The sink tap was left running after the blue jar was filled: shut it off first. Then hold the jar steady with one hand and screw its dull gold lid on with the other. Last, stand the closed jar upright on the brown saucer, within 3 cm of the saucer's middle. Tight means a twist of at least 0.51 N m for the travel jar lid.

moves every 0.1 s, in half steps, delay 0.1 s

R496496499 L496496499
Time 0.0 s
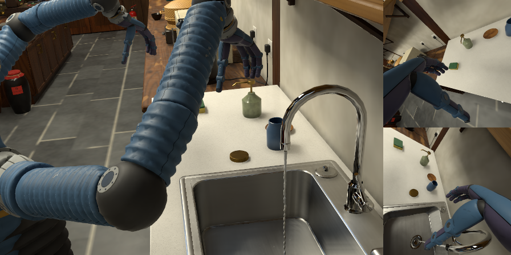C524 R523588519500600500564500577116t515473639i523611642m506611642r489611637e468594402 L448592618499600500436499423116t515527639i523389642m506389642r490388637e330567666

R496488499 L496488497e518514504
R494474497e502486498 L494474497e533530510
R492456497500500498500e498468498 L494458497500500498500e543530512
R494446497e496454497 L494446497e545524508
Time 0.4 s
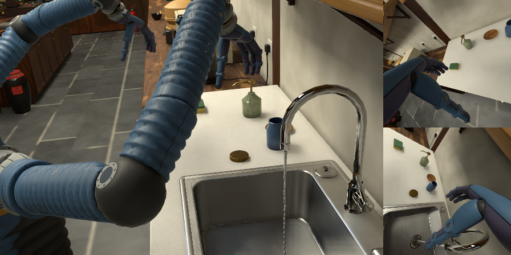C524 R523585519500600500564500577116t515473639i523611642m506611642r489611637e468592401 L447588618500600500436500423116t515527639i523389642m506389642r490388637e332569668

R496442497e496444497 L494442499e544516502
R496448499e496448499 L496450501e538508499
R498458502e500456500 L498462500e533504496
R498462502e500460500 L500466500e533506496
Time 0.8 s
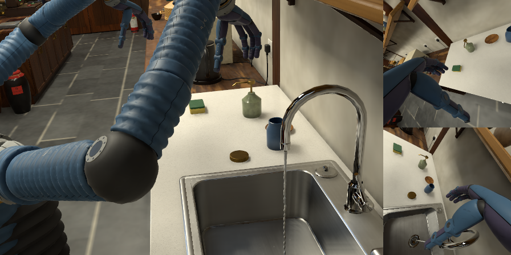C524 R523573518500600500564500577116t515473639i523611642m506611642r489611637e466580401 L447577618500600500436500423116t515527639i523389642m506389642r490388637e339572669

R500462502e500460498 L499466504e537512495
R497474504e504468499 L497474504e537522497
R497488504e508488499 L498490502e533532494
L498500502500500502500e525524495
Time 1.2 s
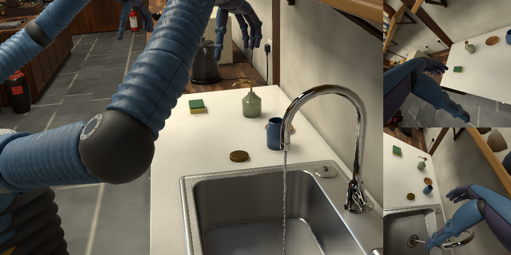C524 R523568519500600500564500577116t515473639i523611642m506611642r489611637e466571400 L448571618500600500436500423116t515527639i523389642m506389642r490388637e345574669

Le515516496
R496494499500500500500
hold
hold
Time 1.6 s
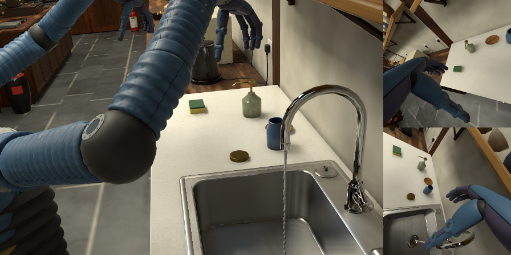C524 R523568519500600500564500577116t515473639i523611642m506611642r489611637e466571400 L448572618499600499436499423116t515527639i523389642m506389642r490388637e347578669

hold
R496498499500502498500e498498500
R496502499499502496500e492492497
R496504499497502494500e489488494
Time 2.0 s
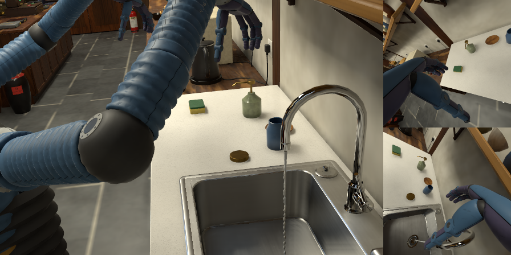C524 R523569519501600500565500576116t515473639i523611642m506611642r489611637e466570400 L448572618499600499436499423116t515527639i523389642m506389642r490388637e347578669

R494508499497504492500e483484490
R494514497497506490500e478480487
R495516491496506487500e470478482
R496522485496506485500e464478479
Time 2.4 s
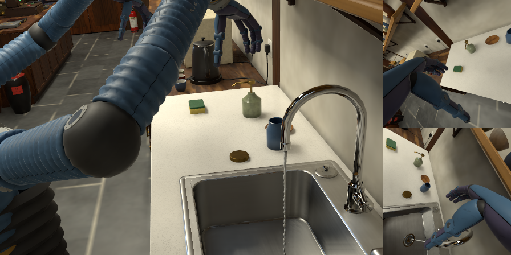C524 R523572519507600497567497574116t515473639i523611642m506611642r489612637e461566398 L448572618499600499436499423116t515527639i523389642m506389642r490388637e347578669

R497526479496506485500e459476476
R496530473496508485500e453476474
R495534465496508485500e448478469
R494538457498508488500e442482466
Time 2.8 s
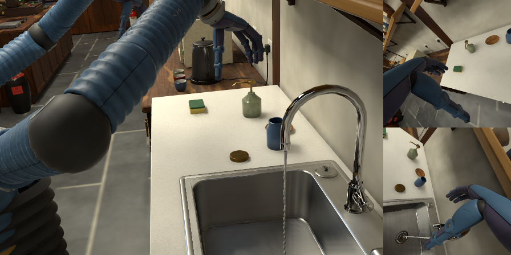C524 R524579513518598493571492570116t515473639i523611642m506611642r489612637e452560392 L448572618499600499436499423116t515527639i523389642m506389642r490388637e347578669

R493542449498506488500e434484463
R490548442500506488500e431490460
R486550438501508490500e427494458
R482554435501508492500e429498460
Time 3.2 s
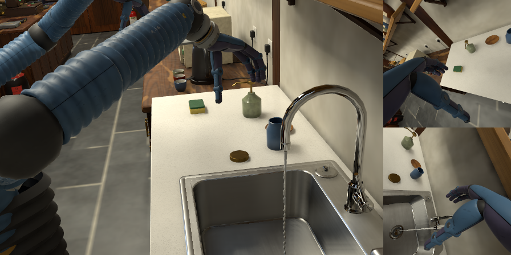C524 R523589502526596492573486567116t515473639i523611642m506611642r489612637e437557384 L448572618499600499436499423116t515527639i523389642m506389642r490388637e347578669

R477558432503506492500e426506462
R475558434505506495500e425512460
R470556435506506497500e428518462
R468556441506504499500e432520465
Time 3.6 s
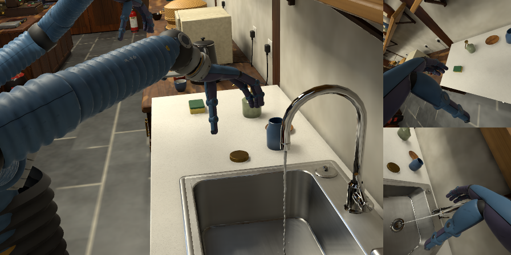C524 R519602488530595493575481563116t515473639i523611642m506611642r489612637e419557375 L448572618499600499436499423116t515527639i523389642m506389642r490388637e347578669

R465554447508504499500
R464552455508504499500
R463548461508502501500
R466542469508502501500
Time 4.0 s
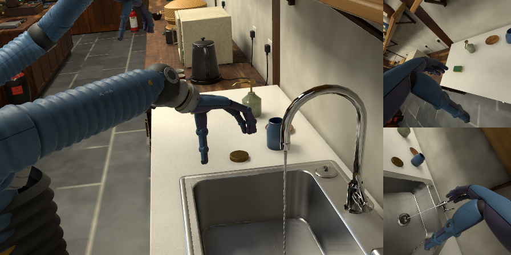C524 R512615478531595498577476560116t515473639i523611642m506611642r489612637e404562368 L448572618499600499436499423116t515527639i523389642m506389642r490388637e347578669

R469534476508502501500
R474528482506502501500
R480518487504500501500
R485512492504500501500
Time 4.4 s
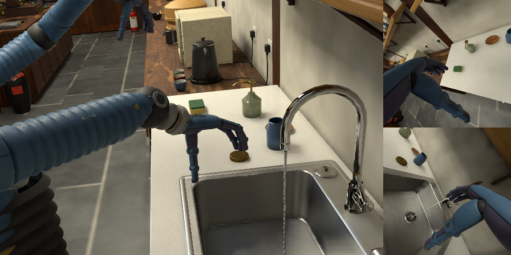C524 R507623473530595503578474557116t515473639i523611642m506611642r489612637e394567364 L448572618499600499436499423116t515527639i523389642m506389642r490388637e347578669

hold
hold
hold
R496496499
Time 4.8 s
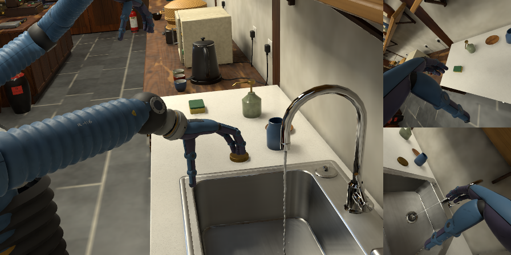C524 R506624472530595504578473557116t515473639i523611642m506611642r489612637e392568363 L448572618499600499436499423116t515527639i523389642m506389642r490388637e347578669

hold
R494492499
R492492499
R494494499
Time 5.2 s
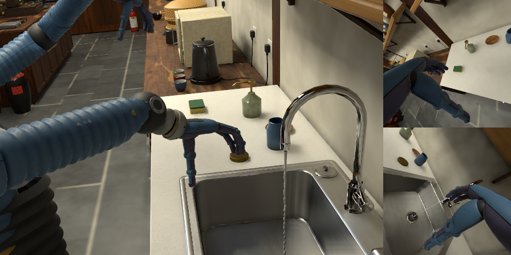C524 R505624472530595504578473557116t515473639i523611642m506611642r489612637e392568363 L448572618499600500436499423116t515527639i523389642m506389642r490388637e347578669

hold
hold
R509504491500502498500e516536488
R525512479501506494500e523566479
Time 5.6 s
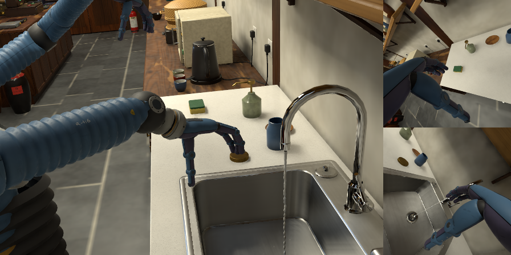C524 R505624472530595504578473557116t515473639i523611642m506611642r489612637e391568363 L448572618499600499436499423116t515527639i523389642m506389642r490388637e347578669

R547526464503508490500e523566481
R564536456504512486500e524554487
R578538462502512486500e541550493
R586534477502510488500e561548500
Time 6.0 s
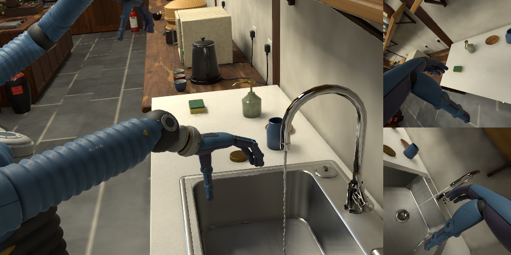C524 R517630464537593504579466551116t515473639i523611642m506611642r489612637e395580359 L448572618499600500436499423116t515527639i523389642m506389642r490388637e347578669

R593530496501506492500e582540509
R595524511e592518518
R596522519e599510527
R596522521e597514529
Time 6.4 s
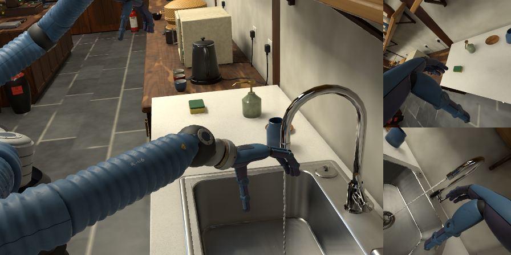C524 R538637464541591504580462548116t515473639i523611642m506611642r489612637e411587361 L448572618499600500436499423116t515527639i523389642m506389642r490388637e347578669

R592522518
R585520515
R567516509
R550512505
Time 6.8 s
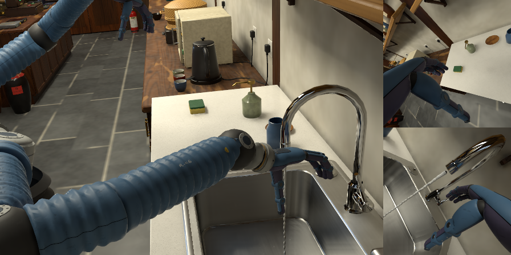C524 R558643467541591503580463548116t515473639i523611642m506611642r489612637e429590367 L448572618499600500436499423116t515527639i523389642m506389642r490388637e347578669

R532504504
R518500502
R506498501
hold
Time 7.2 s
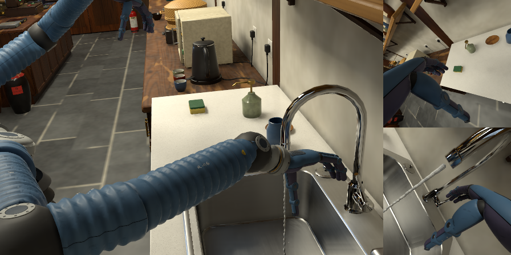C524 R565645468541591503579462548116t515473639i523611642m506611642r489612637e435591370 L448572618499600500436499423116t515527639i523389642m506389642r490388637e347578669

hold
hold
hold
hold
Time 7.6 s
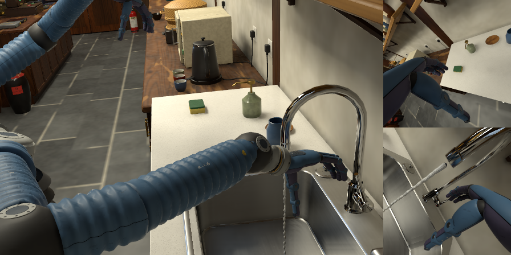C524 R565645468541591503579462548116t515473639i523611642m506611642r489612637e436591370 L448572618499600500436499423116t515527639i523389642m506389642r490388637e347578669

R498494500
hold
hold
hold
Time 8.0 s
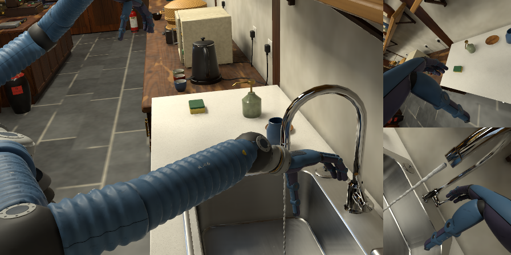C524 R565645468541591503579462548116t515473639i523611642m506611642r489612637e436591370 L448572618499600500436499423116t515527639i523389642m506389642r490388637e347578669

R500496500
R504496501
R508496501
R508494499
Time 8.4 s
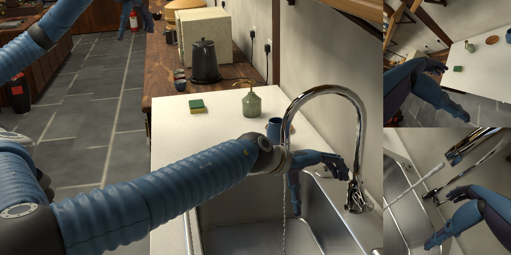C524 R566645468541591503579462548116t515473639i523611642m506611642r489612637e436592370 L448572618499600500436499423116t515527639i523389642m506389642r490388637e347578669

R508494499
R508496501
R508496501
R508494501
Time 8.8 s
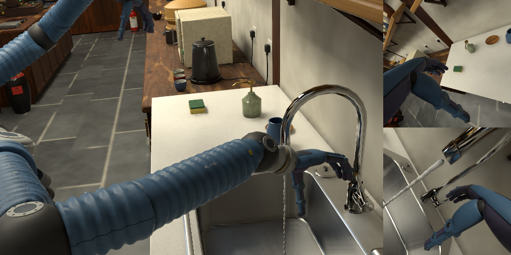C524 R568645468541591503579462548116t515473639i523611642m506611642r489612637e438592371 L448572618499600500436499423116t515527639i523389642m506389642r490388637e347578669

R510494501
R510496501
R508496501
R508494501
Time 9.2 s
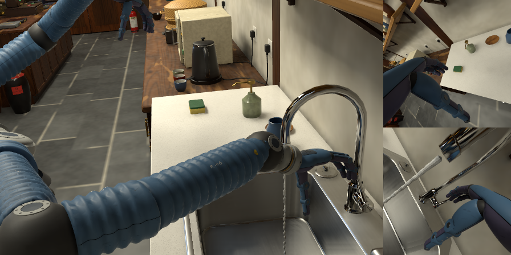C524 R571645468541591503579462548116t515473639i523611642m506611642r489612637e440592372 L448572618499600500436499423116t515527639i523389642m506389642r490388637e347578669

R508494501
R510496499
R510496499m499505500
R512498500m498507500
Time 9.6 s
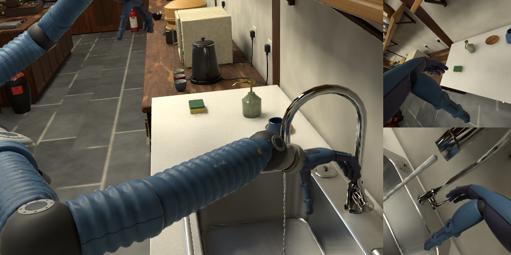C524 R573645469542591504579462548116t515473639i523611642m508606642r489612637e441592373 L447572618499600500436499423116t515527639i523389642m506389642r490388637e347578669

R512498500500502500500
R512498500m497508499
R512498500m496508499
R512498500m496508499
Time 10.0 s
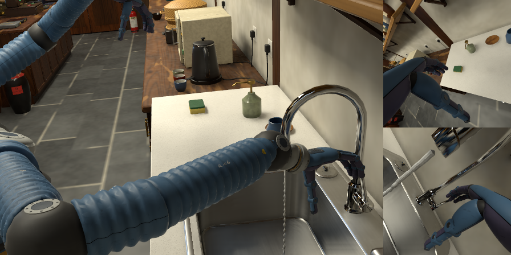C524 R576645469542591504579461548116t515473639i523611642m508608642r489612637e443593374 L448572618499600500436499423116t515527639i523389642m506389642r490388637e347578669

R512498500m496508499
R512496500m496508499
R512496500m496507499
R510498497m496507499
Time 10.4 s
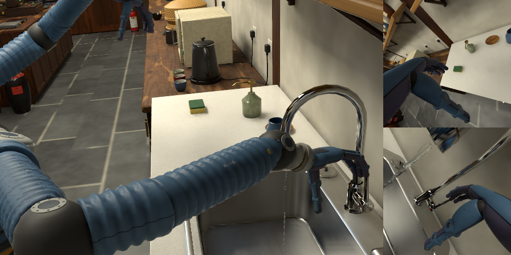C524 R578645469542591504579461548116t515473639i523611642m507611642r489612637e445593375 L448572618499600500436499423116t515527639i523389642m506389642r490388637e347578669

R510498497
R512496500m496505500
R512496500
R512496498m496504500
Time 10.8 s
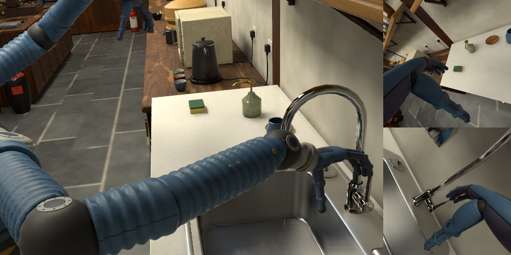C524 R580645470542591504579461548116t515473639i523611642m507611642r489610638e446594376 L448572618499600500436499423116t515527639i523389642m506389642r490388637e347578669

R513498496m495506500
R496498499500500500500r500503499
R494500497500502502500m493509500r501504499
Rm494508499r502504499
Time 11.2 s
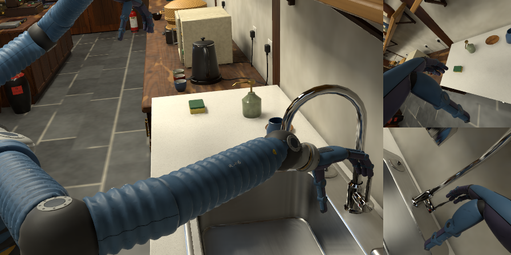C524 R580645470543590504578460549116t515473639i523611642m506611643r488610638e447594376 L448572618499600499436499423116t515527639i523389642m506389642r490388637e347578669

hold
hold
Rr502504499
hold
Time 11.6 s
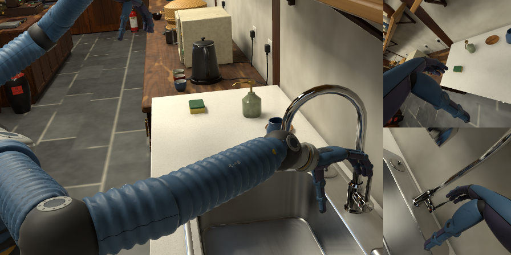C524 R580645470543590504578461549116t515473639i523611642m506611642r489610638e447594376 L448572618499600500436499423116t515527639i523389642m506389642r490388637e347578669

Rm494506499r502505499 Lr500502500
Lr499525500
Lr500561483
Li501500500r501572452
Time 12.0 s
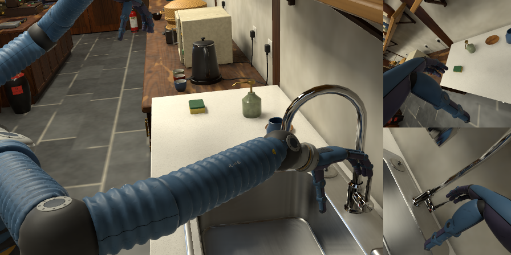C524 R580645470543590504578461549116t515473639i523611642m506612642r489611638e447594376 L448572618499600500436499423116t515527639i523389642m506389642r489403638e347578669

Lr502551437
Rm494505499r503505499 Lr502520452
hold
Rr503506499 Lr501501494
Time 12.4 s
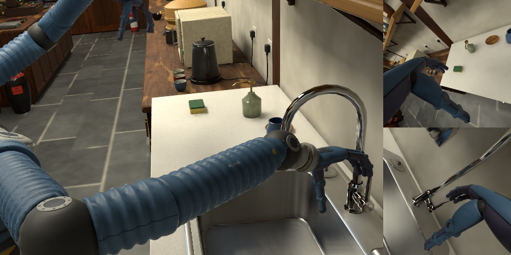C524 R580645470543590504578461549116t515473639i523611642m506612642r489611638e447594376 L448572618499600500436499423116t515527639i524389642m506389642r491468574e347578669

R501496496t500502501i500498500m497500500r502501500 L498498498t500498501i500502500m500502500r500500498
R489496494500504502500t500505502i500495500m499495500r501496500 L509510493500504500500t500495502i500505500m500505500e501490496
R471496494t500508502i500492500m499490500r500491500 L522524485500508500500t500492502i500508500m500509500e499476492
R440494494t500509502i500490500m501488500r499489500 L540544471500514500500t500490502i500510500m500510500e498464488
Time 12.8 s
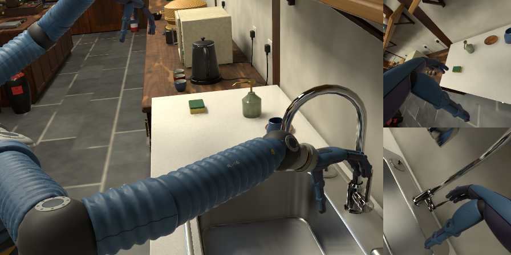C524 R579645469542591504579461548116t515476640i523607642m505609642r490609638e446593375 L450574617499600500434499425116t515524640i524393642m506392642r491468571e347577669

R414490493i500495500m501495500r499496500 L556560461500518500500t500490501i500511500m500511500e507458479
R403484489t500504500i500495500m501496500r500496500 L562570458498520500500t500492503i500511500m500511500e514458474
R403482489t500503501i500499500m500499500 L566572458498520498500t500496502i500505500m500505500e534492474
R402482491t500509502i500495500m500497500r500497500 L568574459498522498500i500504500m500504500e554526475
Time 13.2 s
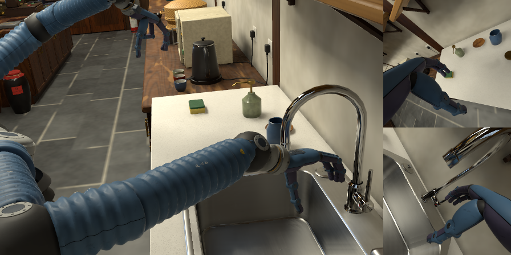C524 R562643467543590503579461547100t515485641i523599642m506600642r489601638e435590369 L462587609498600500425498434092t515513643i524406642m506406642r491468571e347568665

R404482491t499500500i500499500m500499500 L572578457498522500500t500498499i500502500e564546474
R404478491t500505500i500496500m500498500 L572574457500522500500t500496501i500501500e567550471
R404478491t500495498i500502500m500499500 L569574455500522498500t500490503i500504500m500504500r500500498e565548468
R403478499502500502500t500497499 L567574454498520498500t500499499i500501500m500501500r500501500
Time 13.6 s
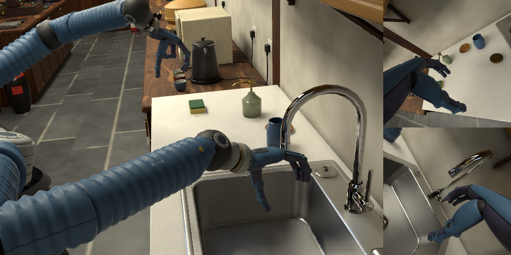C524 R542640465542591503579461547093t515489642i523596642m506598642r489599638e419587363 L478604601497600500416497446086t515510644i524409642m506408642r491468571e358575660

R407478514504500503500i500502500 L568572457498520498500t500497501i500503500m500502500r500500499
R419480535508502503500 L570574457500522498500t500503496i500499500m500499500r500500501e560544460
R432482557512504504500 L570576457500522498500t500500497e553518455
R451486576514504504500 L571576455498522500500i500498500e551518452
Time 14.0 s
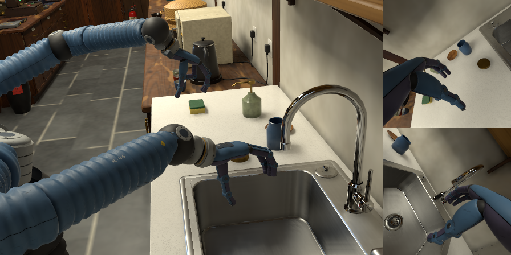C524 R524636470541591506580460545098t515485641i523598642m506598642r489599638e407586360 L493621591497600500408497460083t515508643i524411642m506410642r491469570e369584654

R470490585516504504500 L571572455498522500500e557538449
R482492590516506504500 L570574457500520498500e562558448
R487492593516506504500e593540527 L570574457500520498500e558558445
R489490593516504502500e594542533 L568572457498522498500e557556439
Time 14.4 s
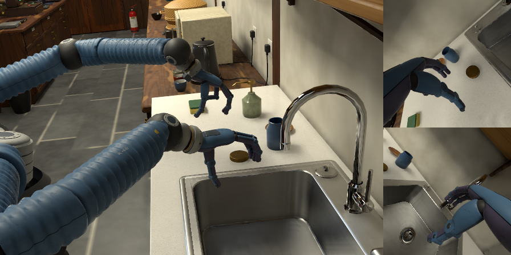C524 R518635489539591515583458537098t515485641i523598642m506598642r489599638e418594362 L509637582496600500403496475083t515508641i524409642m506410642r491469570e380591644

R487492593516504502500 L566578456498522498500e555562437
R488488591516504502500 L560576462500518498500
R488492587516504502500 L547580468500514498500
R491494567512504502500 L527570479500510498500
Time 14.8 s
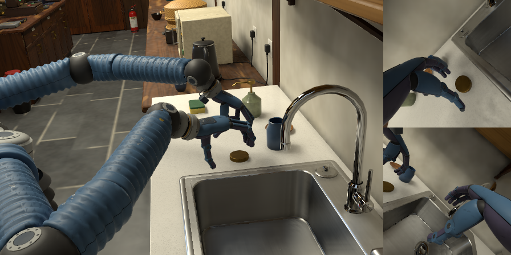C524 R516634509538589524585456529098t515485641i523598642m506598642r489599638e438601370 L523654573496600500401496489083t515508641i524409642m506410642r491469570e391602632

R492492543508502501500 L507548493
R493492519 L496522499
R495494505
hold
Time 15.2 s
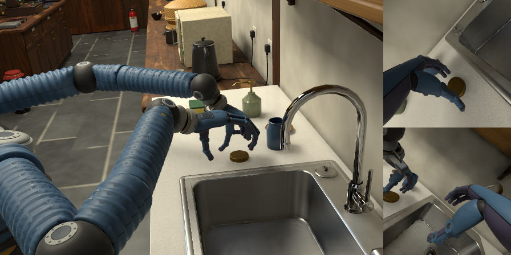C524 R516633517537588528586456525098t515485641i523598642m506598642r489599638e449604376 L525664572496600500400496492083t515508641i524409642m506410642r491469570e393610629

L498498500
hold
hold
L496494499
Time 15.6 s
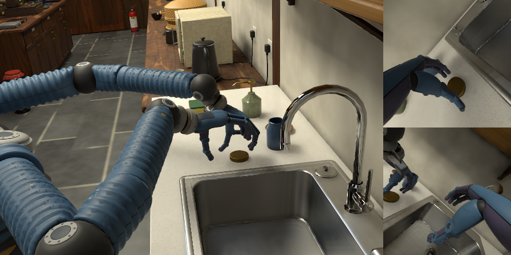C524 R516634517537588528586456526098t515485641i523598642m506598642r489599638e449604376 L526664572496600500400496492083t515508641i524409642m506410642r491469570e393610629

R496496501 L494492499
hold
hold
R498496500
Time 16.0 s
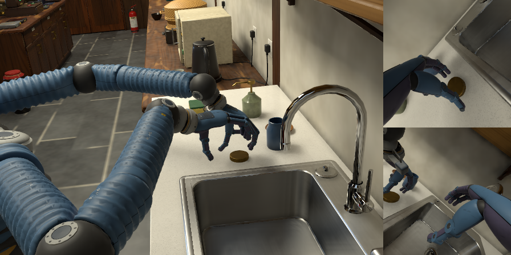C524 R516634518537588528586456526098t515485641i523598642m506598642r489599638e449604376 L525663572497600500400497492083t515508641i524409642m506410642r491469570e393610629

hold
L498496502
L501500504
L503502506
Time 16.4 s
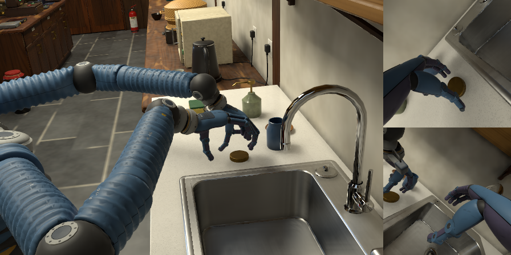C524 R516634517537588528586456526098t515485641i523598642m506598642r489599638e449604376 L525664572496600500400496492083t515508641i524409642m506410642r491469570e393610629

L503502506
L503502504
L503502504
L503502506
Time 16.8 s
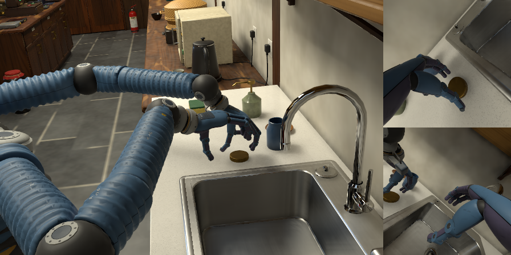C524 R516634518537588528586456526098t515485641i523598642m506598642r489599638e449604376 L527665573496600500400496492083t515508641i524409642m506410642r491469570e394611629

L503504506
L500506502
L498506500e508504487
L496506497
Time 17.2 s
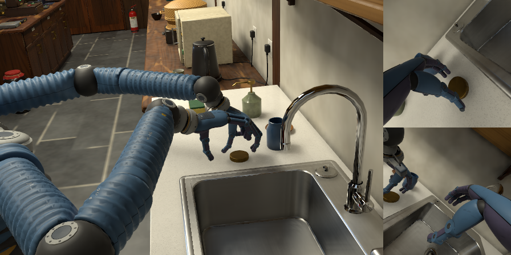C524 R516634518537588528586456526098t515485641i523598642m506598642r489599638e449604376 L528667574496600500400496492083t515508641i524409642m506410642r491469570e394612628

L496506499
L496506499
L498508500
L498508500
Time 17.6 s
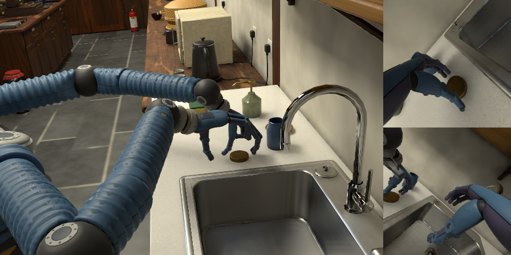C524 R516634518537588528586456526098t515485641i523598642m506598642r489599638e449604376 L528669574496600500400496492083t515508641i524409642m506410642r491469570e394613628

L496506499
L496506499
L496508499
L496508499
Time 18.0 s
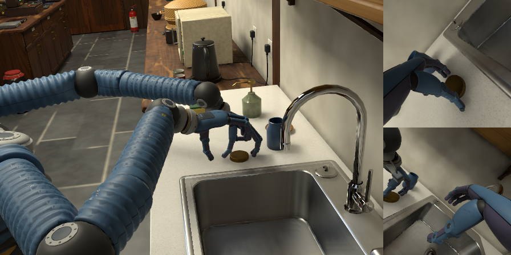C524 R516634518537588528586456526098t515485641i523598642m506598642r489599638e449604376 L528672574497600500400497492083t515508641i524409642m506410642r491469570e394614628

L496496499
hold
hold
hold
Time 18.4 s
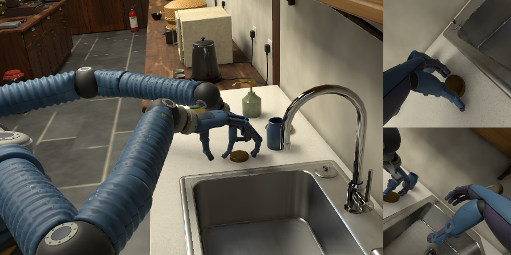C524 R516634518537588528586456526098t515485641i523598642m506598642r489599638e449604376 L528672574497600500400497492083t515508641i524409642m506410642r491469570e394615628

hold
hold
L484494498
L468494498
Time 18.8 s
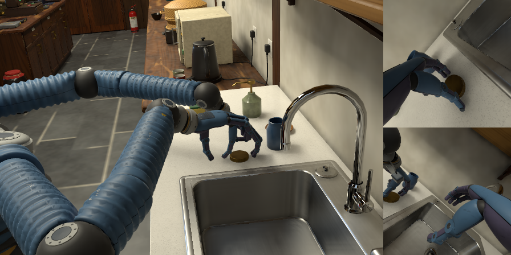C524 R516634518537588528586456526098t515485641i523598642m506598642r489599638e449604376 L528672574497600500400497492084t515508641i524409642m506409642r491469570e394615628

L442494496500498500500
L420494493
L408496492e465492552
L404496491e463492550
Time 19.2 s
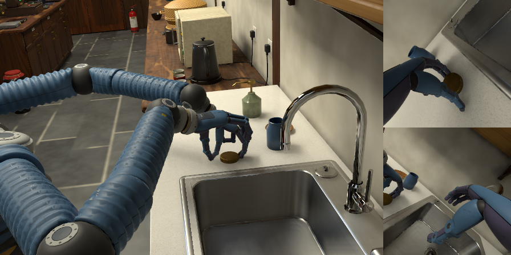C524 R516634518537588528586456526098t515485641i523598642m506598642r489599638e449604376 L515671573497600500400497491084t515508641i524409642m506409642r491469570e388614637

L402496491e461496549
L402496491e462494545
L402500491e462500543
L403494489e462496539
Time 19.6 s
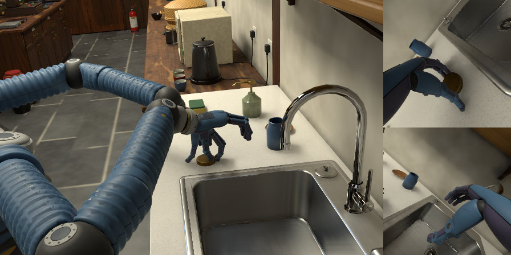C524 R516634518537588528586456526098t515485641i523598642m506598642r489599638e449604376 L494672571497600500400497491084t515508641i524409642m506409642r491469570e379611650

L403498489e463496537
L402496491e463494535
L402498491e465498532
L406496491e466496530
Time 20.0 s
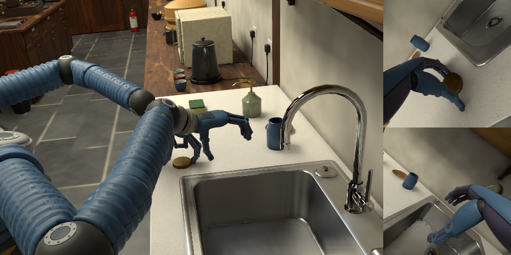C524 R516634518537588528586456526098t515485641i523598642m506598642r489599638e449604376 L474672569497600500400497491084t515508641i524409642m506409642r491469570e369610659

L418494491
L432498493500500500500
L448504495499500490500
L462508497501500478500
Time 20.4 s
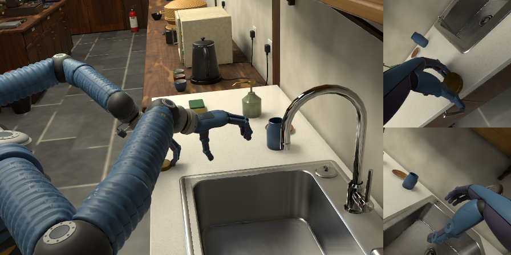C524 R516634517537588528586456526098t515485641i523598642m506598642r489599638e449604376 L458672568499600500400499491084t515508641i524409642m506409642r491469570e362609665

L470510498502500472500
L476512497502502470500
L482508498501500476500e484528512
L488504498502500484500
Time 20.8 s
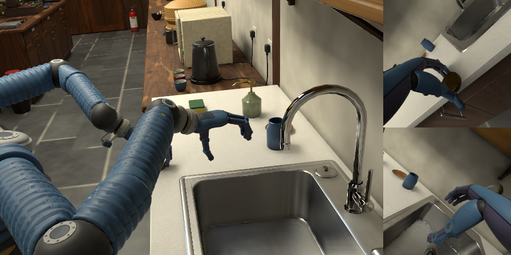C524 R516634518537588528586456526098t515485641i523598642m506598642r489599638e449604376 L454674567519598501402519492084t515508641i524409642m506409642r491469570e355616670

L494500499
L496498499500500498500
hold
hold
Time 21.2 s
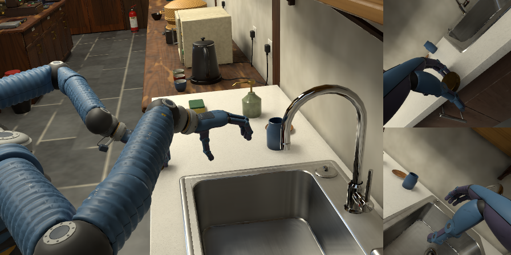C524 R516634517537588528586456526098t515485641i523598642m506598642r489599638e449604376 L453675567524597502403524492084t515508641i524409642m506409642r491469570e354618671

hold
R501498504504502501500
R513504512510504503500
R523510521514508504500
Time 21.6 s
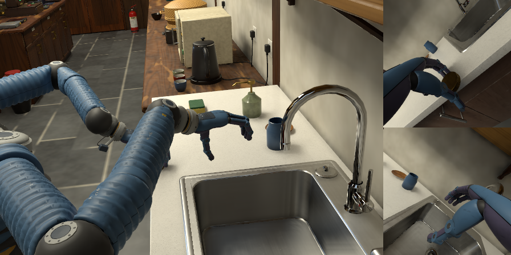C524 R517634518537588530586456524098t515485641i523598642m506598642r489599638e449604376 L453675567524597502403524492084t515508641i524409642m506409642r491469570e354618671

R530518530520510505500e535520527
R539524540525514507500e543532528
R544526548529516508500e551530539
R549530557533518508500e557528544
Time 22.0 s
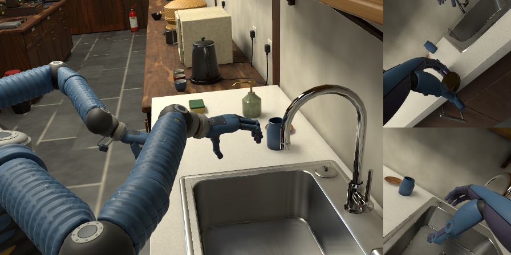C524 R524639526536584540590458509098t515485641i523598642m506598642r489599638e456608381 L453675567524597502403524492084t515508641i524409642m506409642r491469570e354618671

R552536565535518509500e562528553
R553536572537516507500e563522559
R550540575537516507500e564518565
R548536577538516505500e561514569
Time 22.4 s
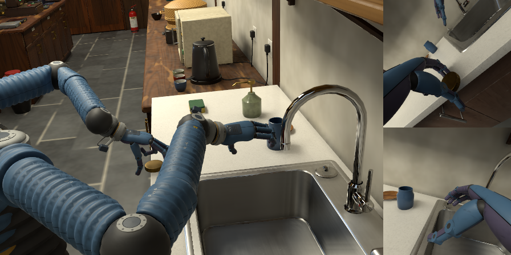C524 R536647541536574557593464487098t515485641i523598642m506598642r489599638e469614392 L453675567524597502403524492084t515508641i524409642m506409642r491469570e354618671

R544536577536514505500
R538532576534512503500
R533528571532510500500e551502571 Le506502497
R529522567530508500500e547496569
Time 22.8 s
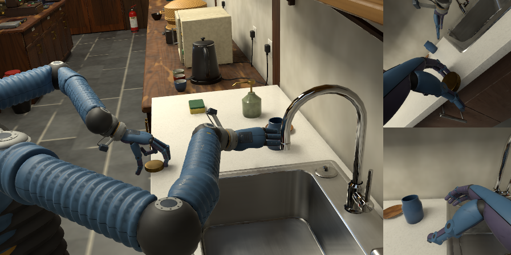C524 R546654558540559570592473471098t515485641i523598642m506598642r489599638e481617406 L453675567524597502403524492084t515508641i524409642m506409642r491469570e354618671

R527518568531506498500e547490573
R522520561526504500500e541490570
R514512544520504499500e528492548
R510504530514502498500e520496535
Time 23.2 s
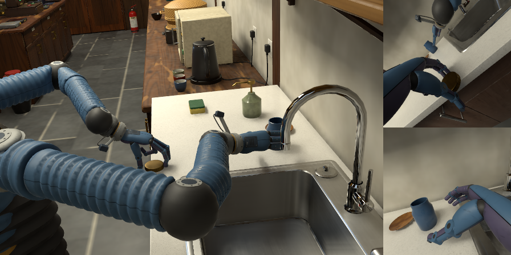C524 R552658571543544579590479463098t515485641i523598642m506598642r489599638e490615419 L453675567524597502403524492084t515508641i524409642m506409642r491469570e354618671

R505500521508500499500e514496528
R503498510504500499500
R497496506
hold
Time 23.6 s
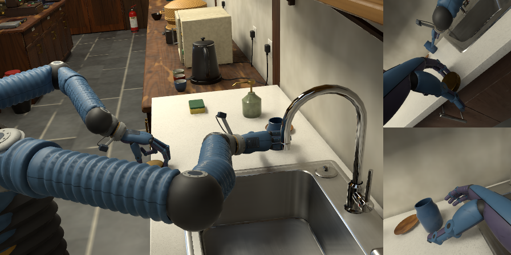C524 R554659576543539581590481461098t515485641i523598642m506598642r489599638e492614425 L453675567524597502403524492084t515508641i524409642m506409642r491469570e354618671

hold
hold
hold
hold
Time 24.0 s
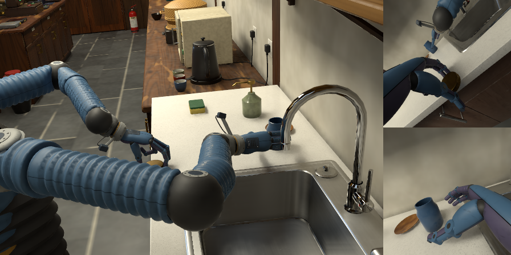C524 R553659576543539581590480461098t515485641i523598642m506598642r489599638e493614425 L453675567524597502403524492084t515508641i524409642m506409642r491469570e354618671

R496494497
hold
hold
R498496502 Lt500499500
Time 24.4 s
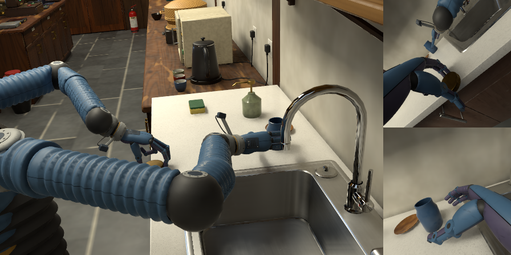C524 R553659575543539581590480461098t515485641i523598642m506598642r489599638e492614425 L453675567524597502403524492084t515508641i524409642m506409642r491469570e354618671

R503506510 Lt500495501i500504500m500504500
R507516521502500500500 Lt500494501i500505500m500505500
R515526536 Li500505500m500505500
R522530547 Lt500499500i500505500m500505500
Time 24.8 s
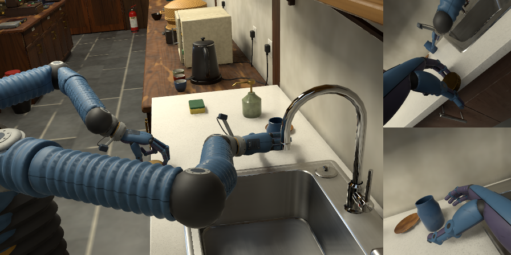C524 R555662579543539581590481461098t515485641i523598642m506598642r489599638e494614427 L453675567524597502403524492075t515503642i524412642m506413642r491469570e354618671

R522520547 Lt500495502i500503500m500503500
R517506539e516512543 Lt500482503i499509499m500508498r500499497
R514498532500502500500 Lt500469504i499514498m500514497r500500496
R512496528 Lt500468503i498517498m500516496r500500496
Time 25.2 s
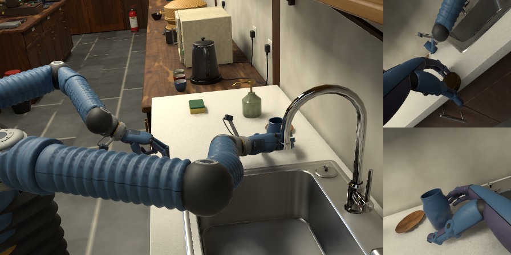C524 R560666588543539581590481461098t515485641i523598642m506598642r489599638e498616438 L453675567524597502403524492071t515499643i524413642m506414642r491468569e354618671

R509494525e509514525 Lt501469502i498520497m500519496r500499496
R506496515500500500500e504516513 Lr500499496
R501496506e503514510
R498494502e501506504 Lt502472502r500499497
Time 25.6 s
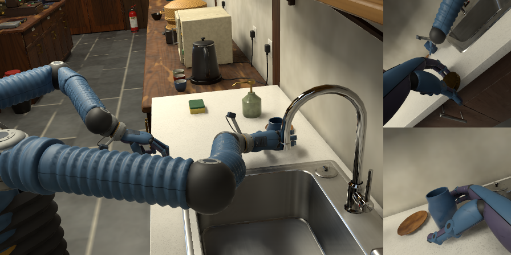C524 R562666592543539581590481461098t515485641i523598642m506598642r489599638e500618443 L453675567524597502403524492067t515496644i524413642m506414642r491467564e354618671

Re501502504 Lr500499497
hold
Rt500502500i500498500m500498500r500499500 Li498521497r500499497
Rt500503503i500495500m500495500r500495500 L498492500
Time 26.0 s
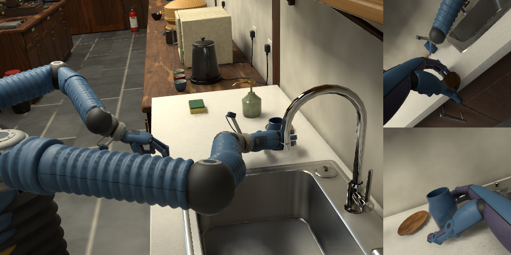C524 R562666592543539581590481461098t515485641i523598642m506598642r489599638e500618443 L453675567524597502403524492066t515494645i524413642m506414642r491466560e354618671

Rt500505500m500495500 L498484500
Rt500503500i500495500m500495500r500495500 L498470500t501474501r500499499
Rt500506498i500495500m500495500r500495500 L496458501
Rt500503499i500495500m500495500r500495500 L501446508500498500500e500466500
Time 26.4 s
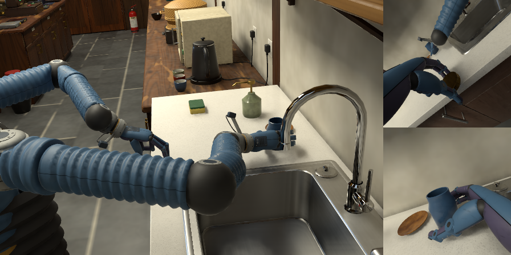C524 R562666592543539581590481461087t515490642i523592642m506592642r489593638e500618443 L454671567524597502403524492067t515495645i524413642m505414642r491465558e354616671

Ri500495500m500495500r500495500 L506442517500496498500e498460500
Ri500495500m500495500r500495500 L514446530500492498500
Rt500505498i500495500m500495500r500495500 L519454539500490500500
Rt500499500i500499500m500499500r500495500 L522458545500490500500
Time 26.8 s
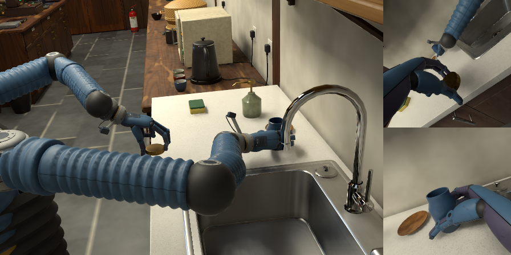C524 R562666592543539581590481461080t515491641i523587642m506586642r489587638e500619443 L456660572524597503404524488067t515495645i524413642m505414642r491465558e352609672

Rt500511503i500494499m500497499r500496500 L522460547500488498500e492478503
Rt501524506i499487499m500494499 L522460547500488498500
Rt501534505i499481497m500491498r500496499 L522460545502488498500
Rm500490498r500495499 L524462548502488498500
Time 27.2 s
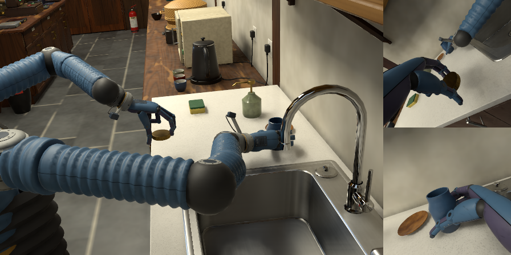C524 R562666592543539581590481461075t515496643i523586642m506586642r489585638e500618443 L462652582524597505405525480067t515495645i524413642m505414642r491465558e349603673

Rt501528503i499480497m500489498r500494499 L524460546500488498500
R494494503 L524460548500488498500e498478498
R487494506500498500500 L524460546502488498500
R474496515500496500500 L526462546502486498500
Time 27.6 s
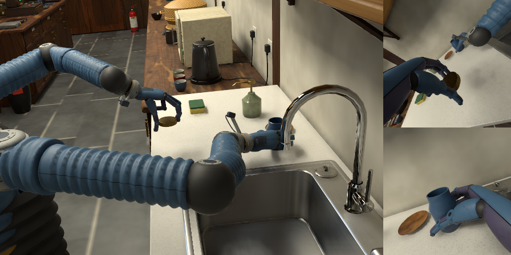C524 R562666593543539581590481461074t515497644i523586642m506586642r489586638e500618443 L467645593525597508408526471067t515495645i524413642m505414642r491465558e348599674

R463496519500494500500 L528464544500484498500
R454496526500492500500 L531466542500482498500t500474501
R450496528500492500500 L535468543500478498500e526484483
R448496527500492500500e504516515 L541470540502476498500e535480478
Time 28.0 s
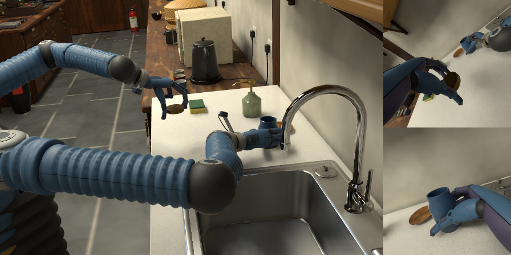C524 R554666598540539583592481465074t515497644i523586642m506586642r489586638e500619444 L474638602524596511412526460067t515496644i524413642m505414642r491465558e348596673

R448496527500492500500 L546474536502472498500e542486469
R448496529500490500500 L550482531500470500500e551490463
R447494531500490500500t501526503 L555484528500466498500e558490455
R448494529500492500500e504524517 L556492522502466498500e565494448
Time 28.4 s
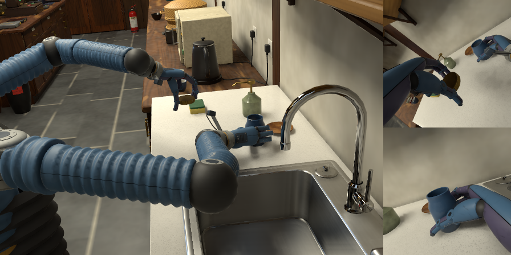C524 R543666604534539585594481471074t515497644i523586642m506586642r489586638e501621447 L485633610521596515422526443068t514497644i524413642m505414642r491465558e356592668

R448496529500492500500e502532512 L556500518502464498500t502474502i498520497m501518496e567502440
R448496527500492500500e504522519 L557500514502464498500e571504439
R448494529502490500500e505508523 L555498509502464498500e573504435
R445496531502490500500e505506525 L555504509500464500500e570508427
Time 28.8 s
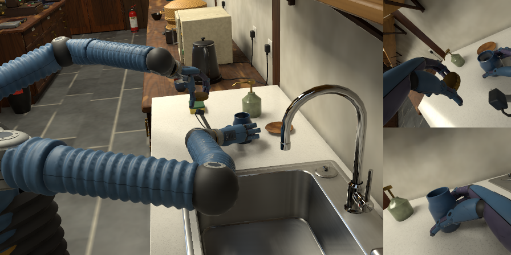C524 R532666610529539587595481476074t515497644i523586642m506586642r489586638e502625451 L498634614517596521440527425068t515497644i524413642m506414642r491465558e368591657

R448494529500492500500e503520521 L555506509500464500500
R448494529500492500500e502530518 L553508509502464498500
R448496529500492500500e503524523 L550516507502466498500
R452496526500492500500e505508525 L538522505502474498500
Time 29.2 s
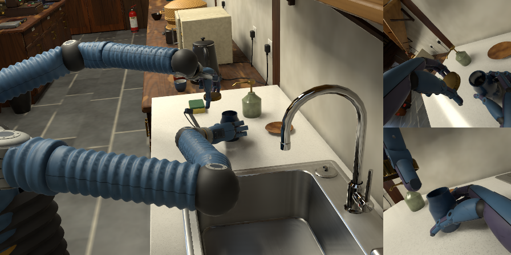C524 R521666617524539589597481483074t515497644i523586642m506586642r489586638e502628455 L510636617510596525462527411068t515497644i524413642m506414642r491465558e382592642

R459494523500494500500 L522528503502482498500
R469494518500494500500 L508528503502490498500
R480496511 L500524502500494500500
R490496503 L496518499
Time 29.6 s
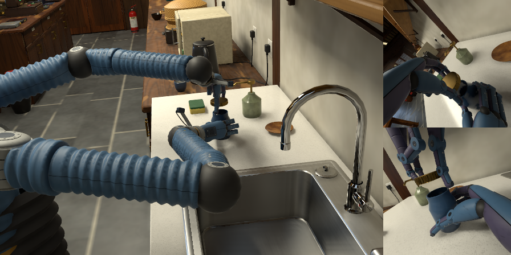C524 R514666621520539590597481487074t515497644i523586642m506586642r489586638e503629459 L514643618507596526473527408068t515497644i524413642m506414642r491465558e389596634

Rt501525503i498480497r501494499 L497514496
L496508497
L496504499
L496498499500498498500
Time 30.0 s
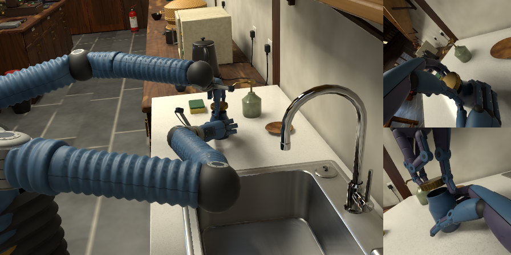C524 R513666621519539590597481487074t515497643i523586642m506586642r489585637e503629460 L514646617507596526474527407068t515497644i524413642m506414642r491465558e390599633

hold
L498496500500500500500
hold
hold
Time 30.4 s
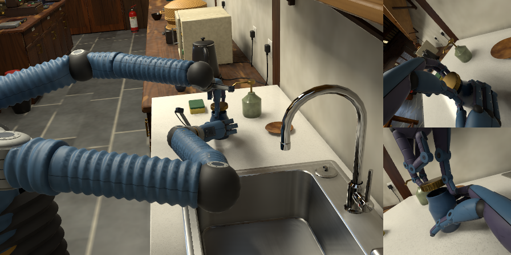C524 R513666621519539590597481487074t515497643i523586642m506586642r490585637e503629460 L514646617507596526475527407068t515497644i524413642m506414642r491465558e390599633

hold
hold
hold
L494494499t502475502i498520498m500518497
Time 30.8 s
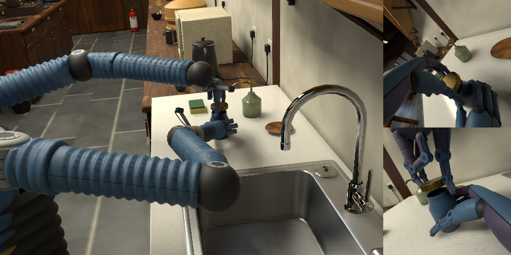C524 R513666621519539590597481487074t515497643i523586642m506586642r490585637e503629460 L514646617507596526475527407068t515497644i524413642m506414642r491465558e390599633

hold
hold
hold
Rt501524503r500494500 L496498499
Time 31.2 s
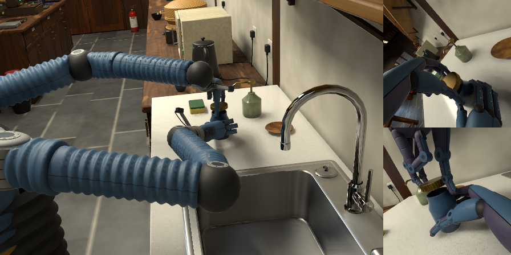C524 R513666621519539590597481487074t515497643i523586642m506586642r490585637e503629460 L514646617507596526475527407068t516497644i524413643m506415643r491465558e390599633

L496504499
L496506499
L494508499
L494508499e507506491
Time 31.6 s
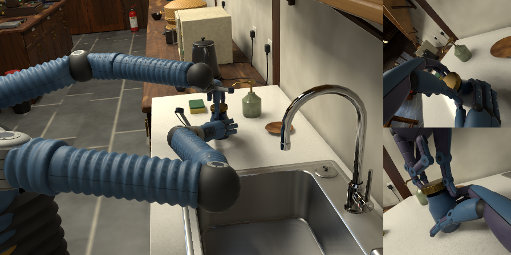C524 R513666621519539590597481487075t515496643i523586642m506585642r489585638e503629460 L514648617507596526475527407068t516497644i524413643m506415643r491465558e390600634

L496508499
L496506499
L496508499
L496506501
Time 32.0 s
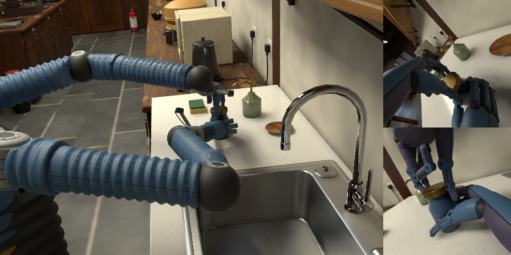C524 R513666621519539590597481487075t515496643i523586642m506585642r489585638e503629460 L514650617507596526475527407068t516497644i524413643m506415643r491465558e390600634

L498506500
L498506500
L496508499t500475502
L496496499
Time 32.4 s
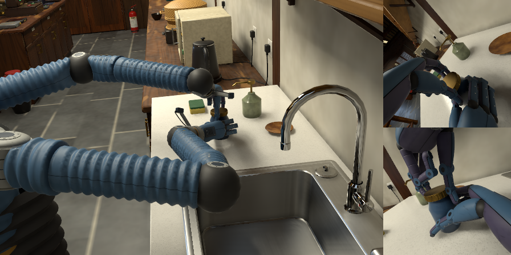C524 R513666621520539590597481487075t515496643i523586642m506585642r489585638e503629460 L514652617507596526475527407068t516497644i524413643m506414643r491465558e390602634

hold
hold
hold
hold
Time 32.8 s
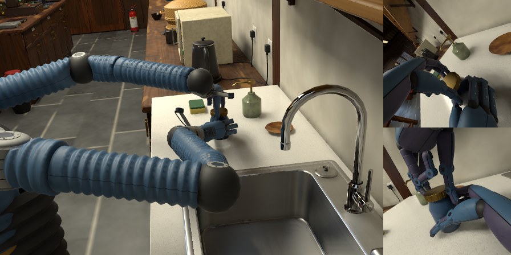C524 R513666621520539590597481487075t515496643i523586642m506585642r489585638e503629460 L514652617507596526475527407067t516496644i524413643m506414643r491465558e390602634

hold
L494496499500516500500
Rt501523504m499490499 L492496501500534500500t499480502i499517498m500515497
L490496503498552500500t499482501i499515498m501514497
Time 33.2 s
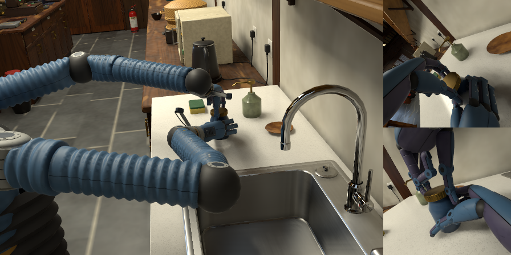C524 R513666621520539590597481487075t515496643i523586642m506585642r489585638e503629460 L513652617509596526467528410067t516496644i523413643m505414643r491465558e389602635

L487496504498566500500t499484501m501513497e444500571
L487496504498574500500t500485501e438502574
L487496504498576500500t500485502i499514499m500512498e438512570
L489498507498576498500t500485502i499513499m500511498e441524565
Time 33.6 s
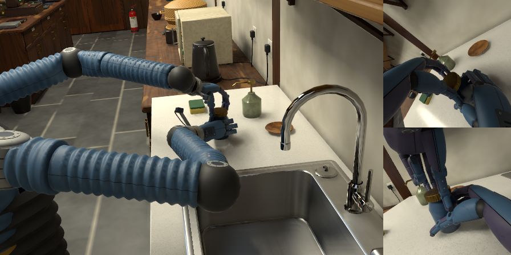C524 R513666621520539590597481487073t515497644i522585642m505585643r489584638e503629460 L512652618519596519429527435070t515498643i524413643m506414643r491465558e377600650

L491496507498576498500t500486502e444528557
L491498505498576500500e451526546
L493500507498574502500e463524533
L493498505496568499500t501487502e473508523
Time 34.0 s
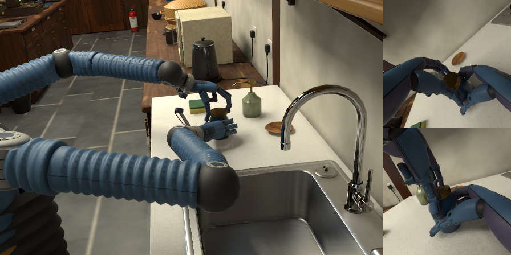C524 R513666621520539590597481487073t515496644i523585642m505584643r489584638e503630459 L512652619526596507405527482070t514498643i524413643m505413643r491465558e364604663

R500498500 L495498505496560499500i499513499
L497498506498556500500
Rt500523503i499483498m500492498 L497498506498554500500e508554499
L497498508498554500500e515558492
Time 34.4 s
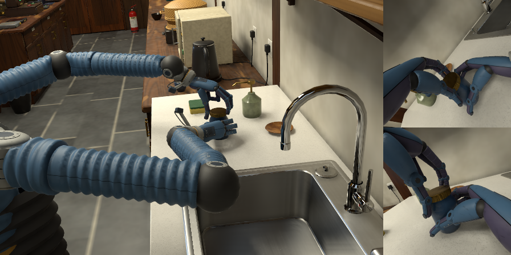C524 R513666621520539590597481487073t515496644i523585642m505584643r489584638e503629459 L512652620526596495406527523070t514498643i524413643m505414643r491465558e359606667

L499498506498558502500e529572478
L499498506500564502500
L501498506498568502500
L503498506498572502500e579542426
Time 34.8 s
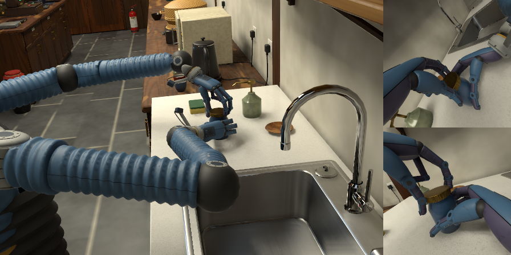C524 R513666621520539590597481487074t514496644i523585642m506584642r489584638e503629459 L512652621521596484425526561070t515498643i524413643m505413643r491465558e363619664

L501500504500570500500e583498420
L500498502500556500500e575472425
L498498502500538502500
L496498501502518502500
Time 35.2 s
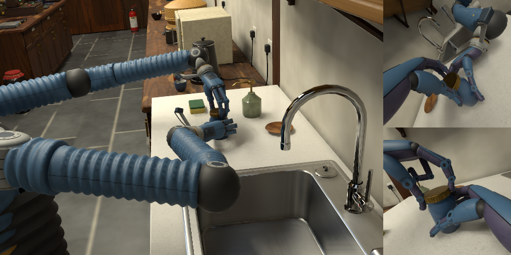C524 R513666621520539590597481487074t514496644i523585642m506584642r489584638e503629459 L513652622512596475459528587070t514498643i523413643m505414643r491465558e377621651

R500496502
hold
hold
L496496499500500500500
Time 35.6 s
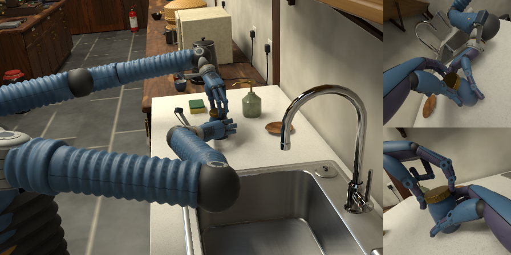C524 R513666621520539590597481487074t514496644i523585642m506584642r489584638e503629460 L513652622511596475463528589070t514498643i523413643m505414643r491465558e380620647

hold
R500498500
Lt503487502m501511498
L496496499500500500500
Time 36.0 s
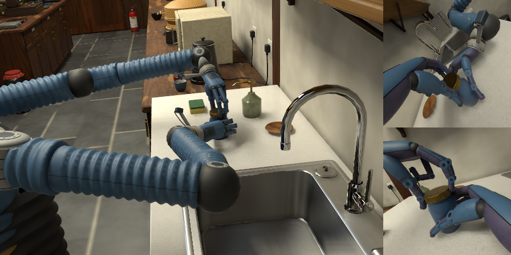C524 R513666621520539590597481487074t514496644i523585642m506584642r489584638e503629459 L513652622511596474463528589070t514498643i523413643m505414643r491465558e381620647

hold
hold
hold
Lt501489502i499510499m501508499
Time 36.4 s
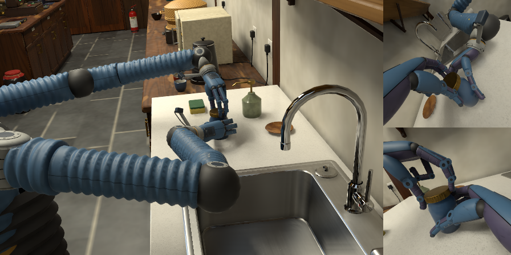C524 R513666621520539590597481487074t514496644i523585642m506584642r489584638e503629459 L513652622511596474463528589070t515499643i524413643m505414643r491465558e381620647

Rt502523503m500492499 Lt500496501i500504500m500503500
Lt500501500i500499500m500499500
hold
R500496500 Lt501500500i500499500m500499500
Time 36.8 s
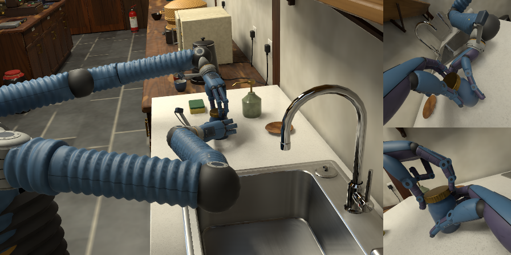C524 R513666621520539590597481487075t515495643i523585642m506584643r489584638e503629459 L513652622511596474463528589073t515500643i524412643m505413644r491465558e381620647

Lt501500500i500499500m500499500
Lt501502500i500497500m500498500
Lt500508498i500493499m501494499r500501503
Lt500510498i500494499r500502506
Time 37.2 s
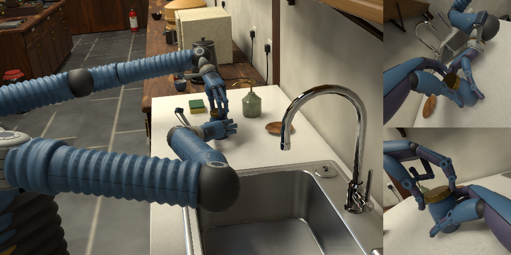C524 R513666621520539590597481487075t515495643i523585643m506584643r489584638e503629459 L513652622511596474463528589077t516502643i524410643m505411644r491465558e381620647

Lt500506499i500497500m501497499r500502506
Lt500502500i500501500m500501500r500501507
Li500503500m500502500r500502506
Lr500502505
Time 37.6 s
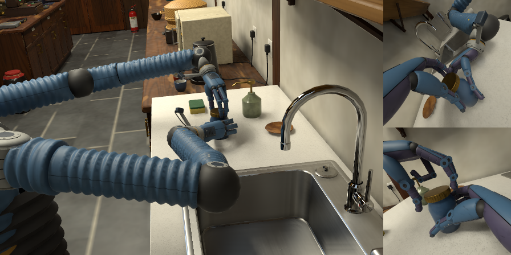C524 R513666621520539590597481487075t515495643i523585643m506584643r489584638e503629459 L513652622511596474463528589088t515509642i524406643m506407643r491467566e381620647

Lr500501503
hold
L496496499502498500500t500499500m500501500
L495494495511484506500t500499500m500501499e493476507
L493490489521466511500t500494502i500503500m500504499r500500499
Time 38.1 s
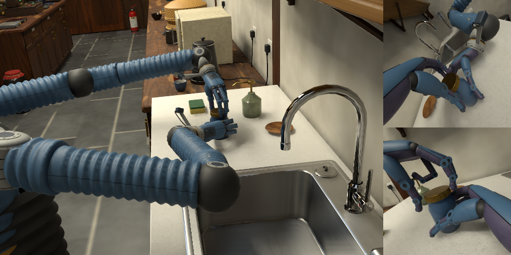C524 R513666621520539590597481487075t515495643i523585643m506584643r489584638e503629459 L513652622511596475463527589086t515509642i524408643m506408643r491468570e380620647

L496486487526444518500t499498500i500502500m500501500r500500501
L498488488524426519500t500497501m500502500r501500500e477416519
L497488490515420512500t500492502i500504500m500505500r500500497e474406517
L495492493506420503500t500501499i500501500m500499500r500501500e474412515
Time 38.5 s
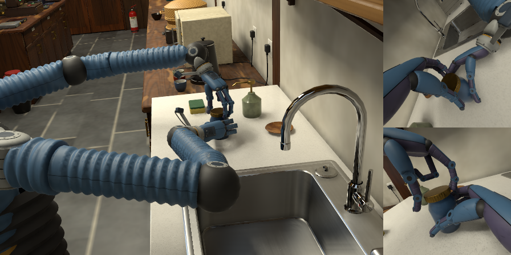C524 R513666621520539590597481487075t515495643i523585643m506584643r489584638e503629459 L513651621504600494429507570081t515506642i524410643m506410642r491468570e374606654

L495496495500424498500t500504498i500499500r500500501e478414501
L495496495498430498500t500506498i500498500
L495496495500432498500m500499500e505404462
R498496500 L497494496500432498500e514420455
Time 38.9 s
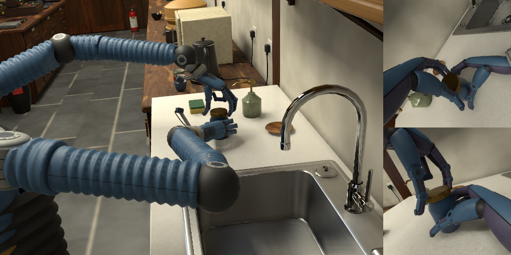C524 R513666621520539590597481487075t515495643i523585643m506585643r489584638e503630459 L512651620504600499403504522082t515507641i524410643m506410642r492469570e368585655

L497494496500432500500e521466464
L499498496500426500500e529518478
Rt500523503 L501496496500418500500e539550481
L501496496500414500500e550572476
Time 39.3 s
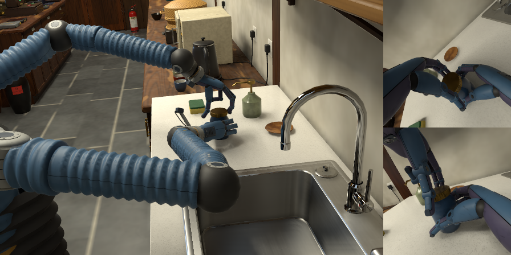C524 R513666621519539590597481487075t515495643i523585643m506585643r489584638e503629460 L512651619504600501404504471082t515507642i524410643m506410642r492468571e370575649

L501496496502414500500e557590469
L499500492506414497500e566600456
Re500504502 L497502492513414494500e571602441
L495508489519426492500e568582432
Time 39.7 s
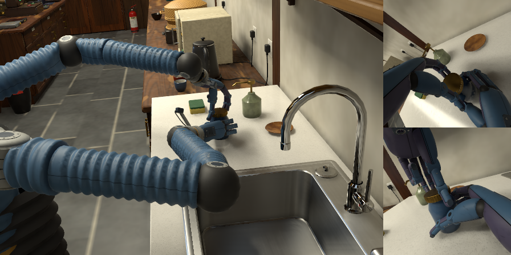C524 R513666621520539590597481487075t515495643i523585643m506585643r489584638e503629459 L513650619504600504440506420082t515507642i524410643m506410642r492468571e380590644

L497508490521442493500e556538429
L497504494517466496500e540514445
L494500497508486501500
hold
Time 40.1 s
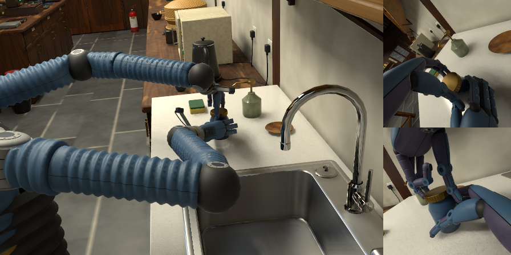C524 R513666621520539590597481487075t515495643i523585643m506585643r489584638e503629460 L514652618505598519478520404082t515507642i524410643m506410642r492468571e389599634

R496496501
hold
hold
R498496500 Lt500499500i500502500m500502500
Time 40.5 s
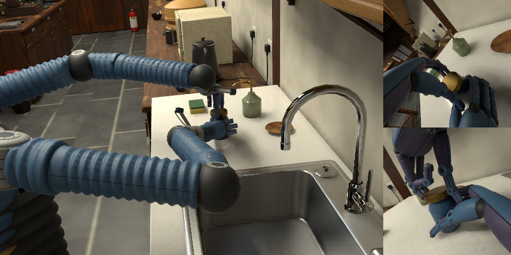C524 R513666621520539590597481487075t514495643i523585643m506585643r489585638e503629460 L513652618504598520480520404082t515507642i524410643m506410642r492468571e390599633

L496496499t500496501i500505500m500505500
hold
Li500505500m500505500
Lt500498500i500499500m500505500
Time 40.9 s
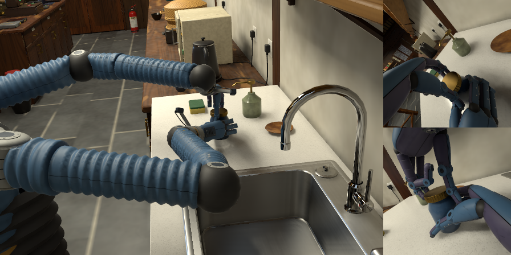C524 R513666621520539590597481487075t514495643i523585643m506585643r489584638e503629459 L513652618504598520480520404076t515505642i524413643m506414642r492468571e390599633

Lt500503499m500505500
Lt499500500i500502500m500501500
Lt500487503i499509499m500506498r500500497
Lt500474505i499515498m500513497r500500496
Lt501469504i499517497m500516496
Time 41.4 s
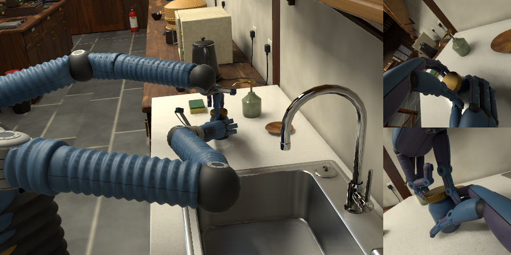C524 R513666621520539590597481487075t514495643i523585643m506585643r489584638e503629459 L513652618504598520480520404071t515502643i524414642m506416642r492468569e390599633

L496496499500504500500i499517497m500516496r500500496
L496496501500520500500t501475502i498518497r500499496
L494496503500538500500t500476502m500517496
L492496503498556500500r500499497e459530561
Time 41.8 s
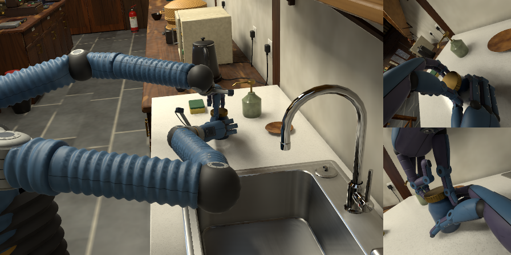C524 R513666621519539590597481487075t515495643i523585643m506585643r489584638e503629460 L513653618506598520470521407067t515498644i524414642m506417642r492468564e389599635

R496496501 L491496505498570500500r500499497e445540575
L491496507498578498500e439530577
L491496505498578498500r499499497e440524569
L491496505498578500500e441526561
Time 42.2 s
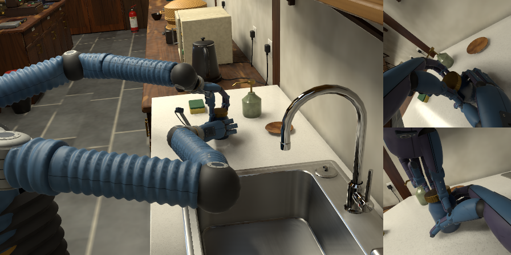C524 R513666621520539590597481487075t515495643i523585643m506585643r489584638e503630460 L512653619514598515429520433067t515498645i523414642m506417642r492467561e377603650

R498498500 L493498505498578500500e451530550
L495496505498580500500t501477502r500498498
L495498505498578500500
L497496506496574499500
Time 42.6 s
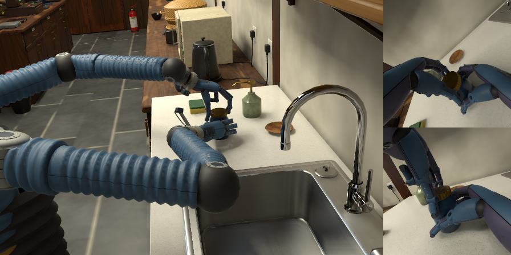C524 R513666621520539590597481487075t515495643i523585643m506585643r489584638e503629459 L512653620519598505404520482067t514497645i523414642m505417642r491465558e366608662

L497496506496568499500e493528507
L497498504498554500500
R500496500 L498496500498538500500e511526491
L498496500498532500500
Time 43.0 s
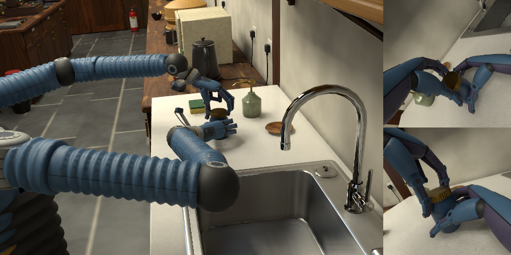C524 R513666621520539590597481487075t515495643i523585643m506585643r489584638e503629459 L513653621520598496405520525067t514497645i523414642m505417642r491464557e362613665

L498496500500530500500
Rt502523504 L498498502500528502500
L498496500500528502500
L496496499500530502500t501478502m501516496
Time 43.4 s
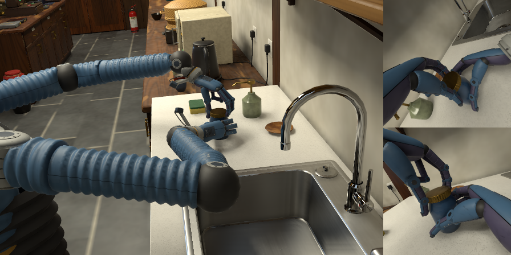C524 R513666621520539590597481487075t515495643i523585643m506584643r489584638e503629459 L513653621518598491412520544067t515498645i523414642m505417642r491464557e364618664

L496496499500530500500
L496498499498524500500
L496498499500516502500t498479502
R496496499500500500500 L496496499500496500500
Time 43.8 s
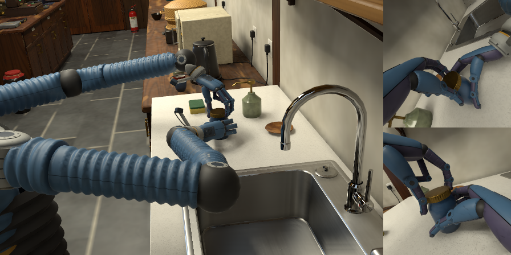C524 R513666621520539590597481486075t516495643i523585643m506584643r489584638e503630460 L513653621517598488421521558067t517498645i522414642m505417642r491464557e367624661

hold
hold
hold
Rt499523504m500492498r501496500 Lt498479502i500518498
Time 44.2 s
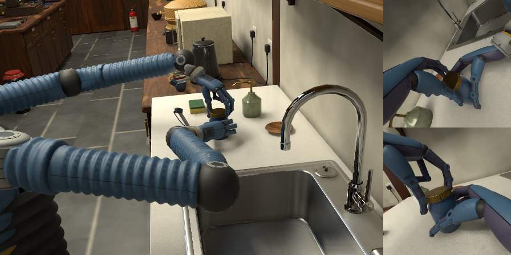C524 R513666621521539590597481486074t516495643i523585643m506584643r489584638e503630460 L513653621517598488419521555067t515498645i523414642m506417642r491464557e366623661

L496494497500504500500
L496496499500512500500
R498496500 L498496500500520500500
L498496500500524500500
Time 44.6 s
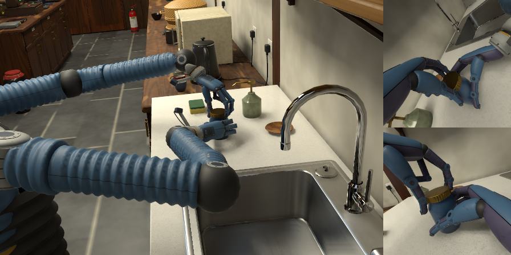C524 R513666621521539590597481485073t516497644i523585643m506584642r490584638e503630460 L513653621517598488422521559067t516497645i524414643m505417642r491464557e367624661

L498496500500524500500t496480502m501515497
L498496500502524500500
L496496499502524500500e530496472
Rt498523503i499482498r500495500 L496496499500524500500t494480501e530484474
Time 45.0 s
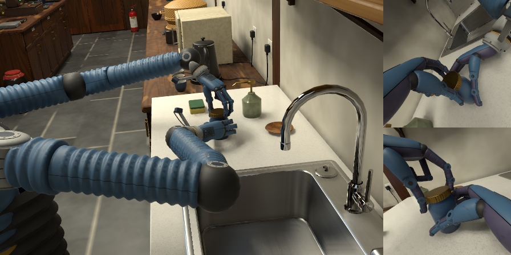C524 R513666621522539589597481484073t516497644i522585642m506584642r490584638e503630460 L514653621515598486432521570066t516497645i523415643m505418642r491464557e371626657

L496496499500522502500e530480472
hold
hold
L496496499500506500500t493480501
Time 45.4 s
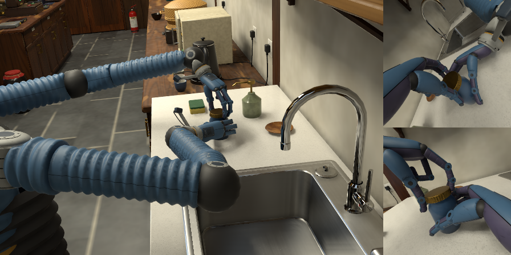C524 R513666621523539589597481484072t516497645i522585642m505584642r489583638e503630460 L514653621514598484439521576067t516498645i523414643m505418643r491464557e373623655

hold
hold
Lt493483501i500515498m501512497
Lt497493501i500506499m501505499
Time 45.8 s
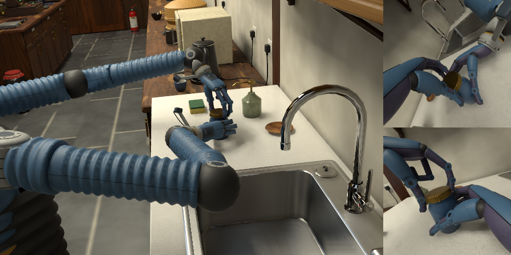C524 R513666621523539589597481484072t516497645i522585642m505584642r489583638e503630460 L514653621514598484439521576068t516499644i523414643m505418643r491464557e374623655

Rt497523502 Lt500500501i500499500m500500501
Lt500501503m500499500
Lt500499502
Lt500502499i500499500m500499499
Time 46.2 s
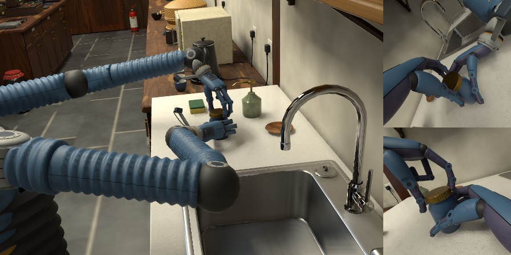C524 R513666621522539590597481485074t514496644i522585643m506584642r490584639e503630460 L514653621513598484440521577070t516499646i523413643m505416643r491464557e374623654

Rt499523503i499483498 Lt500504497i500498500m500498500
Lt500504498i500496500m500496500
R498496500 Lm501496500
Lt500500501i500496500m501496500r500501503
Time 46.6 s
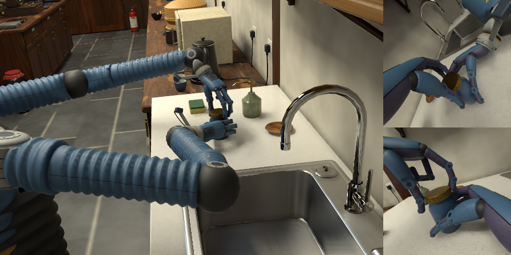C524 R513666621521539590597481486074t514496643i522585643m506584642r490584639e503629460 L514653621513598484441521578077t516504644i523410643m505413643r491464557e374623654

Lt500500499i500497500m501495500r500503507
Lt499505498i501497500m501494500r501504508
Lt499507499r500503508
Lt499508500r500501506
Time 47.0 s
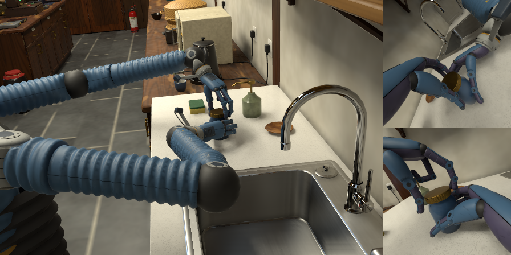C524 R513666621520539590597481486074t514496643i522585643m506584642r490584639e503629460 L514653621513598484441521578085t516506643i523406643m506407643r491468565e374623654

Lr500500504
Lt499504500
Lr500500501
L496494499
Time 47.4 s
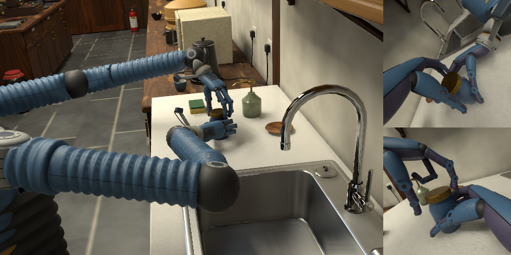C524 R513666621520539590597481486074t514496643i522585643m506584642r490584639e503629460 L514653621513598484441521578092t515513644i524406643m506405643r491468570e374623654

L496482499t500499500e507484493
L496466501e509470493
L488442511500496500500
L479424521500492500500
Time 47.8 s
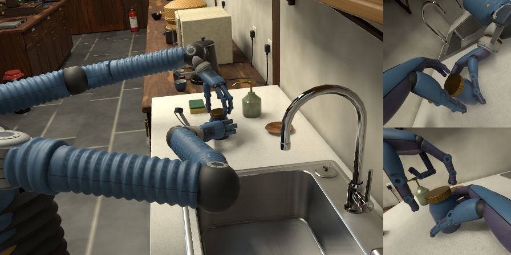C524 R513666621520539590597481486074t514496643i522585643m506584642r490584639e503630459 L514648621513598484441521578091t515512644i524406643m506405643r491468570e374619654

R498482500 L464428544500486500500
R498466500t501523503i500483498 L449450564500480500500e451474546
R514446502500502498500 L440462575500476500500e438478554
R534432503500506498500 L438462574500476500500e431480551
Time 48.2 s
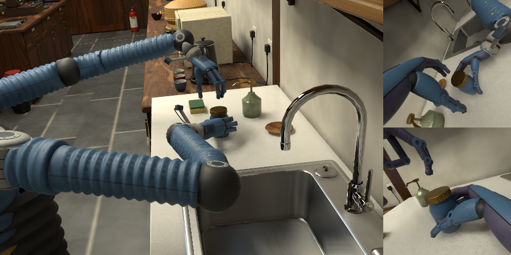C524 R514662621520539590597481486074t512496643i522585643m506584643r489585639e503629459 L506636632515598486432520570091t515512644i524406643m506405643r491468570e366612662

R560448504500508500500 L440464573500476500500e438484544
R582474505500512500500 L442466571500476500500e436486540
R592492504500514500500 L454474558500480500500e450488530
R594494505500514500500 L466480542500486500500e469492518
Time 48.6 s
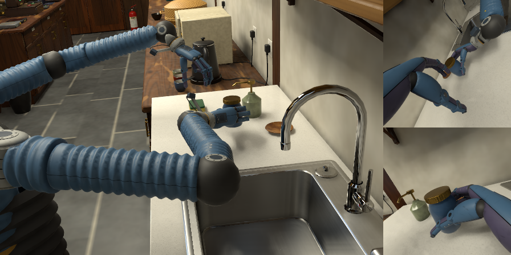C524 R529654622527539588596481479074t513495643i523585643m506585643r490585639e504625459 L494629648517598489420520557091t515512644i524406643m506405643r491468570e350607674

R594492505500514500500 L481486520e487498506
R592488504500514498500t503523504m500492499
R590490506500516498500e505498537
R590492506500516500500 L496496499
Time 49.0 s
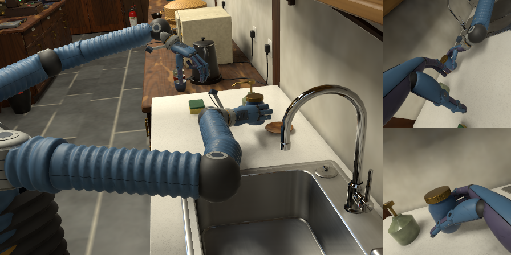C524 R550654623536539585593481470074t514496644i523585643m506585643r490585639e504625463 L491628652518598490418520553091t515512644i524406643m506405643r491468570e344606677

R586496506500514500500
R576506504498512498500
R550518503500508498500 L496496499
R520528501
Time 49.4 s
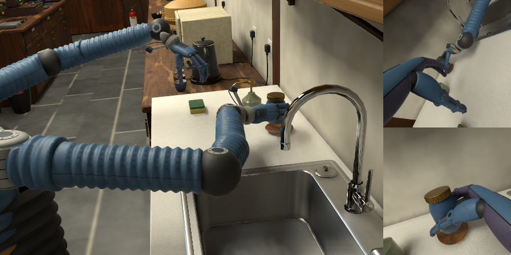C524 R568655624543539581590481461073t515497644i523585643m506585643r490585639e505626469 L491628652518598490418520553091t515512644i524406643m506405643r491468570e344605677

R502526500500502500500
R496514499e498528512
R496502499e499522510
Re499514508
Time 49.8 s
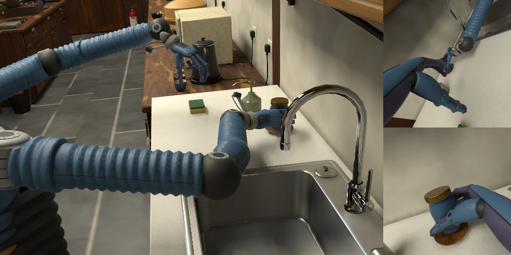C524 R570661624544539581590481460073t515497644i523585643m506585643r490584639e505629471 L491628652518598490418520553091t515512644i524406643m506405643r491468570e344605677

hold
hold
R496496499
R496498501500500498500
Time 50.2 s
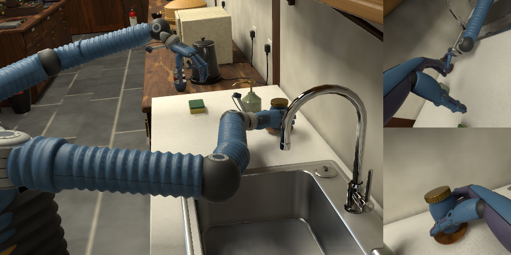C524 R570661624544539581590481460073t515497644i523585643m506585643r490584639e505631471 L491628652518598490418520553091t515512644i524406643m506405643r491468570e344605677

R498500502
R498502502502500498500
R498502502502500498500e498522512
R496504501e497528510
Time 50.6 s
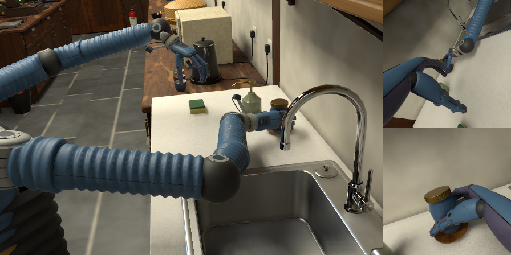C524 R570663625545537581590481460073t515497644i523585643m506585643r490584639e505632472 L491628652518598490418520553091t515512644i524406643m506405643r491468570e344605677

R496502501500500498500e497526508
R496502499
R498502500
R498502500
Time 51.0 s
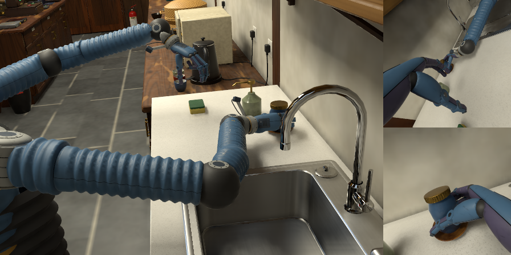C524 R570664625545537581589480460073t515497644i523585643m506585643r490584639e504636472 L491628652517598490418520553091t515512644i524406643m506405643r491468570e344606677

R496504499
R498494500
hold
hold
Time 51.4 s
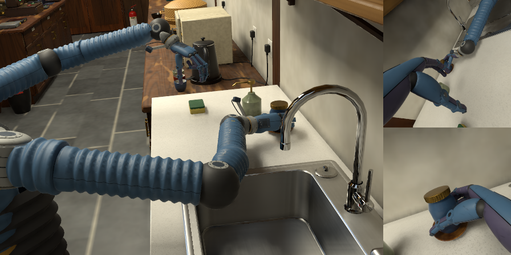C524 R570664625545537581589480460073t516497644i523585643m506585643r490584639e504636472 L491628652518598490418520553091t515512644i524406643m506405643r491468570e344606677

hold
Rt500523502r499495499
hold
Rt500516502i499487498m500494499r499497499
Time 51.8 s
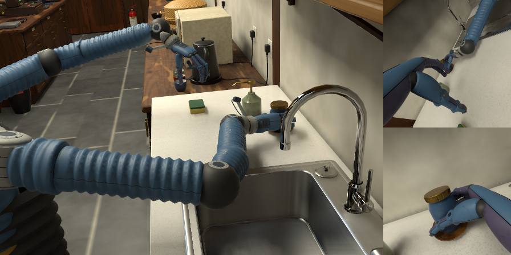C524 R570664625545537581589480460074t515496643i523585643m506585643r489584639e504636472 L491628652518598490418520553091t515512644i524406643m506405643r491468570e344606677

Rt500506502i500496500m500498500r500499500
Rt500500502i501500500m500501500r501500500
Rt500500503i500501500r501501500
R496496499t501501500i500501500m500501500
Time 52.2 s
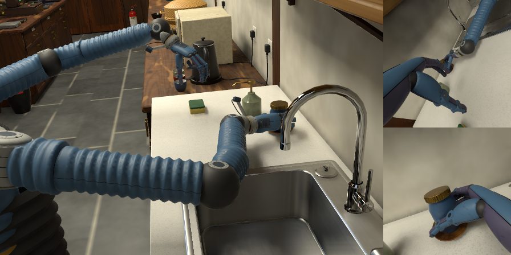C524 R570664625545537581589480460076t515495644i523587643m506586643r490585639e504636472 L491628652518598490418520553091t515512644i524406643m506405643r491468570e344606677

Rt500499498i500501500m500501500r500502500
Rt500496498i500503500m500503500r500504500
Rt500496500i500510499m500509499r500509500
Rt500488498i500511499m500511499r500511499
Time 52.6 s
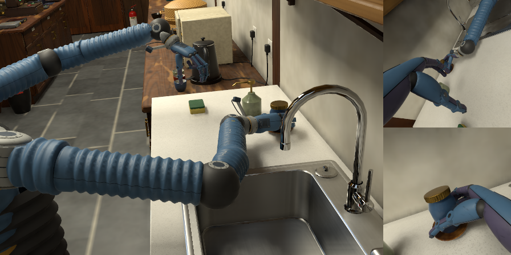C524 R570664625545537581589480460081t515493643i523589643m506588643r490588639e504636472 L491628652518598490418520553091t515512644i524406643m506405643r491468570e344606677

Rt500490498i500507499
hold
Rt499497499
Rt500500499
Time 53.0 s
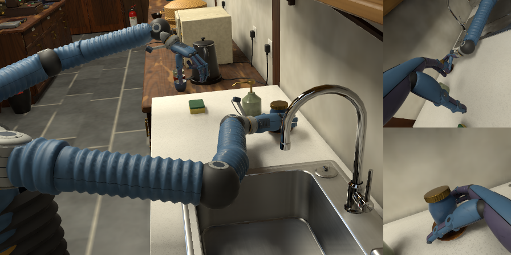C524 R570664625545537581589480460100t515483642i523598642m506598642r490598638e504636472 L491628652518598490418520553091t515512644i524406643m506405643r491468570e344606677

hold
Rt500502499
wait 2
R496494497
R490492485
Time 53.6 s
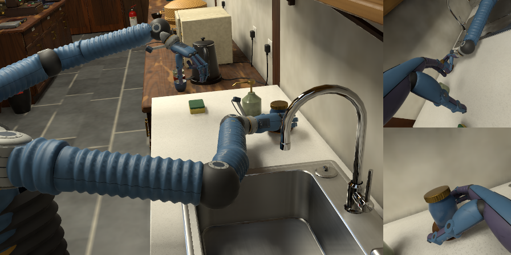C524 R570664625545537581589480460098t515485641i523598642m506598642r490598638e504636472 L491628652518598490418520553091t515512644i524406643m506405643r491468570e344606677

R480486469
R469476445
R461462430e493480432
R464440435e493472434
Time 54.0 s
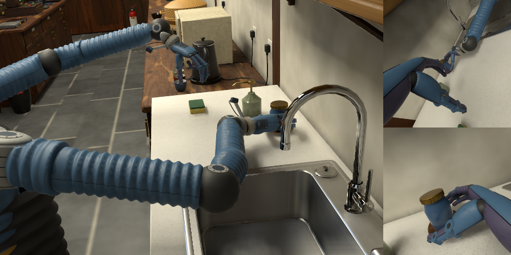C524 R567662618545537581589480460098t515485641i523598642m506598642r490598638e503635465 L491628652518598490418520553091t515512644i524406643m506405643r491468570e344606677

R470422450e494470453 L496496499
R480432469e496476469
R488450482
R493474493
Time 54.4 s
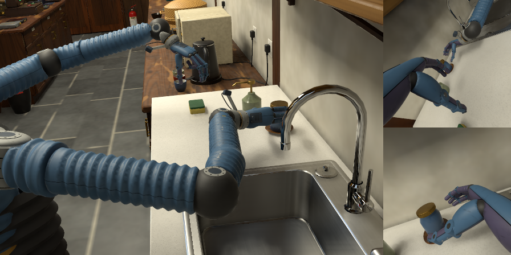C524 R561650607545537581589480460098t515485641i523598642m506598642r490598638e502629453 L491628652518598490418520553091t515512644i524406643m506405643r491468570e344606677

L496496499
hold
hold
R496494499
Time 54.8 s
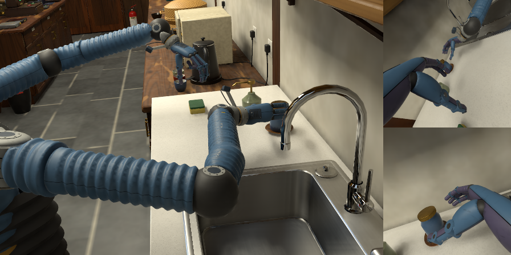C524 R560647606545537581589480460098t515485641i523598642m506598642r490598638e502628451 L491628652517598490418520553091t515512644i524406643m506405643r491468570e344606677

L496496499
hold
hold
hold
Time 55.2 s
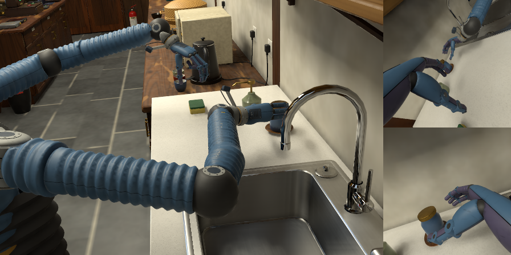C524 R560647606545537581589480460098t515485641i523598642m506598642r490598638e502628451 L491628652518598490418520553091t515512644i524406643m506405643r491468570e344606677

hold
hold
hold
hold
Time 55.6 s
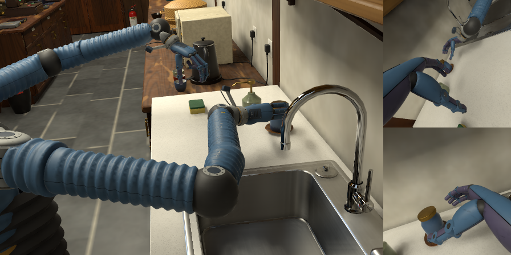C524 R560647606545537581589480460098t515485641i523598642m506598642r490598638e502628451 L491628652518598490418520553091t515512644i524406643m506405643r491468570e344606677

done
